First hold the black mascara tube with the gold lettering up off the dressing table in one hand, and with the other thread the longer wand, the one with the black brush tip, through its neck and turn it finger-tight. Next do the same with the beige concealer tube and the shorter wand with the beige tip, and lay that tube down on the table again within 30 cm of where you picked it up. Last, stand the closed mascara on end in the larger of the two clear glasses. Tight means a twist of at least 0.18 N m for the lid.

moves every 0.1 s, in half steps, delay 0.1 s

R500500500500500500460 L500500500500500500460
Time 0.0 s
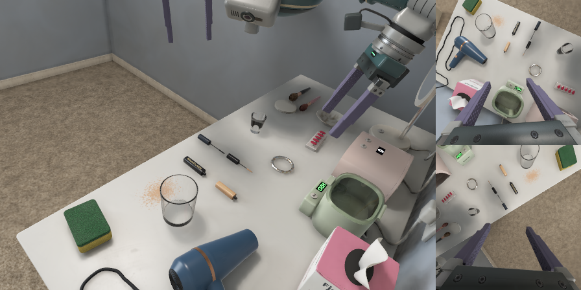C541 R493561417513599491402512482080e466516473 L565571359471596499518506598080e622525396

R494506506496496498500 L497502502497508499500
R486514516492490495500 L489506505493520497500
R473530532483478492500 L473514510488540493500
R461546549472466487500 L462520515482560490500
R447560565463458483500 L449526521475582487500
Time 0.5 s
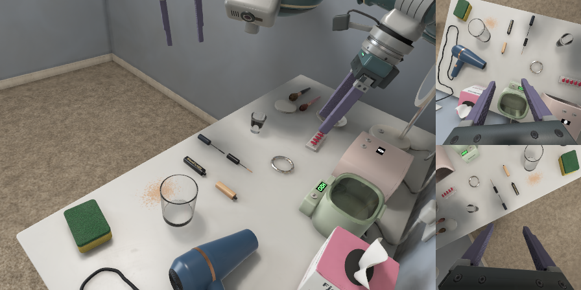C541 R488567423521596481407514466057e458523486 L560573360475597499544512589049e618530394

R440568577456450481500 L441532524471598485500
R439568578454450484500 L434534524472608482500
R441562571455456489500 L433534525475610480500
R453548557462468493500 L433534525478610481500
R466534539473478496500 L434534526481612479500
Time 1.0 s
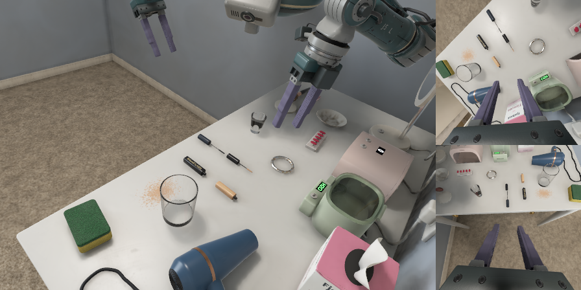C541 R473583441545580459429504430040e455535520 L544582367488599494598513512040e601539389

R483518521484486498500 L437532524484610479500
L434532524488612477500
R498502501 L435534525491612475500
L434534526494612476500
L435532525496612476500
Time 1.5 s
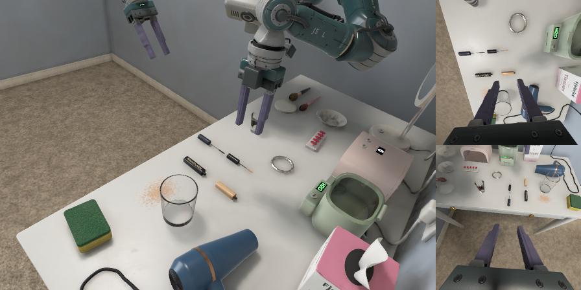C541 R471585444548576457433500426040e456536523 L528590373501600490570493429040e584542388

L435532525500610474500
L435532525503610472500
L433532525506610472500
L439530523507604474500
L446526520508592476500
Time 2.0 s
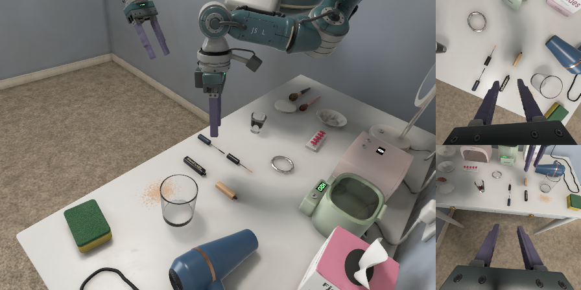C541 R471585444548577457433500426040e456536523 L510599380515598485468491406040e556539396

L458520516507572481500
L472514511506548487500
L486508504503526493500
L494504502501512497500
hold
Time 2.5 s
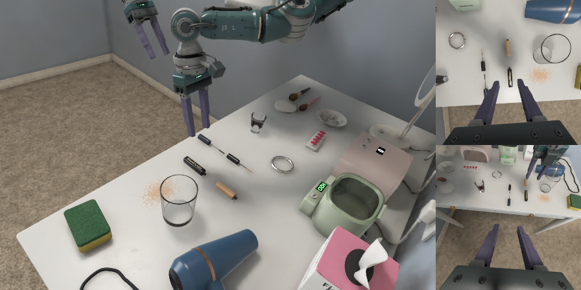C541 R471585444548577457433500426040e456536523 L503602382519597483433500426040e546538403

hold
hold
R500502500
R500510500e498508501 L500510500e499506498
R500526500e498524501 L500526500e499522498
R500540500e501540502 L500542500e500538500
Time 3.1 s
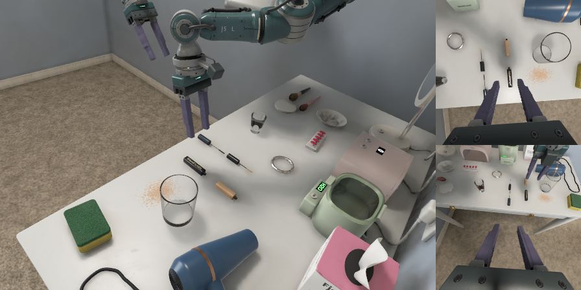C541 R471588444548577457433500426040e456538523 L503605382519597482433500426040e546540403

R500550500e501546502 L500552500e499546503
R500554500e500546500 L500552500e498548504
R500548500e500546500 L500548500e498546501
R500544500e501544502 L500544500e500544500
R500542500e501542502 L500542500e500542500
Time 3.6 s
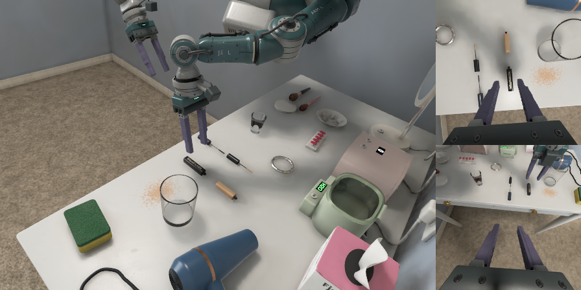C541 R471601444548576457433500426040e456550523 L503618382519597482433500426040e545552404

R500536500e499538503 L500536500e501538497
R500520500e499530503 L500522500e501530494
hold
R500500500
hold
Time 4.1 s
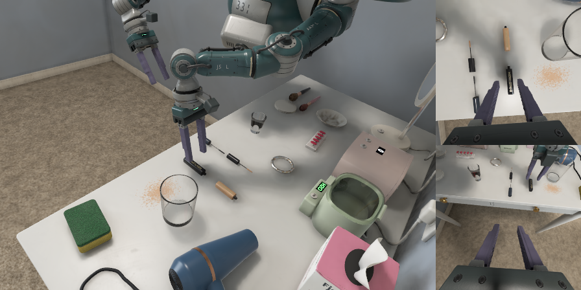C541 R471606444548576457433500426040e456556523 L503623382519597482433500426040e546558403

hold
hold
L500502500500500500491
L499506498
L498510497
L498512497
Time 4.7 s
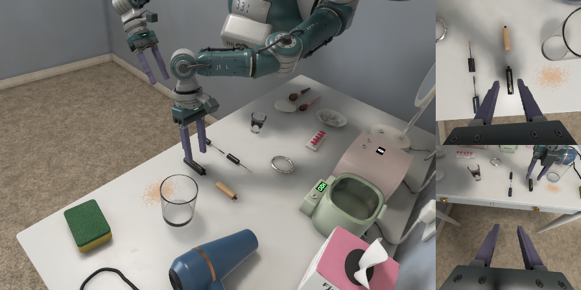C541 R471606444548576457433500426040e456556523 L503624382519597482433500426040e545558404

L498512497
L498512497
L496512498
L496512498
L499512498
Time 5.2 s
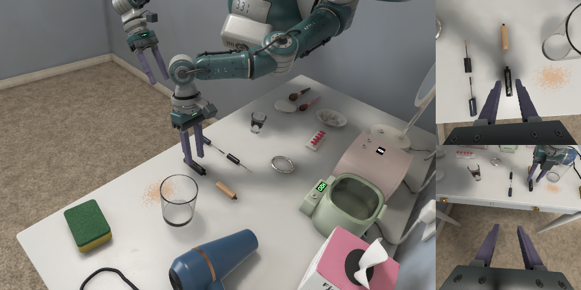C541 R471606444548577457433500426040e456556523 L502627381519597482433500425031e543559406

L500512500
L500512500
L498512501
L500512500
L500512500
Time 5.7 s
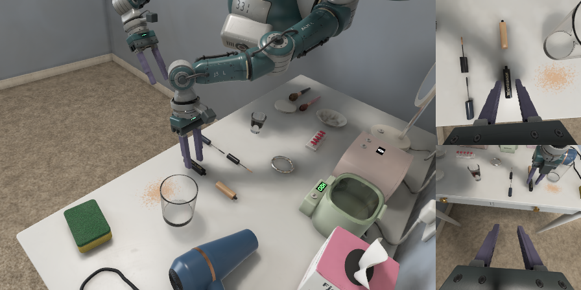C541 R471606444548577457433500426040e456556523 L502630381519597482433500426031e542560408

L499512498
L500508500
L500506500
L500506500
L500506500
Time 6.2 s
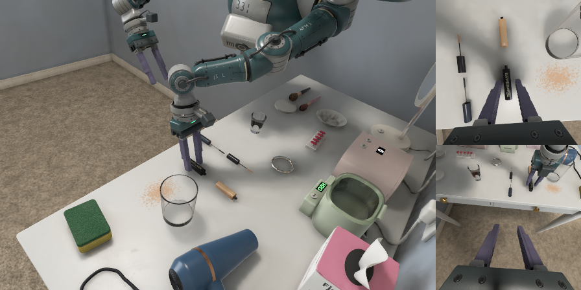C541 R471606444548576457433500426040e456556523 L502632381519597482433500426031e541560409

L500506500
L500504500
L498504501
L500506500
L500506500
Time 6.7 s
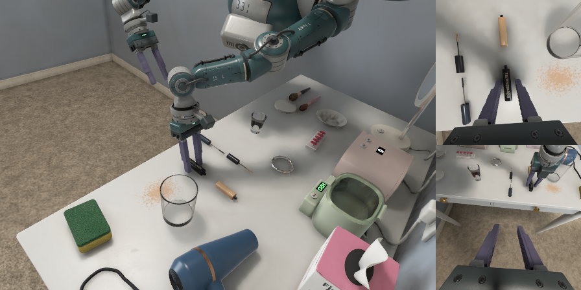C541 R471606444548577457433500426040e456556523 L502633381519597482433500426031e541561410

L500500500
hold
hold
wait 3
L502500499500502500469
hold
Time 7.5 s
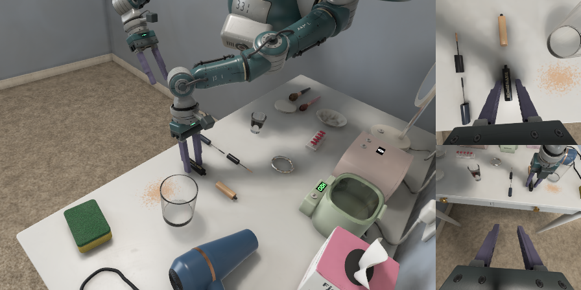C541 R471606444548577457433500426040e456556523 L502634381519597482433500426031e541561410

hold
hold
hold
L497498499501500502500
hold
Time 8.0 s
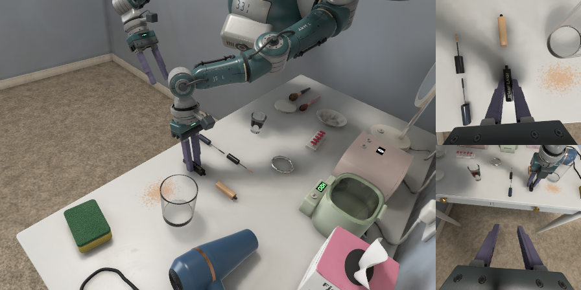C541 R471606444548577457433500426040e456556523 L502634381519597482433500426017e541561410

hold
hold
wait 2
Le497512509
hold
Le498514508
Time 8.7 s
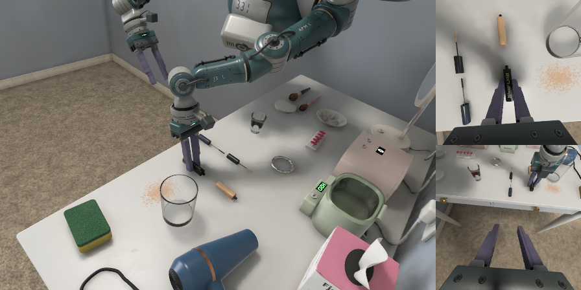C541 R471606444548576457433500426040e456556523 L502633381518597483433500426016e541562411

hold
Le496512512
L500500500
Le494510513
hold
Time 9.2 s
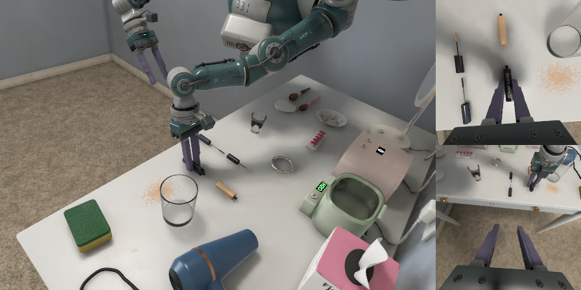C541 R471606444548577457433500426040e456556523 L502633381519597483433500426016e541565413

Le493508512
hold
L500496500e494508509
L499484498
L503470498498502497500
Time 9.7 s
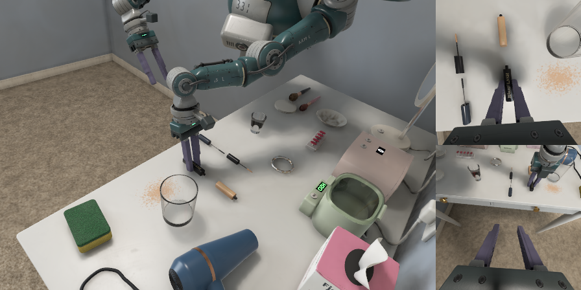C541 R471606444548577457433500426040e456556523 L502633381519597483433500426016e540567416

L508456495491508494500
R502500499 L516448492486518490500
R507502493 L526448488476530482500
R516504485 L533452485469540475500
R525506476 L535464484464546471500e533546510
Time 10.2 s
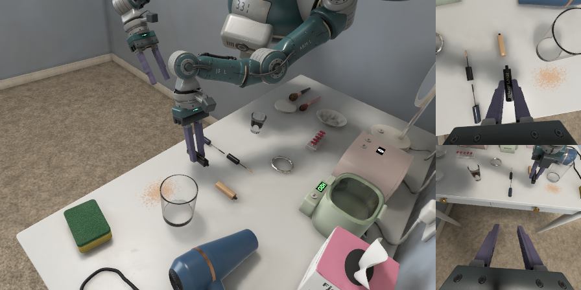C541 R472606443548576457433500426040e456557522 L506621379523591467421498438016e545574416

R534508471 L537472483462550470500e537558528
R545512459 L537472481459554470500e547564536
R557516449 L539468479455558467500e564564532
R566518440 L538466478453560464500e578562528
R566518440 L537466481453560464500e590558528
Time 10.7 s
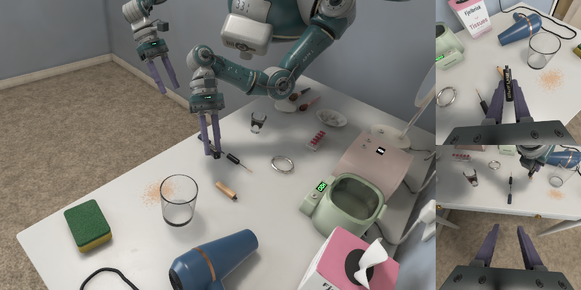C541 R483609433548577457433500425040e456561512 L516612374519565427402508481016e560589423

R563518440 L534466483451560465500e603550526
R562522441 L532464484451560465500e616534506
R561532444 L532464487451560465500
R556538447 L531466489454560466500
R547540455 L531468492454558466500
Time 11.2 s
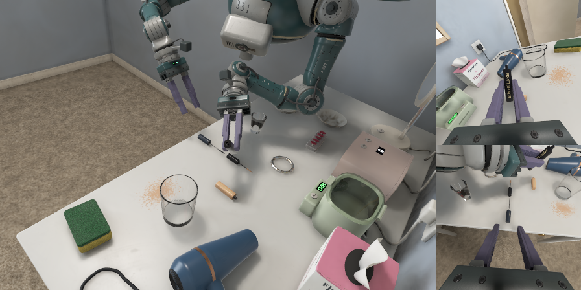C541 R500616417548577457433500425040e461568496 L524603370486527405412540524016e591596421

R537538464 L527468494454558466500
R527530475 L528470496454560466500
R518522484 L529470498454560466500
R509510492 L528474499459554470500
L523478499464546473500
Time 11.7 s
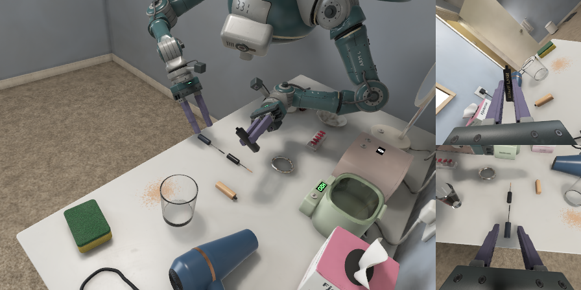C541 R508624410548577457433500425040e466572489 L532595370441500419448577538016e620573407

L516486499474534481500
L512492500482522488500
L507496500491510494500
hold
hold
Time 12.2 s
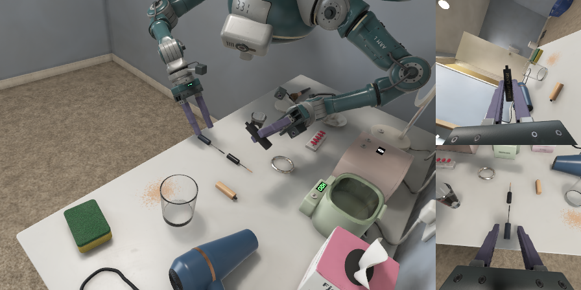C541 R508624410548576457433500426040e466572489 L536593370424497435468589533016e625561404

L499500498500500500500
hold
hold
hold
R502510499500500500491
R502518499
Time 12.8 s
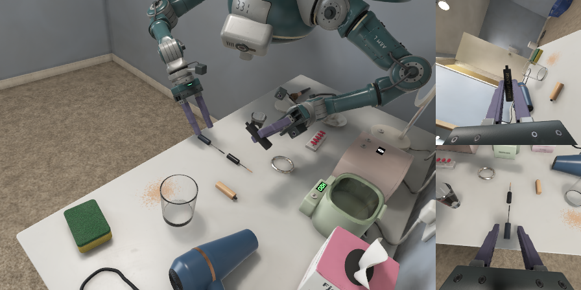C541 R508624410548577457433500426040e466572489 L536593370424497435468589533016e625561404

R502530499
R502538499
R502534499
R500524500
R500512500
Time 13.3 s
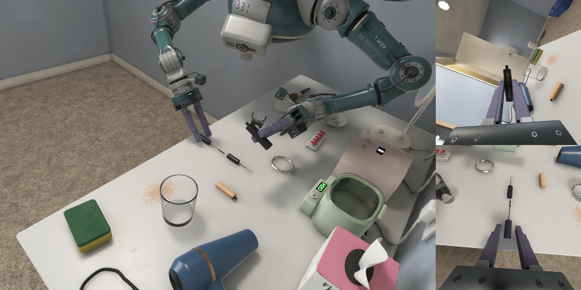C541 R508632410548576457433500426031e469575489 L536593370424497435468589533016e625561404

hold
hold
R500500500500500500469
hold
hold
hold
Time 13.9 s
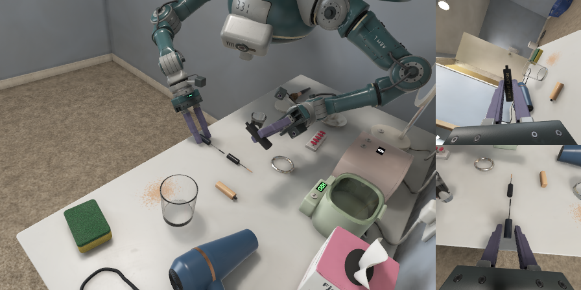C541 R508633410548576457433500426019e469575489 L536593370424497435468589533016e625561404

hold
hold
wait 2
R500490500 L498500504
R500476500 L494500506
R494456499500500504500 L488500510
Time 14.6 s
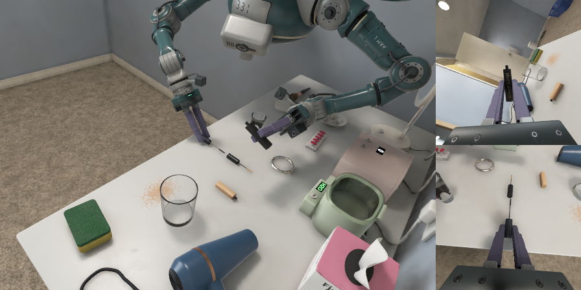C541 R509630410548576457433500426016e468574489 L535593370424497435468589533016e625562404

R490438499503498508500 L482502516
R480418499503494515500 L478502521
R475402497503492519500 L476504525
R466392496506488527500 L472504527
R456388495507488533500 L471504528
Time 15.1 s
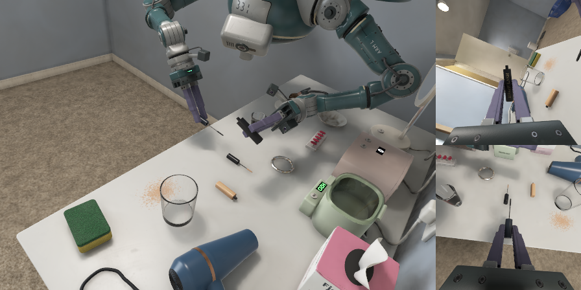C541 R504611409540583460437493423016e463565487 L530593375424497435468589533016e623567405

R453388494507486536500 L472504527
R455390493506486534500 L472504527
R463402491506488532500 L471500528
R472420490506490527500 L470498527
R485444488504492521500 L472496523
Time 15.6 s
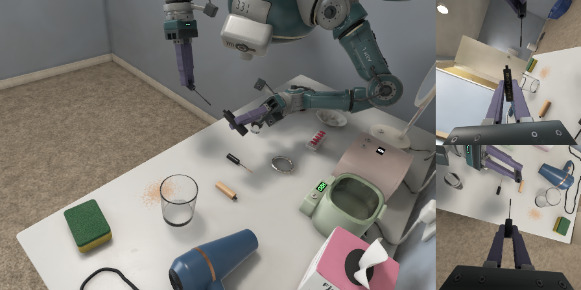C541 R492582407515594469451480415016e464540476 L522594383424496435468589533016e618577409

R497464488503494515500 L475494521
R504486488501498509500 L481492515
R508498490 L488494510
R506502494498500501500 L493496504
R502502499 L497498502
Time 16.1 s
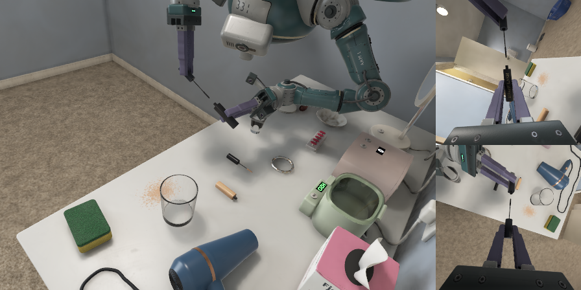C541 R493577405508595470455477414016e467536472 L517592387424497435468589533016e615581410

L500500500498500501500
hold
hold
L500500500
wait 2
R502502499
R504502495502498499500
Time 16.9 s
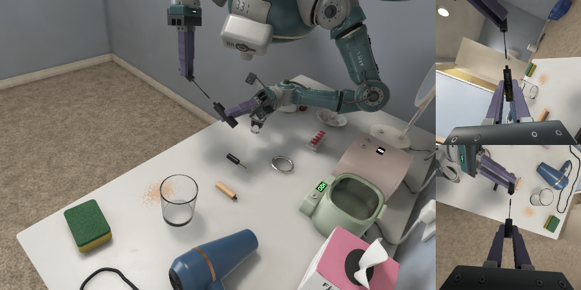C541 R493578405509595470455477414016e467536472 L517592387424496435467589533016e615581410

R507504493502496499500
R509504492
R509506492500498500500
R507504493
R507504496
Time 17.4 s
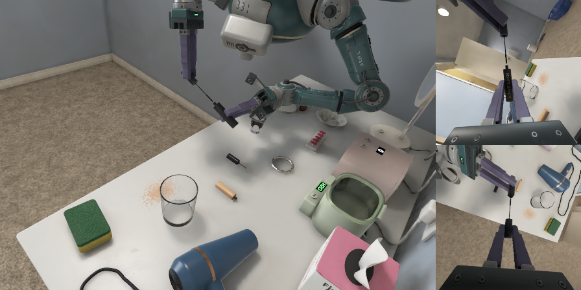C541 R495579403510595471457478413016e469537470 L517592387424496435467589533016e615581410

R507504496
R507504496
R507504496
hold
hold
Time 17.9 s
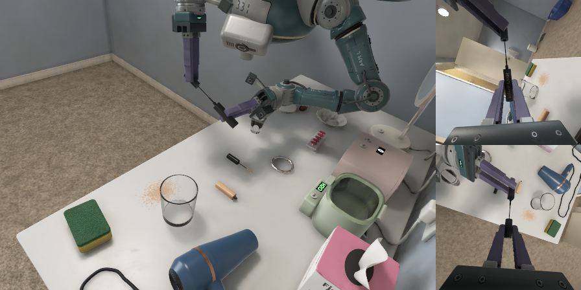C541 R497580402510595471457478413016e470537469 L517592387424496435467589533016e615581410

hold
R505502497
R512506492
R522512486
R527518480
R531520478
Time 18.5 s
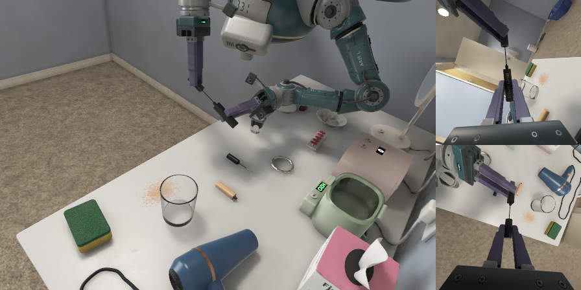C541 R501582399510595471457478413016e473538466 L517592387424496435467589533016e615581410

R532518479
R525514484
R517510489
hold
hold
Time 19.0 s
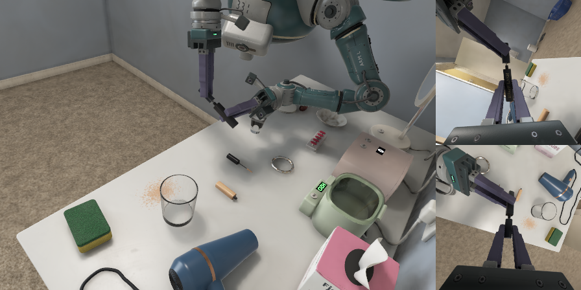C541 R506585396510595471457478413016e477539462 L517592387424496435467589533016e615581410

hold
R500500500
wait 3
R502502499
R503502498
R503502498
R504502495
R504504495
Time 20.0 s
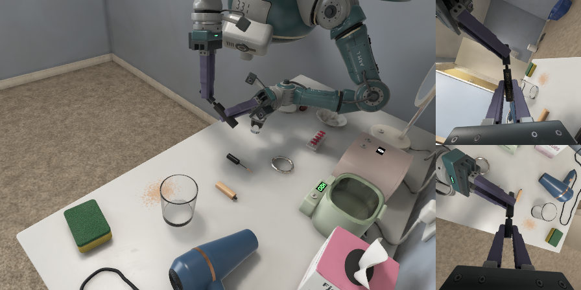C541 R507586395510595471457478413016e478539462 L517592387424496435467589533016e615581410

R505504497
R503502498
R503502498
R503500498
hold
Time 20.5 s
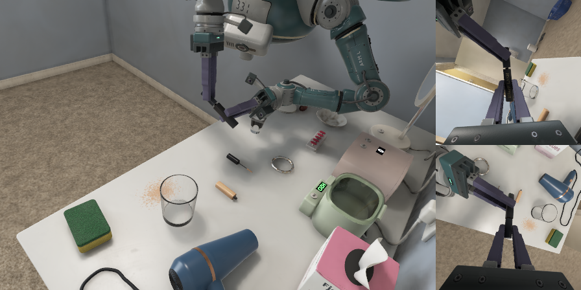C541 R508587394509595471457478413016e478539461 L517592386424496435468589533016e615581410

R500500500 L500500500
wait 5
R500500500500500500518
hold
hold
hold
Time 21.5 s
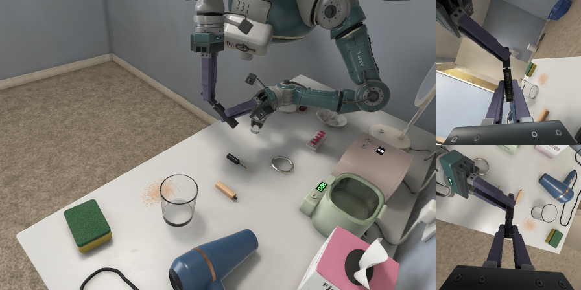C541 R508587394509595471457478413021e478539461 L517592386424496435467589533016e615581410

hold
hold
R500500500496496498500
R500500500488490496500
R501502497474482493500
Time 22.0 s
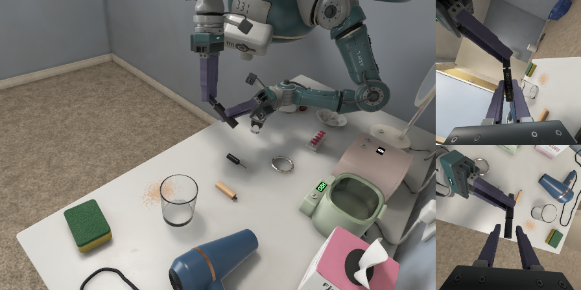C541 R508587394511594469458476412034e476540463 L517592386424496435467589533016e615581410

R502502496457470489500
R503502498445458488500
R504502500442448488500
R504502500443442489500
R503502498449442490500
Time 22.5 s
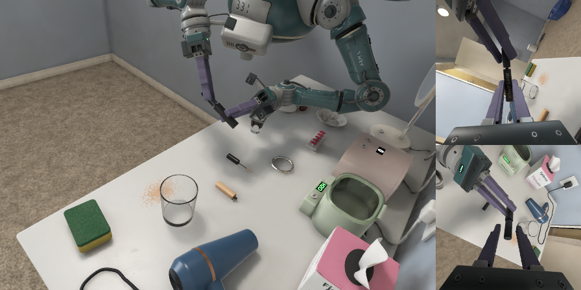C541 R508587394535573442484443419034e463555480 L517592387424496435467589533016e615581410

R502500496453442494500
R504500495458440498500
R505502497462438501500
R506500498469450501500
R504498500477464501466
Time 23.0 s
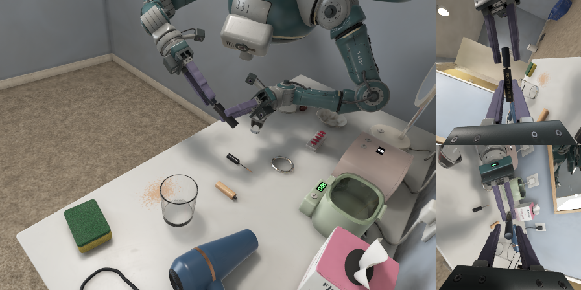C541 R509587393569548447517417447034e467564480 L517592386424496435467589533016e615581410

R503500501487480501500
hold
hold
hold
hold
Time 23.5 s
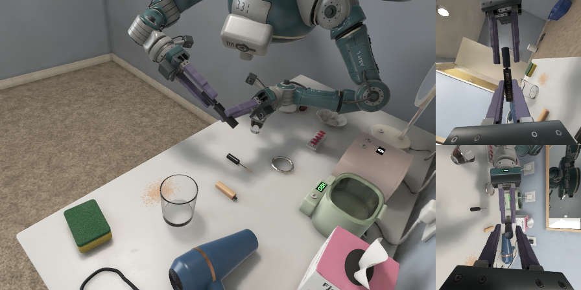C541 R510587393575544452523413456028e469565478 L517592386424496435467589533016e615581410

hold
hold
hold
hold
R498500501520512487500
R498500501542526473500
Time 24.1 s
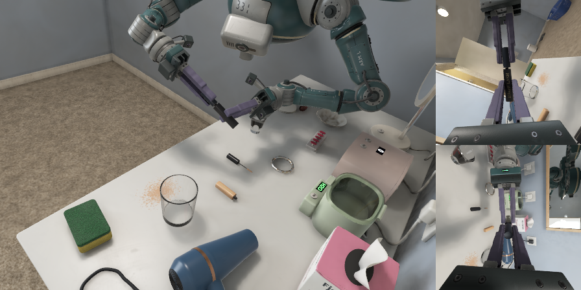C541 R510587393575545452522414455015e469564478 L517593387424496435468589533016e615581410

R500500500562536460500
R500500500572542453500
R500500500579546449500
R498500501579548449500
R498500501579548449500
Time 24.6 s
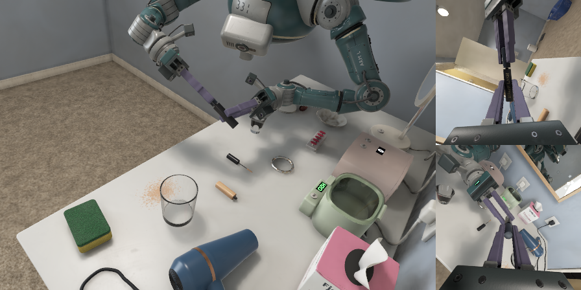C541 R510587393575545452471456415015e467562478 L517592386424496435467589533016e615581410

R498500501581548448500
R498500501579546449500
R498500501581548448500
R498500501581548448500
R498500501579546449500
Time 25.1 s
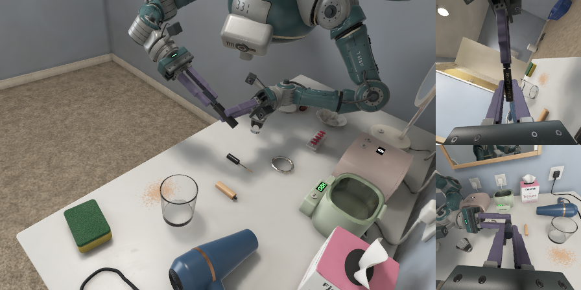C541 R510587393575545451435539435015e466560478 L517593387424496435468589533016e614581410

R498500501579546449500
R498500501579546449500
R498500501581548448500
R498500501581546448500
R498498501581546448500
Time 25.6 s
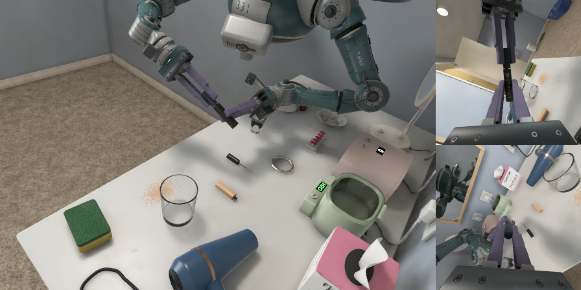C541 R510587393575545451454588509015e465557478 L517593386424496435468589533016e614581410

R498498501579546449500
R497498502579546449500
R497500502581548448500
R497500502581546448500e497478499
R497500502578546447500
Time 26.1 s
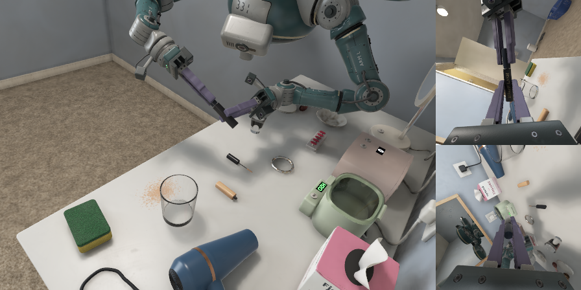C541 R510587393575545451511564576015e464552477 L517593387424496435468589533016e614581410

R497498502581548448500
R497498502579546449500
R498498501571540454500
R497500502559534459500
R497498502543526470500
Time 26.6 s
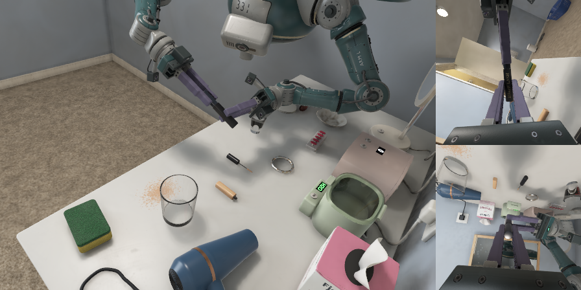C541 R510587393575545452555498583015e464548476 L517592387424496435468589533016e614581410

R497498502530518480500
R497498502517510489500
R497498499508504495500
hold
hold
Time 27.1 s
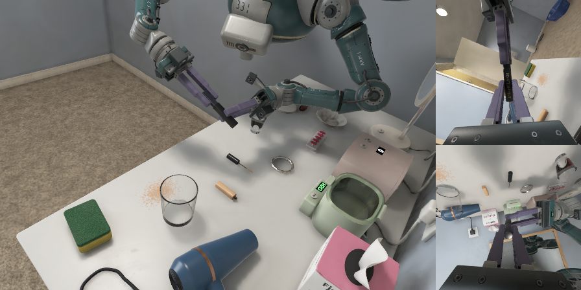C541 R510587393575545452564470571016e464547476 L517592387423497436468589534016e615581410

R497500502
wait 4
R500500500500500500500
hold
hold
hold
R500500500500500500500
hold
hold
hold
R500500500500500500525
hold
hold
R498500501
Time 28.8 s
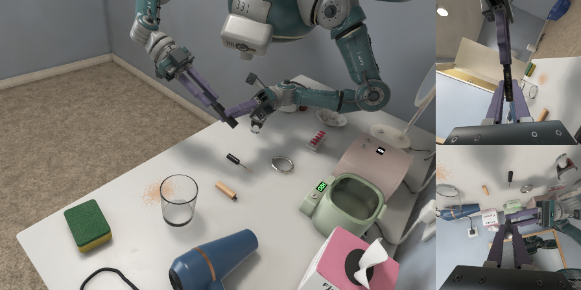C541 R510588393575545452564471572016e464547476 L517593386424496435468589533016e615581410

hold
hold
hold
hold
hold
R493496504502500499500
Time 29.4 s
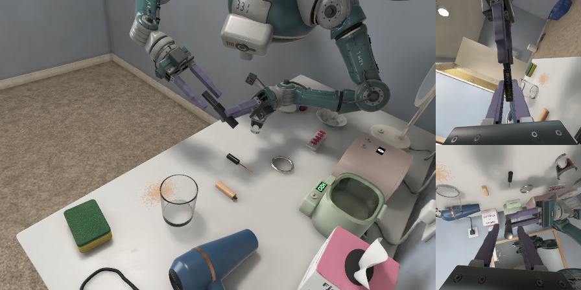C541 R510588393575545452564471571041e464547476 L517592386424496435467589533016e615581410

R485492510 L502502499
R476486515497498502500 L507506496503500501500
R471484518488492510500 L509512492510498501500
R466482522475482524500 L508520490528494503500
R462482527459472536500 L501528490547488506500
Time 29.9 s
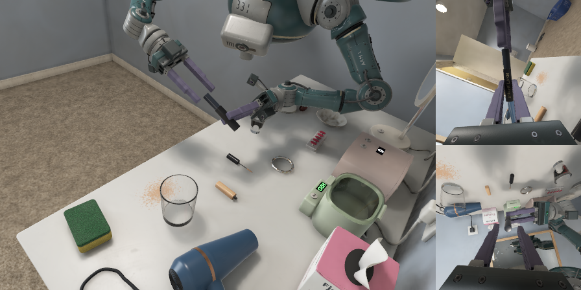C541 R504584397574547452561482577041e461545480 L519595385425501434466585540016e615580410

R465486530445462548500 L491536494566478510500
R470496534436454556500 L482540498582470513500
R476506537432448561500 L475544502594460516500
R483516540433446562500 L472546509595452515500
R487522542433442562500 L474546515591442515500
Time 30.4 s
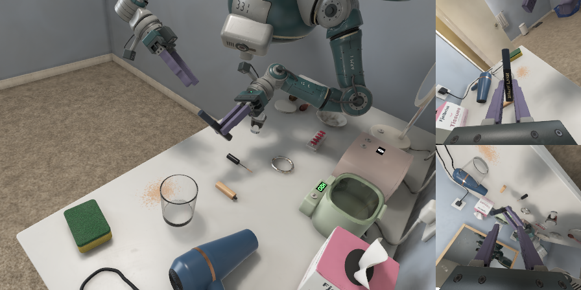C541 R496584406569555453517551584041e456544489 L514605384444544430439535571016e601590415

R491526544433440562500 L477546520585434514500
R492528543436438563500 L484546523579426511500
R493528545438438562500 L487544528573418505500
R491528544439434561500 L488544529563412502500
R491530544441432560500 L489542531554410498500
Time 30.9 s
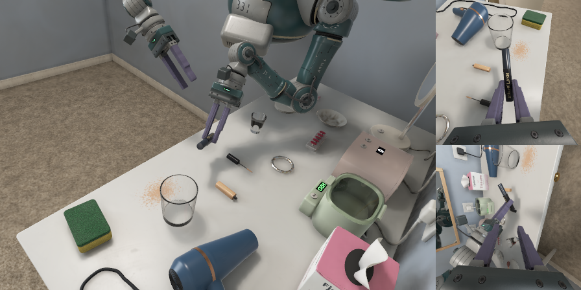C541 R494591417561565454443576532041e454547500 L509617390482584449403491521016e568595427

R493534538444430560500 L493544530544414495500
R495538532445428559500 L494546528536424493500
R495542522448428560500e500510512 L496548519524442494500
R497544514450430556500e502510506 L497546514515462493500
R499542506456434550500 L500538507507480496500e492492495
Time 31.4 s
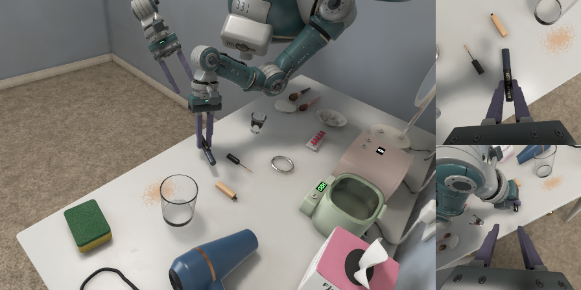C541 R492601425552573456417532454041e454551506 L508629396511596474409500459016e551587432

R499538503465444542500 L499528503502492499500e503502491
R497528499475460531500 L501518497e506504494
R498516501484476520500 L501508497
R498506501492488510500
R500502500
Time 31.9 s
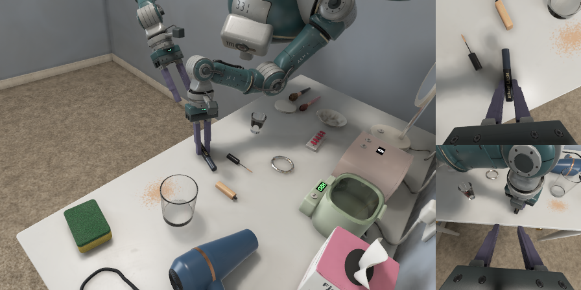C541 R492607425548576457433500426041e454553505 L508633396512596475410500456016e551587431

hold
hold
L500500500500500500524
hold
hold
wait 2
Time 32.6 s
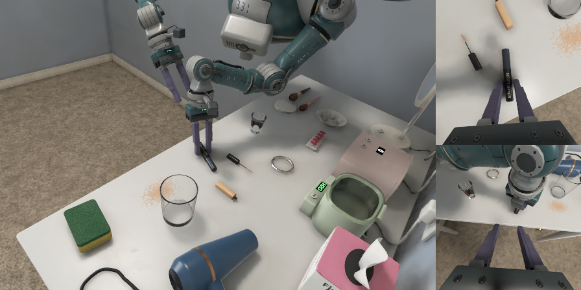C541 R492607425548576457433500426041e454553505 L508633396512596475410500456033e551587431

hold
L500498500
L500490500
L502480496
L509468480493496497500
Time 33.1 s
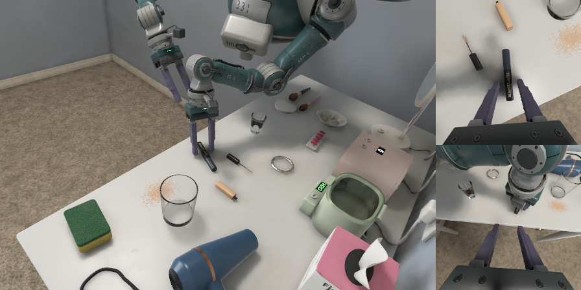C541 R492607425548576457433500426041e454553505 L508631396512596475410500456040e551587431

L518462462488492493500
L527462439482486488500
L536466419476482485500
L543478405471480481500
L546492401471478481500
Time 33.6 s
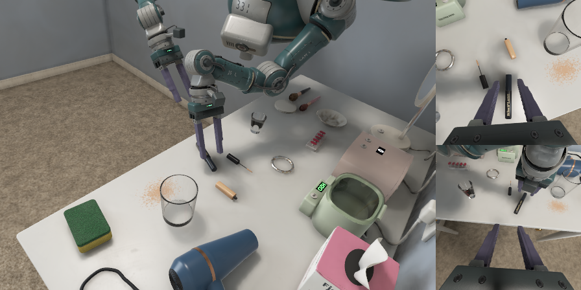C541 R492607425548576457433500426041e454553505 L516623379527588462416501445040e550583423

L542502413475480483500
L532506432477486486500
L523506451483490489500
L514504470490494495500
L506502487
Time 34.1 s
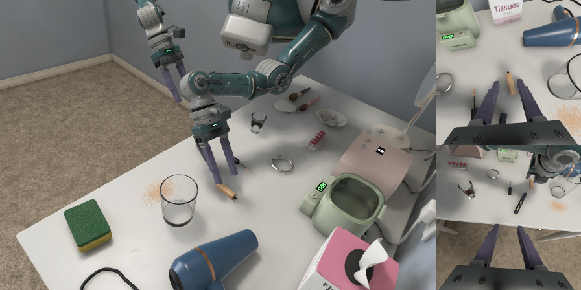C541 R492607425548576457433500426041e454553505 L524624364542577452424501435040e549579417

hold
L500500500500500500500
hold
hold
hold
L500506500500500500491
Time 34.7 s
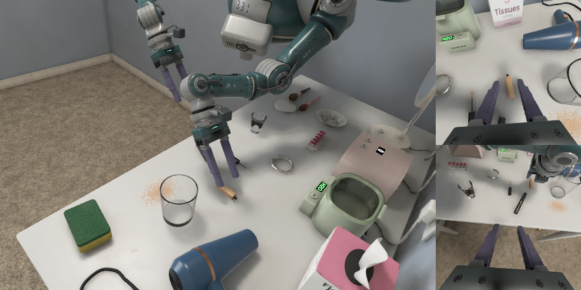C541 R492607425548576457433500426041e454553505 L524624363542577451424500434040e549578416

L498512497
L497520495
L497526495
L498530497
L499530498
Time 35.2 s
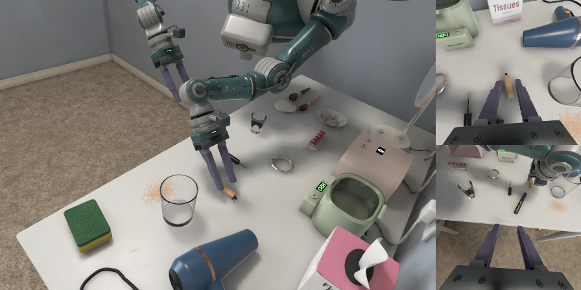C541 R492607425548576457433500426041e454553505 L524628362542577451425500434031e547577416

L499522498
L499514498
hold
hold
hold
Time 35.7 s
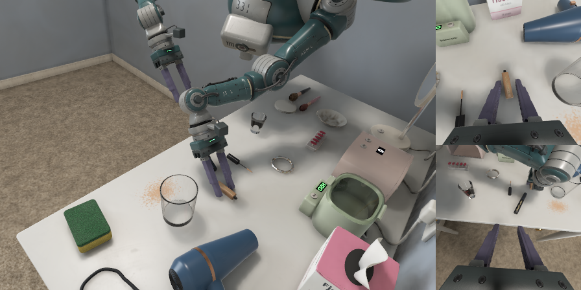C541 R492607425548576457433500426041e454553505 L523633361542577451424500434031e546576416

L500500500500500500469
hold
hold
hold
hold
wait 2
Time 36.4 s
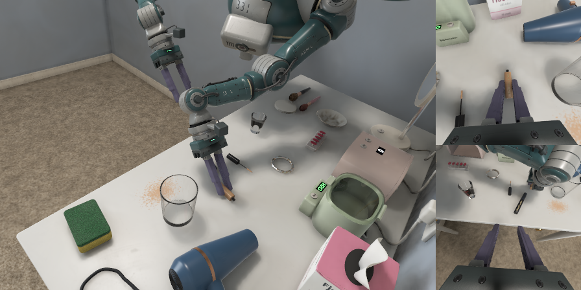C541 R492607425548576457433500426041e454553505 L523633361542577451424500434015e546576416

hold
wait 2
L500490500
L500476500499502498500
L502458499495506496500
R502500499 L505446497488512493500
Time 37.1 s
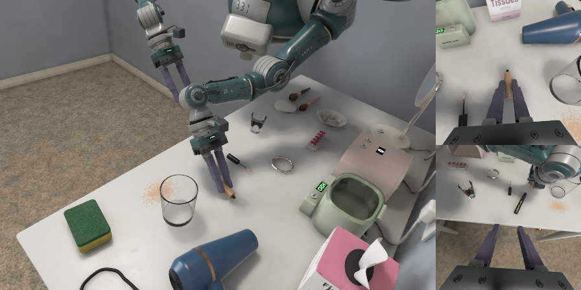C541 R492607425548576457433500426041e454553505 L523628361542576449423500436015e548577417

R507502496 L511440498479524485500
R512504490 L515440497470536479500
R525506479 L518444498461546473500e566556517
R538508466 L517448496456554469500e577560531
R551512453 L515450497452556467500e590552528
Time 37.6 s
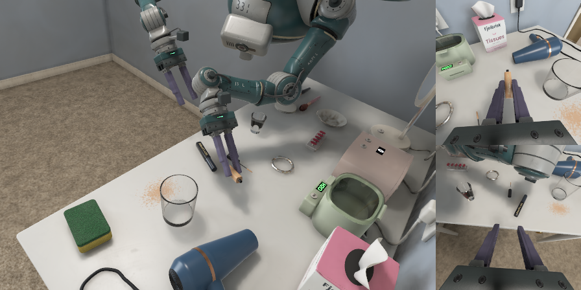C541 R497609421548576457433500425041e455554500 L527613361531551419406501465015e562590421

R558514446 L514448500449558466500
R563514443 L511450502450558468500
R565514441 L510452505450558468500
R565518441 L508454509452558469500
R563522443 L507454510453558468500
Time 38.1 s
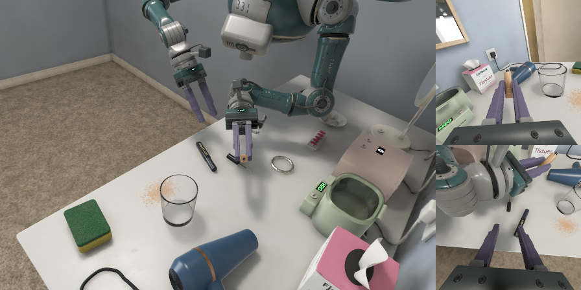C541 R513613406548577457433500425041e463558482 L530600362490506401404525511015e591594417

R561530444 L508454512453558468500
R557534449 L509454513450558468500
R548536457 L508456516452558469500
R538534463 L508458519452558469500
R526528474 L510460522452558469500
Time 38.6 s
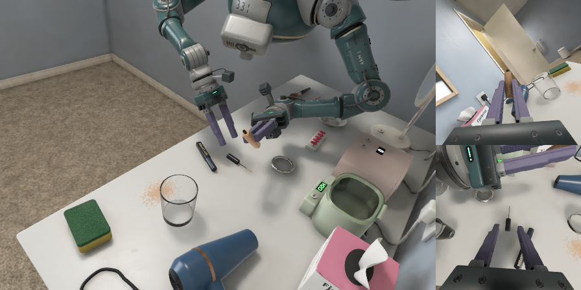C541 R527621394548576457433500425041e476563469 L532588366439477424431561538015e617575406

R516518485 L511462521452556469500
R507510493 L510468520458550472500
L511474517464544478500
L509482513473532484500
L505488508481520489500
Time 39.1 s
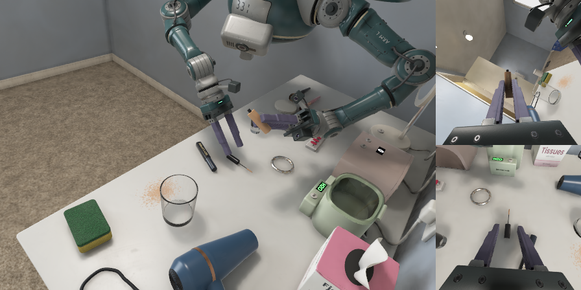C541 R529624392548576457433500426041e479565467 L534581371410475463462586535015e625557401

L502494506492510495500
hold
L500498500500500500500
hold
hold
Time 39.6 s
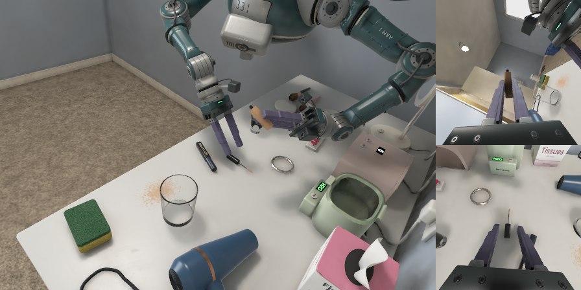C541 R529624392548576457433500426041e479565467 L535580372407477471468589533015e626553400

hold
R500508500500500500491
R502518499
R502530499
R502538499
R500534500
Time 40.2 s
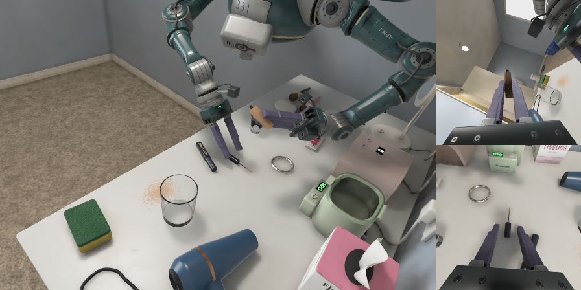C541 R529629392548576457433500425034e482568467 L535580372407477471468589533015e626553400

R500524500
R500510500
R500504500
hold
R500500500500500500469
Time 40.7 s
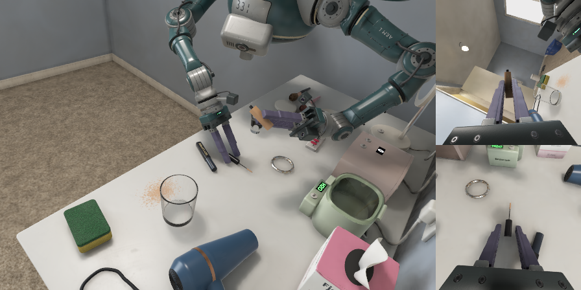C541 R530633392548576457433500426032e483569467 L535580372407477471468589533015e626553400

hold
hold
hold
hold
hold
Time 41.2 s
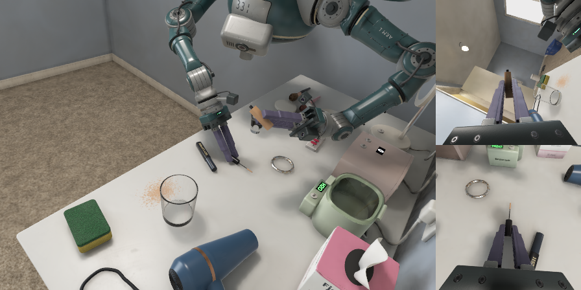C541 R530632392548576457433500425014e483569467 L535580372407477471468589533015e626553400

hold
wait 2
Re506514506
Re512526511
Re516532514
Re518530512
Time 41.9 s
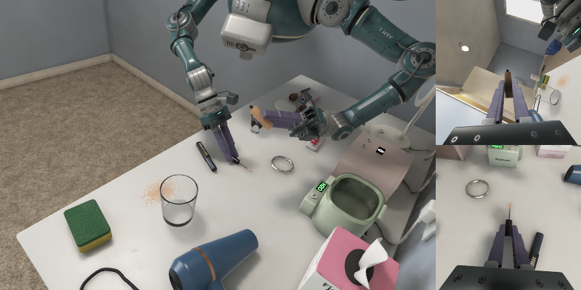C541 R530632392548576457433500425014e485573469 L535580372407477471468589533015e626553400

Re521530510
Re523528509
R500492500 L498500501
R500478500 L495500503
R491458501502500503500 L489500509
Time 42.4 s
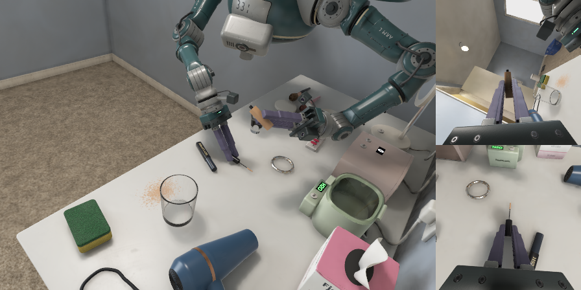C541 R530630392548576457433500426014e488578471 L534580372407477471468589533015e626553400

R486440504502498506500 L485500514
R473420510502496511500 L483502518
R460406516503494515500 L480504520
R445396521504492521500 L476504522
R435394525506490524500 L476504522
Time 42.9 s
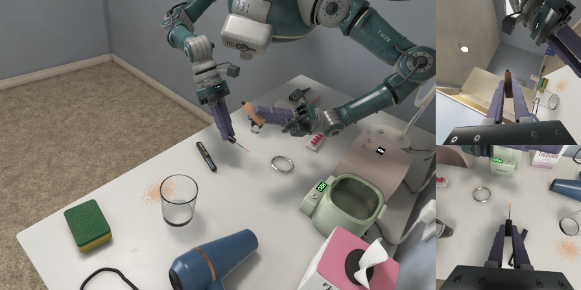C541 R521609395540582460436493423014e478568470 L530581376407477470468589533015e625556401

R431394526506488527500 L476504522
R431396526506488527500 L478504521
R429396527507488529500 L476504522
R428394528507490529500 L477502524
R436402522506490527500 L476502522
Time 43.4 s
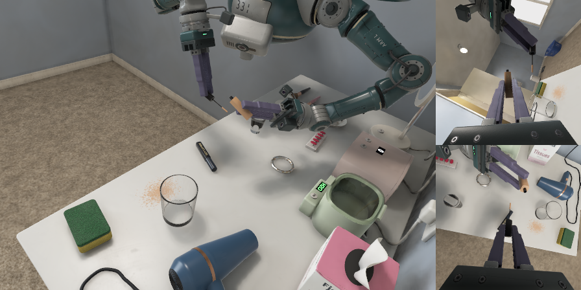C541 R502582402521592467447482417014e470548469 L523582382407477470468589533015e623561401

R447414518505490523500 L475498524
R466438510505492518500 L474496522
R482458502501496513500e511474491 L475494521
R498482497501498509500e515492486 L481492515
R506498494 L488492510
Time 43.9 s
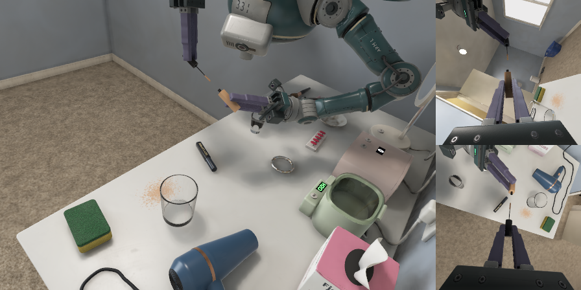C541 R494567404509595470455477414014e471536467 L517581388407477470468589533015e620566402

R506504494 L493494507
R502502496
hold
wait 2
R502502499
R505502497
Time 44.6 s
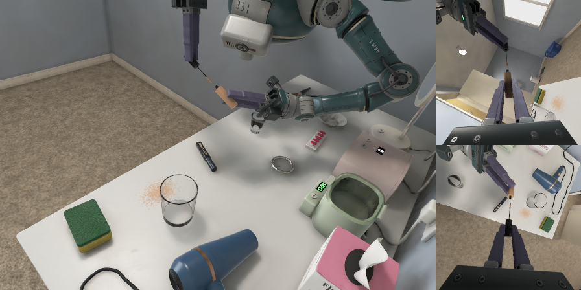C541 R495567403509595470455477414014e472537466 L516580389407477471468589533015e620566402

R508504495
R510504493499498498500
R508504495
R507504496
R507504496
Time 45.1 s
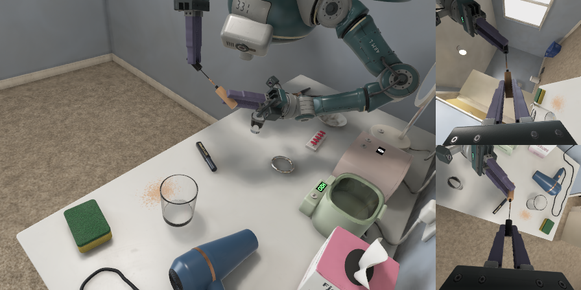C541 R497568402510595470456477413014e473537465 L516580389407477471468589533015e620566402

R507504496
R507504496
R507504496
R505504497
hold
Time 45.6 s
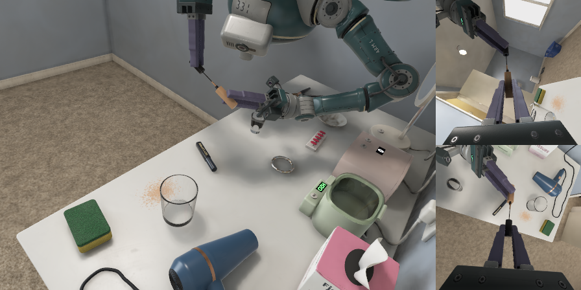C541 R499569401509595470456477413014e474537464 L516580389407477471468589533015e620566402

hold
hold
R506504494
R514508489
R525514484
R532518479
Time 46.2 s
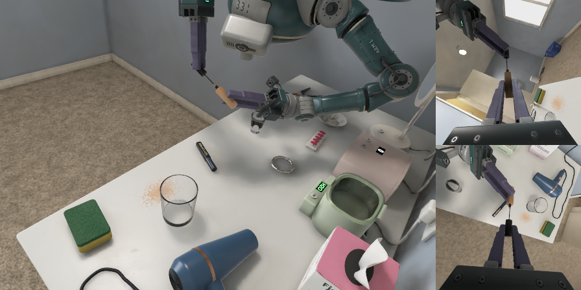C541 R501571399510595470456477413014e476538463 L516580388407477470468589533015e620566402

R529518482
R520512487
R510506493
hold
hold
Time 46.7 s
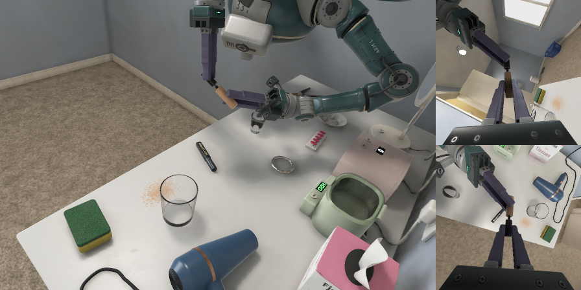C541 R506574396509595470456477413014e480539460 L516580389407477471468589533015e620566402

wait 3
R502502499
hold
R503502498
R505502497
R507504496
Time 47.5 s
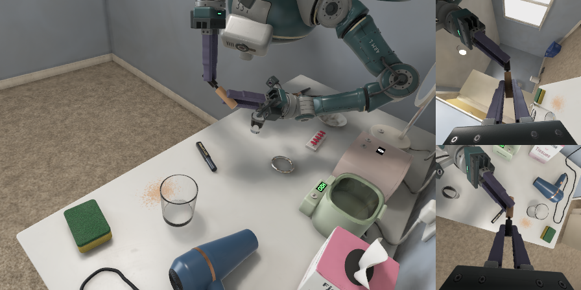C541 R507575395510595470456477413014e480539460 L516580389407477471468589533015e620566402

R505504497
R498500501
hold
hold
hold
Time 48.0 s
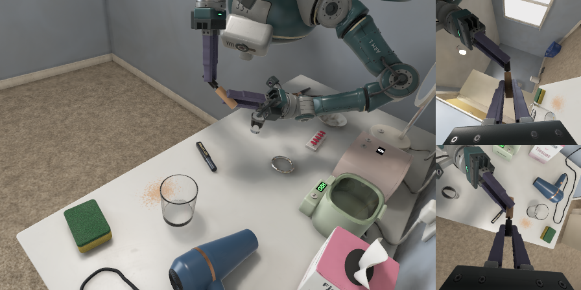C541 R507575395510595470456477413014e480539460 L516580389407477471468589533015e620566402

hold
hold
R502500499
hold
R502500499
R503498501
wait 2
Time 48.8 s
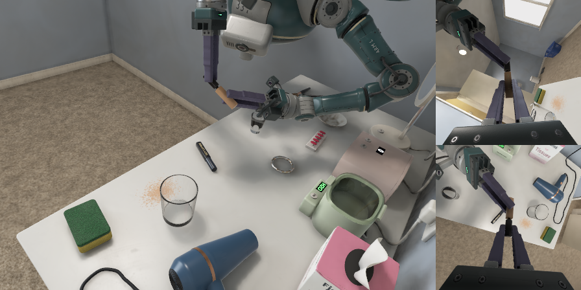C541 R508575395509595470456477413014e481539460 L516580389407477471467589533015e620566402

R502500499
R501502497
R502504496
R503504498
R503502498
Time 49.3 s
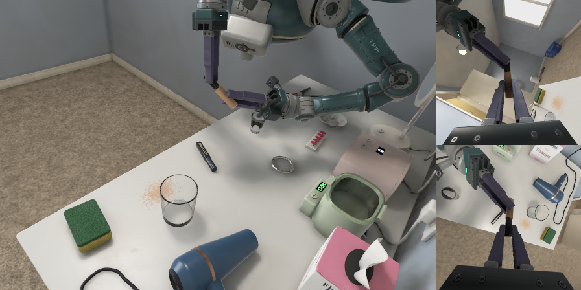C541 R508575395509595470456477413014e481539460 L516580388407477470468589533015e620566402

R502500499 L500500500
hold
hold
hold
R502500499500500500520
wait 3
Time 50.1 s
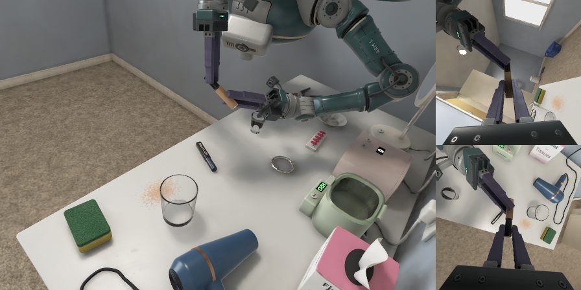C541 R508575394509595470456477413024e481539459 L516580389407477471468589533015e620566402

hold
hold
R498500501496496500500
R500500500486490500500
R499502498469478501500
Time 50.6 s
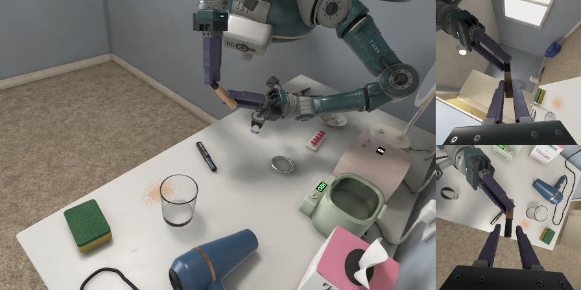C541 R508575394510594466459473413034e479540461 L516580388407477471468589533015e620566402

R501502497452466500500
R502504499443454501500
R503502498441446500500
R505502497442440502500
R505502497446436504500
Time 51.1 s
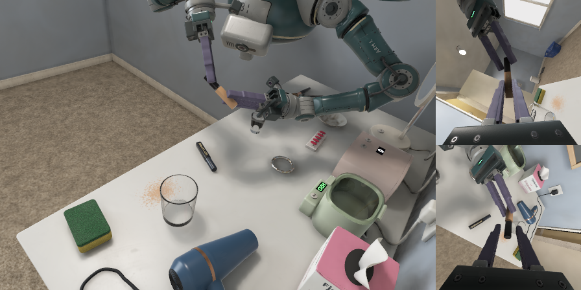C541 R509576394532569435493433426034e465556478 L516580389407477471468589533015e620566402

R505502497448434508500
R502500496453434512500
R502502496458432516500
R505502497461434518500
R506500498466440517500
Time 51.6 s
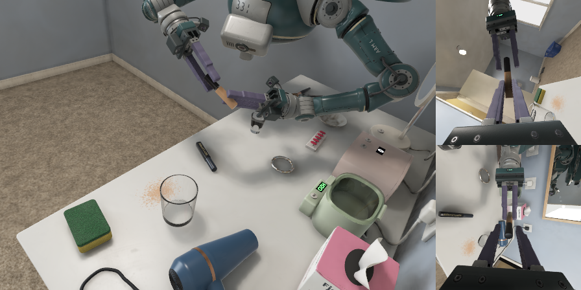C541 R510577393565548441534412467034e465564482 L516580389407477471468589533015e620566402

R506498501475456514500
R503498501483472511466
hold
hold
hold
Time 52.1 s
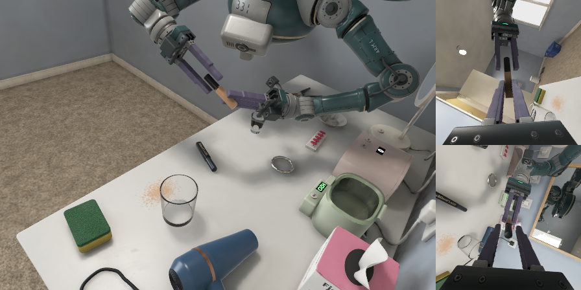C541 R510576393574546450546412487034e468562477 L516580389407477471468589533015e620566402

R500502500500498500500
hold
hold
R500500500
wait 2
R500500500521514489500
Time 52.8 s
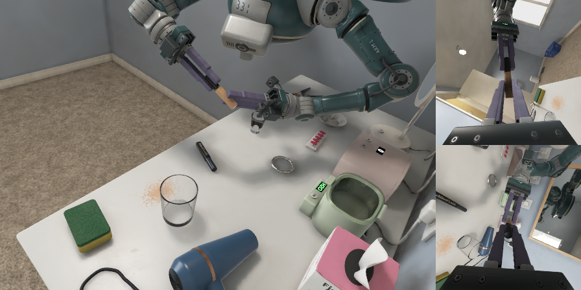C541 R510576393574545451546412488014e468562477 L516580388407477471468589533015e620566402

R500500500542526473500
R500502500561538458500
R500502500571544452500
R500500500577548450500
R500500500579550449500
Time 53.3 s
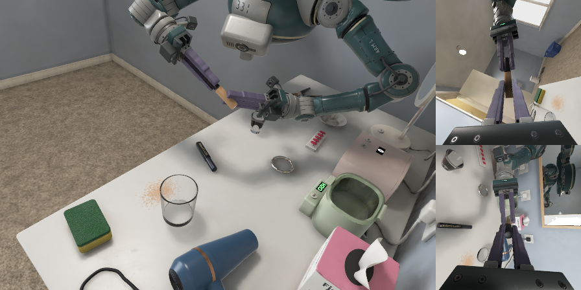C541 R510576393574546451508421439014e467561477 L516580389407477471468589533015e620566402

R498500501578548447500
R498502501578548447500
R499500498578550447500
R500500500579548449500
R498500501579548449500
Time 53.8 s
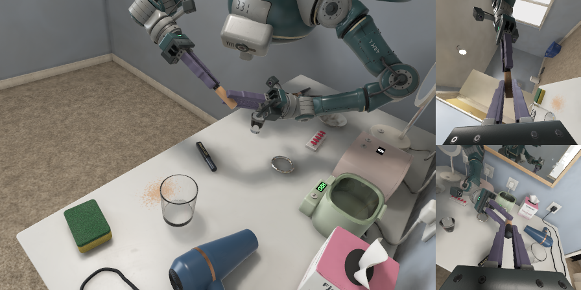C541 R510576393574545450450487414014e466559477 L516580389407477471468589533015e620566402

R498500501579550446500
R498500501578550447500
R498500501579548449500
R498500501579548449500
R497500499576548448500
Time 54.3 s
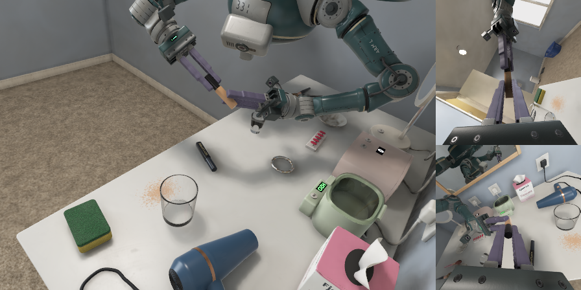C541 R510576393574546450434565461014e465556478 L516580389407477471468589533015e620567402

R498500501578548447500
R498500501579548446500
R498500501581548448500
R498500501579548449500
R498500501579548449500
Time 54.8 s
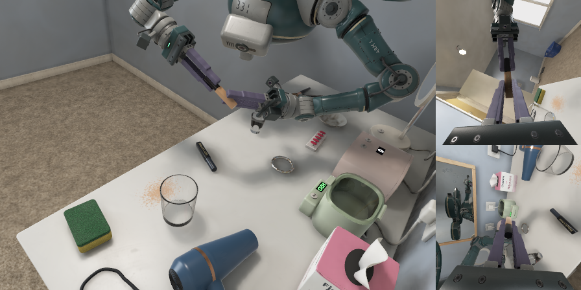C541 R511577393574546450473587541014e464553478 L516580389407477470468589533015e620566402

R498500501578548447500
R498500501578548447500
R497500502577548450500
R497498502569542455500
R497498502559536462500
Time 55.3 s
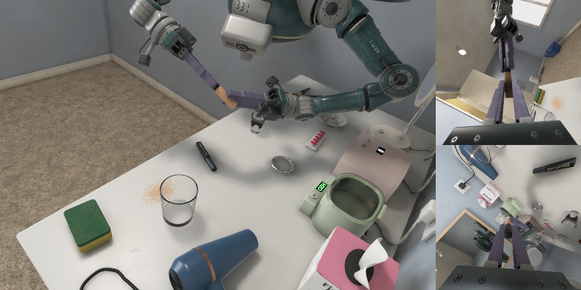C541 R511577393574546450534539586014e463548478 L516580389407477471468589533015e620566402

R498500501545526471500
R497500499532518479500
R498498501518510488500
R497498502
hold
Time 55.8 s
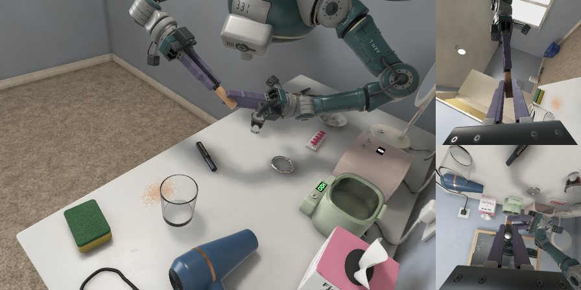C541 R511577393574546451553505584015e463547478 L516580389407478471468589534015e620566402

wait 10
R500500500500500500500
hold
hold
hold
R500500500500500500500
hold
hold
hold
hold
R500500500502500499525
hold
hold
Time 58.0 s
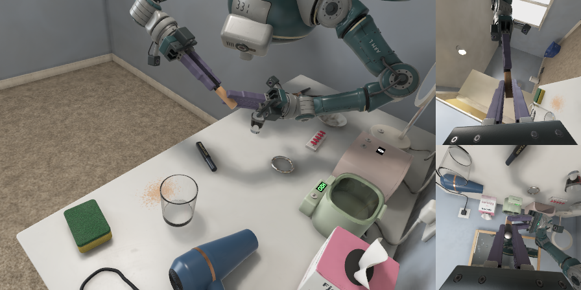C541 R511577393574546451553506585015e463547478 L516580389407478471468589533015e620566402

hold
hold
hold
hold
hold
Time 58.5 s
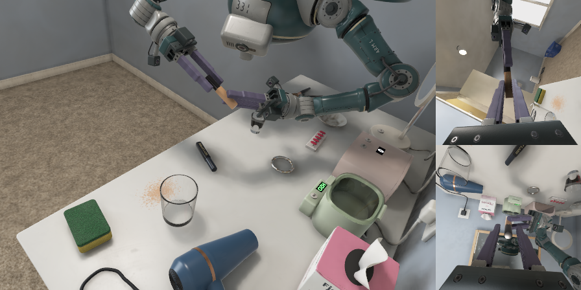C541 R511577393574546451553505585040e463547478 L516580388407477471468589533015e620566402

R495498503
R488494508502502499500
R478488514 L505504497
R468486523 L511508491503498501500
R453488535 L518518484512494500500
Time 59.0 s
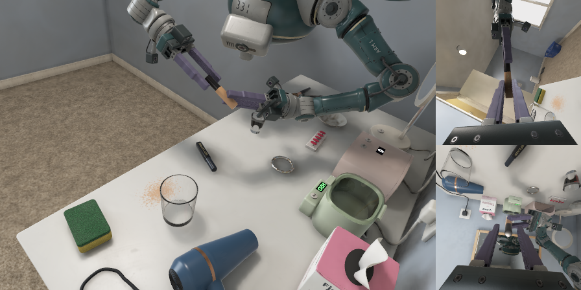C541 R507575395574546450554504584040e461546481 L517581388407477470468589533015e620566402

R439490546 L523528476522486498500
R436494551 L523538469537478498500
R437500550 L523544461551468498500
R448504541 L522552460560462497500
R464502528 L520556461564460496500
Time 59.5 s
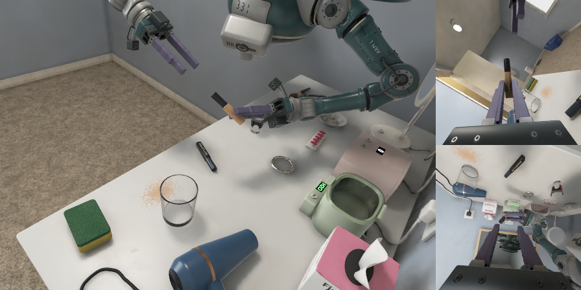C541 R492574407574546450554504584040e456546492 L523590380415491448461576552015e621568404

R480500517 L521560463566460495500
L522562464569460496500
L522562467569458496500
L521562470571458495500
L521562474569460496500
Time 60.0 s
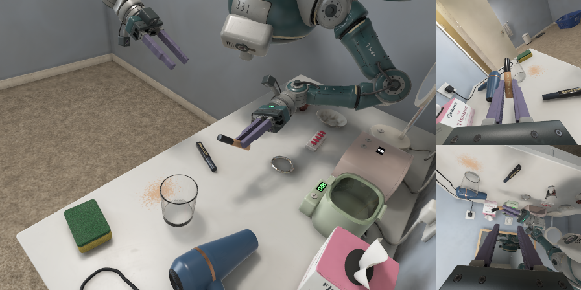C541 R488574410574546450554504584040e455546494 L528605371439532428439539569015e617572404

L523562476569460496500
L522564479563464495500
L516564485554468496500
L512564490541476497500
L508560495528484499500
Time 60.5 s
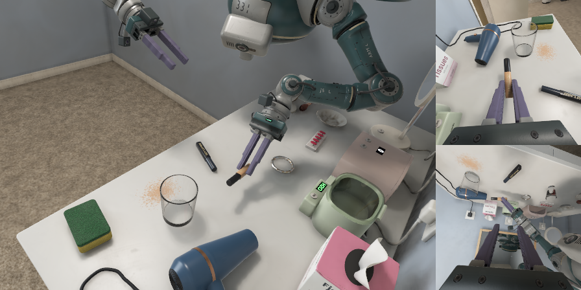C541 R488574410574546450554504584040e455546494 L533620366461569439420507559015e612573400

L505550497513492499500
L503540501
L501528502
L503514501
L500504500
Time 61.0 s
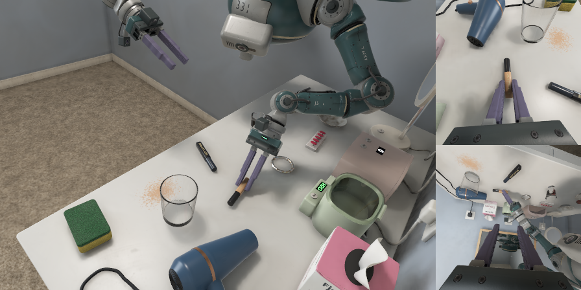C541 R488574410574546451554504584040e455546494 L534632365466577446416500553015e609576402

hold
hold
hold
L500500500500500500525
hold
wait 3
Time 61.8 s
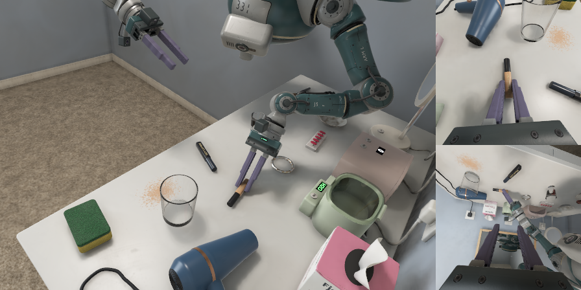C541 R488574410574546451554504584040e455546494 L534633365466577446416500554022e609577402

hold
hold
hold
L502494499
L502484499
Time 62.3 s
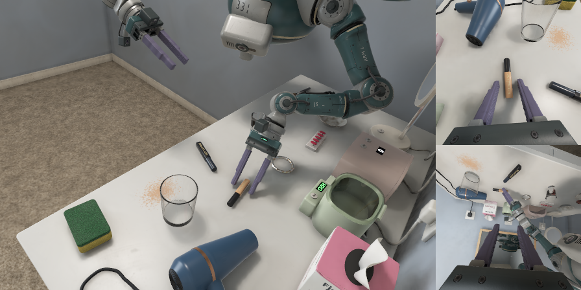C541 R488574410574546451554504584040e455546494 L534632365466577446416501554040e609576402

L498472501504496500500
L493462504510492501500
L488460508522484500500
L483466514535474499500
L476476522547464496500
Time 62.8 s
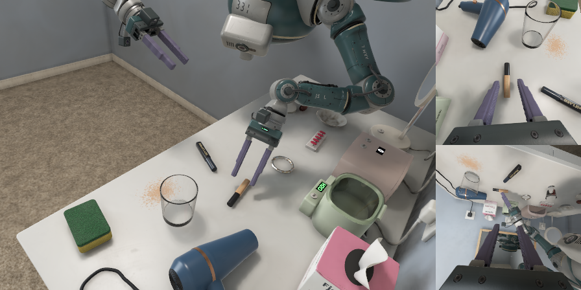C541 R488574410574546450554504584040e455546494 L532624366472584454410493543040e604575398

L469488530557456496500
L465496534564452496500
L465500537566450495500
L465504537566450495500
L463510538564450496500
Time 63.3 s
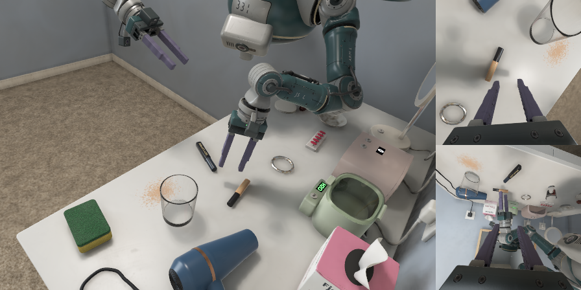C541 R488574410574546450554504584040e455546494 L523622375486599499401486495040e582575395

L465510534560452497500
L468510528554458496500
L474508522543466496500
L482506516529476498500
L491504508516486499500
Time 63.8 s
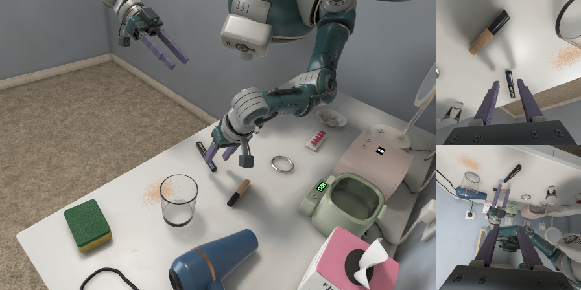C541 R488574410574546450554504584040e455546494 L516624382483592535408498460040e570572396

hold
hold
hold
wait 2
L500504500500500500491
L498510501
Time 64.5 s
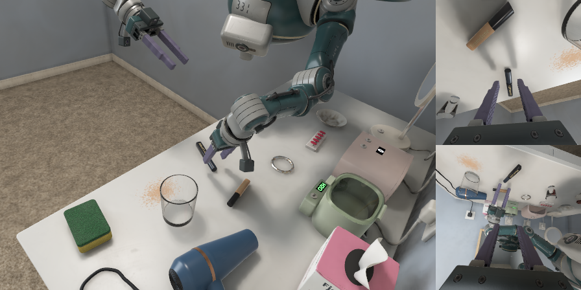C541 R488574410574546451554504584040e455546494 L515624382482591538410500456040e568572396

L496520505
L496528505
L498530504
L498528501
L497522499
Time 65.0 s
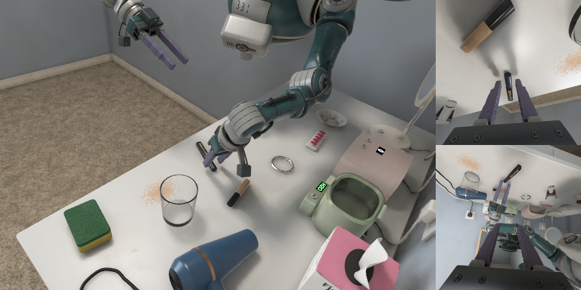C541 R488574410574546451554504584040e455546494 L514630383482590538410500456031e566573398

L499516498
hold
L500502500
hold
L500500500500500500469
hold
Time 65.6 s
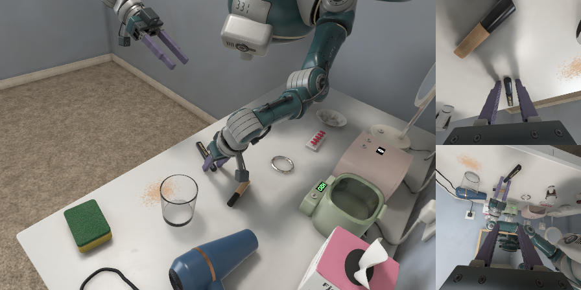C541 R488574410574546451554504584040e455546494 L514633383482591538410500456031e566573398

hold
hold
hold
hold
hold
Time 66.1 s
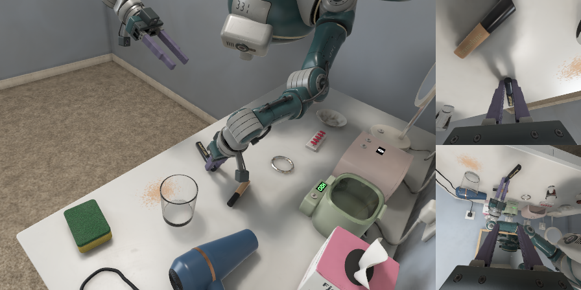C541 R488574410574546451554504584040e455546494 L514633383482591538410500456015e566573398

hold
L500490500
L499476498497500499500
L498456494487504499500
L498438489479508497500
L495416482466512496500
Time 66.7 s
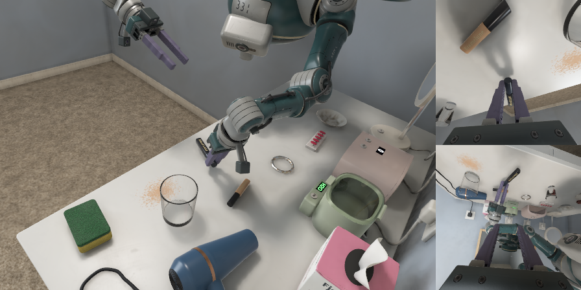C541 R488574410574546451554504584040e455546494 L514627382483593533409498458015e567573397

L490402470453516494500e503468479
L486394459439520494500e498448471
L480394451432522491500e494430468
L477402443430524491500e489420472
L474414438430524491500e484430482
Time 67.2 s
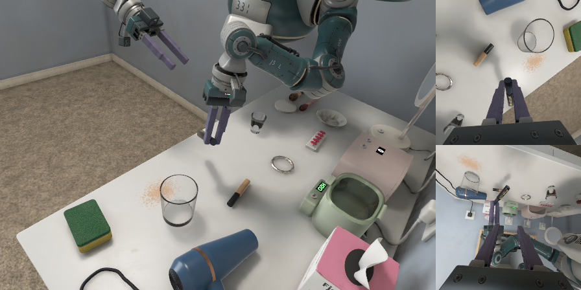C541 R488574410574546451554504584040e455546494 L510598371491597479403487480015e567558390

L469428434431524492500e484454494
L465440435429524494500e481472500
L462452430428524492500
L460464431431524492500
L463474436436522494500
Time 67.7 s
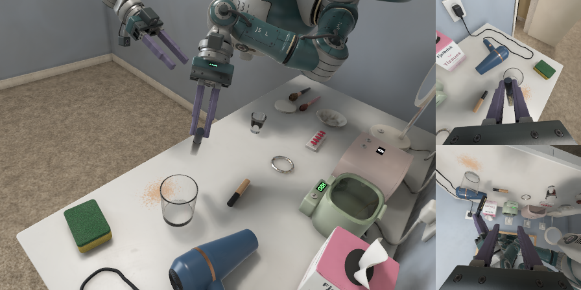C541 R488574410574546450554504584040e455546494 L501584353488568427401492509015e563551390

L468484447446518494500
L478492462462514496500
L484496475475510497500e502516503
L493498485
hold
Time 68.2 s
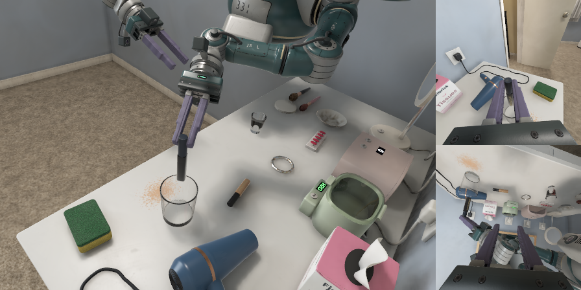C541 R488574410574546451554504584040e455546494 L495581344481542412402500521015e562554390

L500500500
hold
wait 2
L500510500
L500524500
L500542500
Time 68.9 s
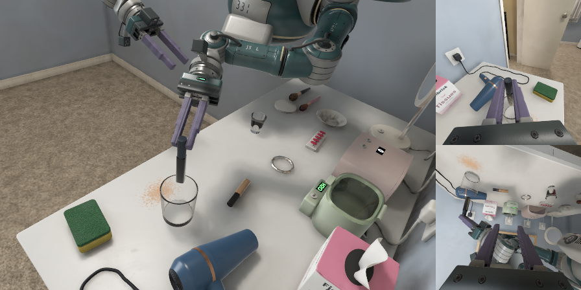C541 R488574410574546451554504584040e455546494 L496583344481543412402500521015e562555391

L500558500
L500570500
L500574500
L500562500
L500552500
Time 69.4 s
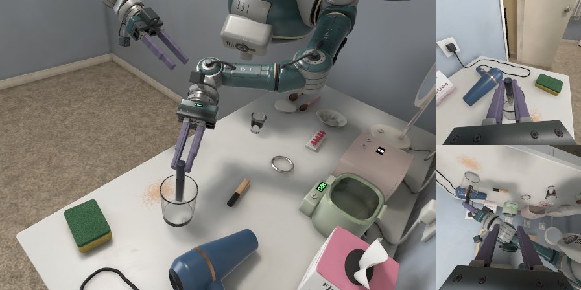C541 R488574410574546451554504584040e455546494 L495600344481543412402500521015e561562394

L500534500
L500518500
hold
L500502500
hold
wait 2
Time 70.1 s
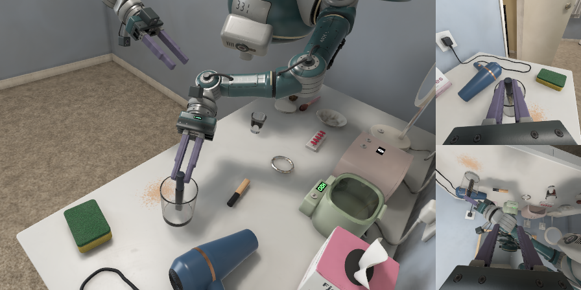C541 R488574410574546451554504584040e455546494 L495605344481543412402500521015e561565395

L500500500
L500502500
L500504500
L500504500
L500504500
L500506500
L500506500
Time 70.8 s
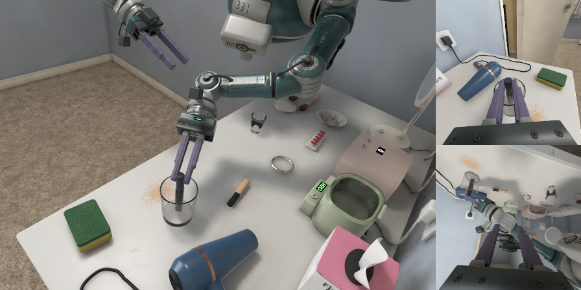C541 R488574410574546451554504584040e455546494 L495606344481543412402500521015e560565396

L500504500
L500504500
L500504500
L500506500
L500506500
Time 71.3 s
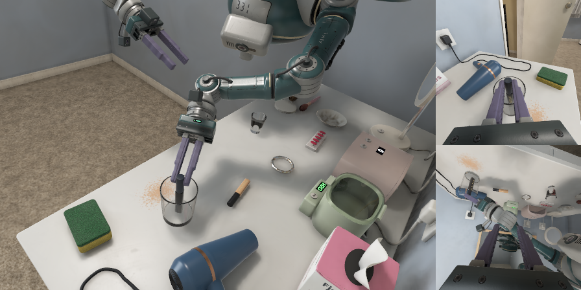C541 R488574410574546451554504584040e455546494 L495607344481543412402500521015e560566396

L500500500
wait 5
L500500500500500500533
hold
hold
hold
hold
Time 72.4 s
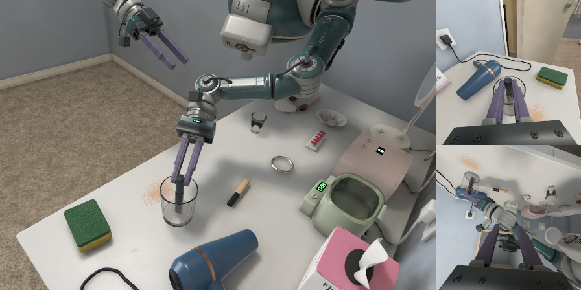C541 R488574410574546451554504584040e455546494 L495607344481543412402500521020e560566396

hold
hold
hold
hold
L501496502
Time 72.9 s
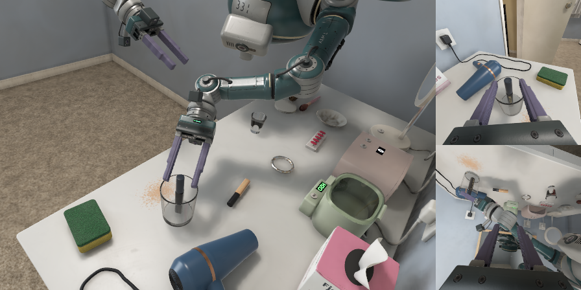C541 R488574410574546451554504584040e455546494 L495607344481543412402500521048e560566396

L500490504
L502480506
L503468512
L506452520
L507436529
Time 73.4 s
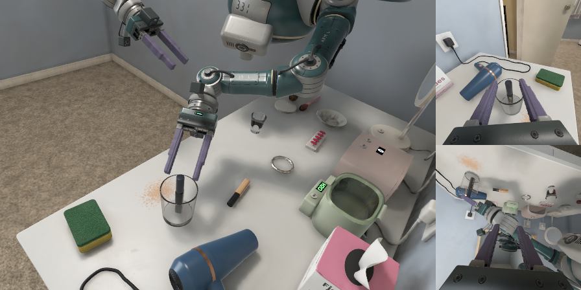C541 R488574410574546451554504584040e455546494 L496600347481543412402500521048e562563394

L506430532
L506430534
L506442527
L506458520
L503478512
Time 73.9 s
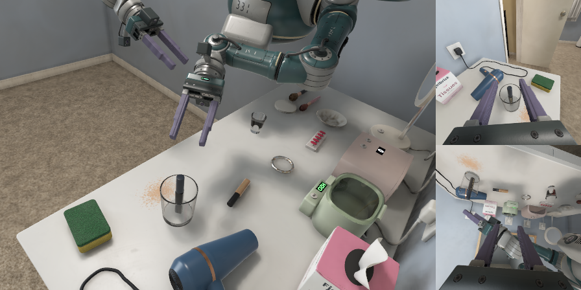C541 R488574410574546451554504584040e455546494 L498584354481543412402500521048e563558391

L500490504
hold
hold
hold
hold
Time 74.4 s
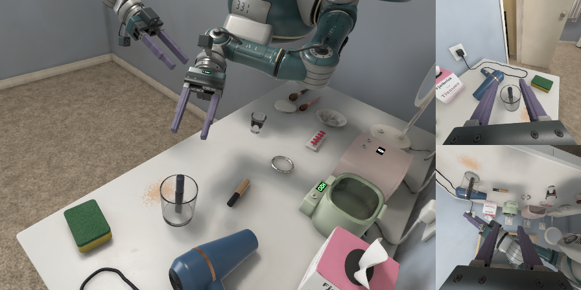C541 R488574410574546451554504584040e455546494 L498583355481543412402500521048e562557391

hold
hold
hold
hold
hold
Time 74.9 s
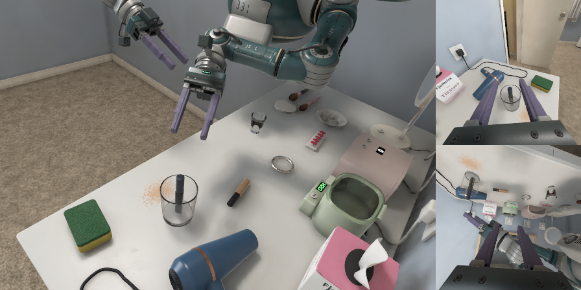C541 R488574410574546451554504584040e455546494 L498583355481543412402500521048e562557391

done
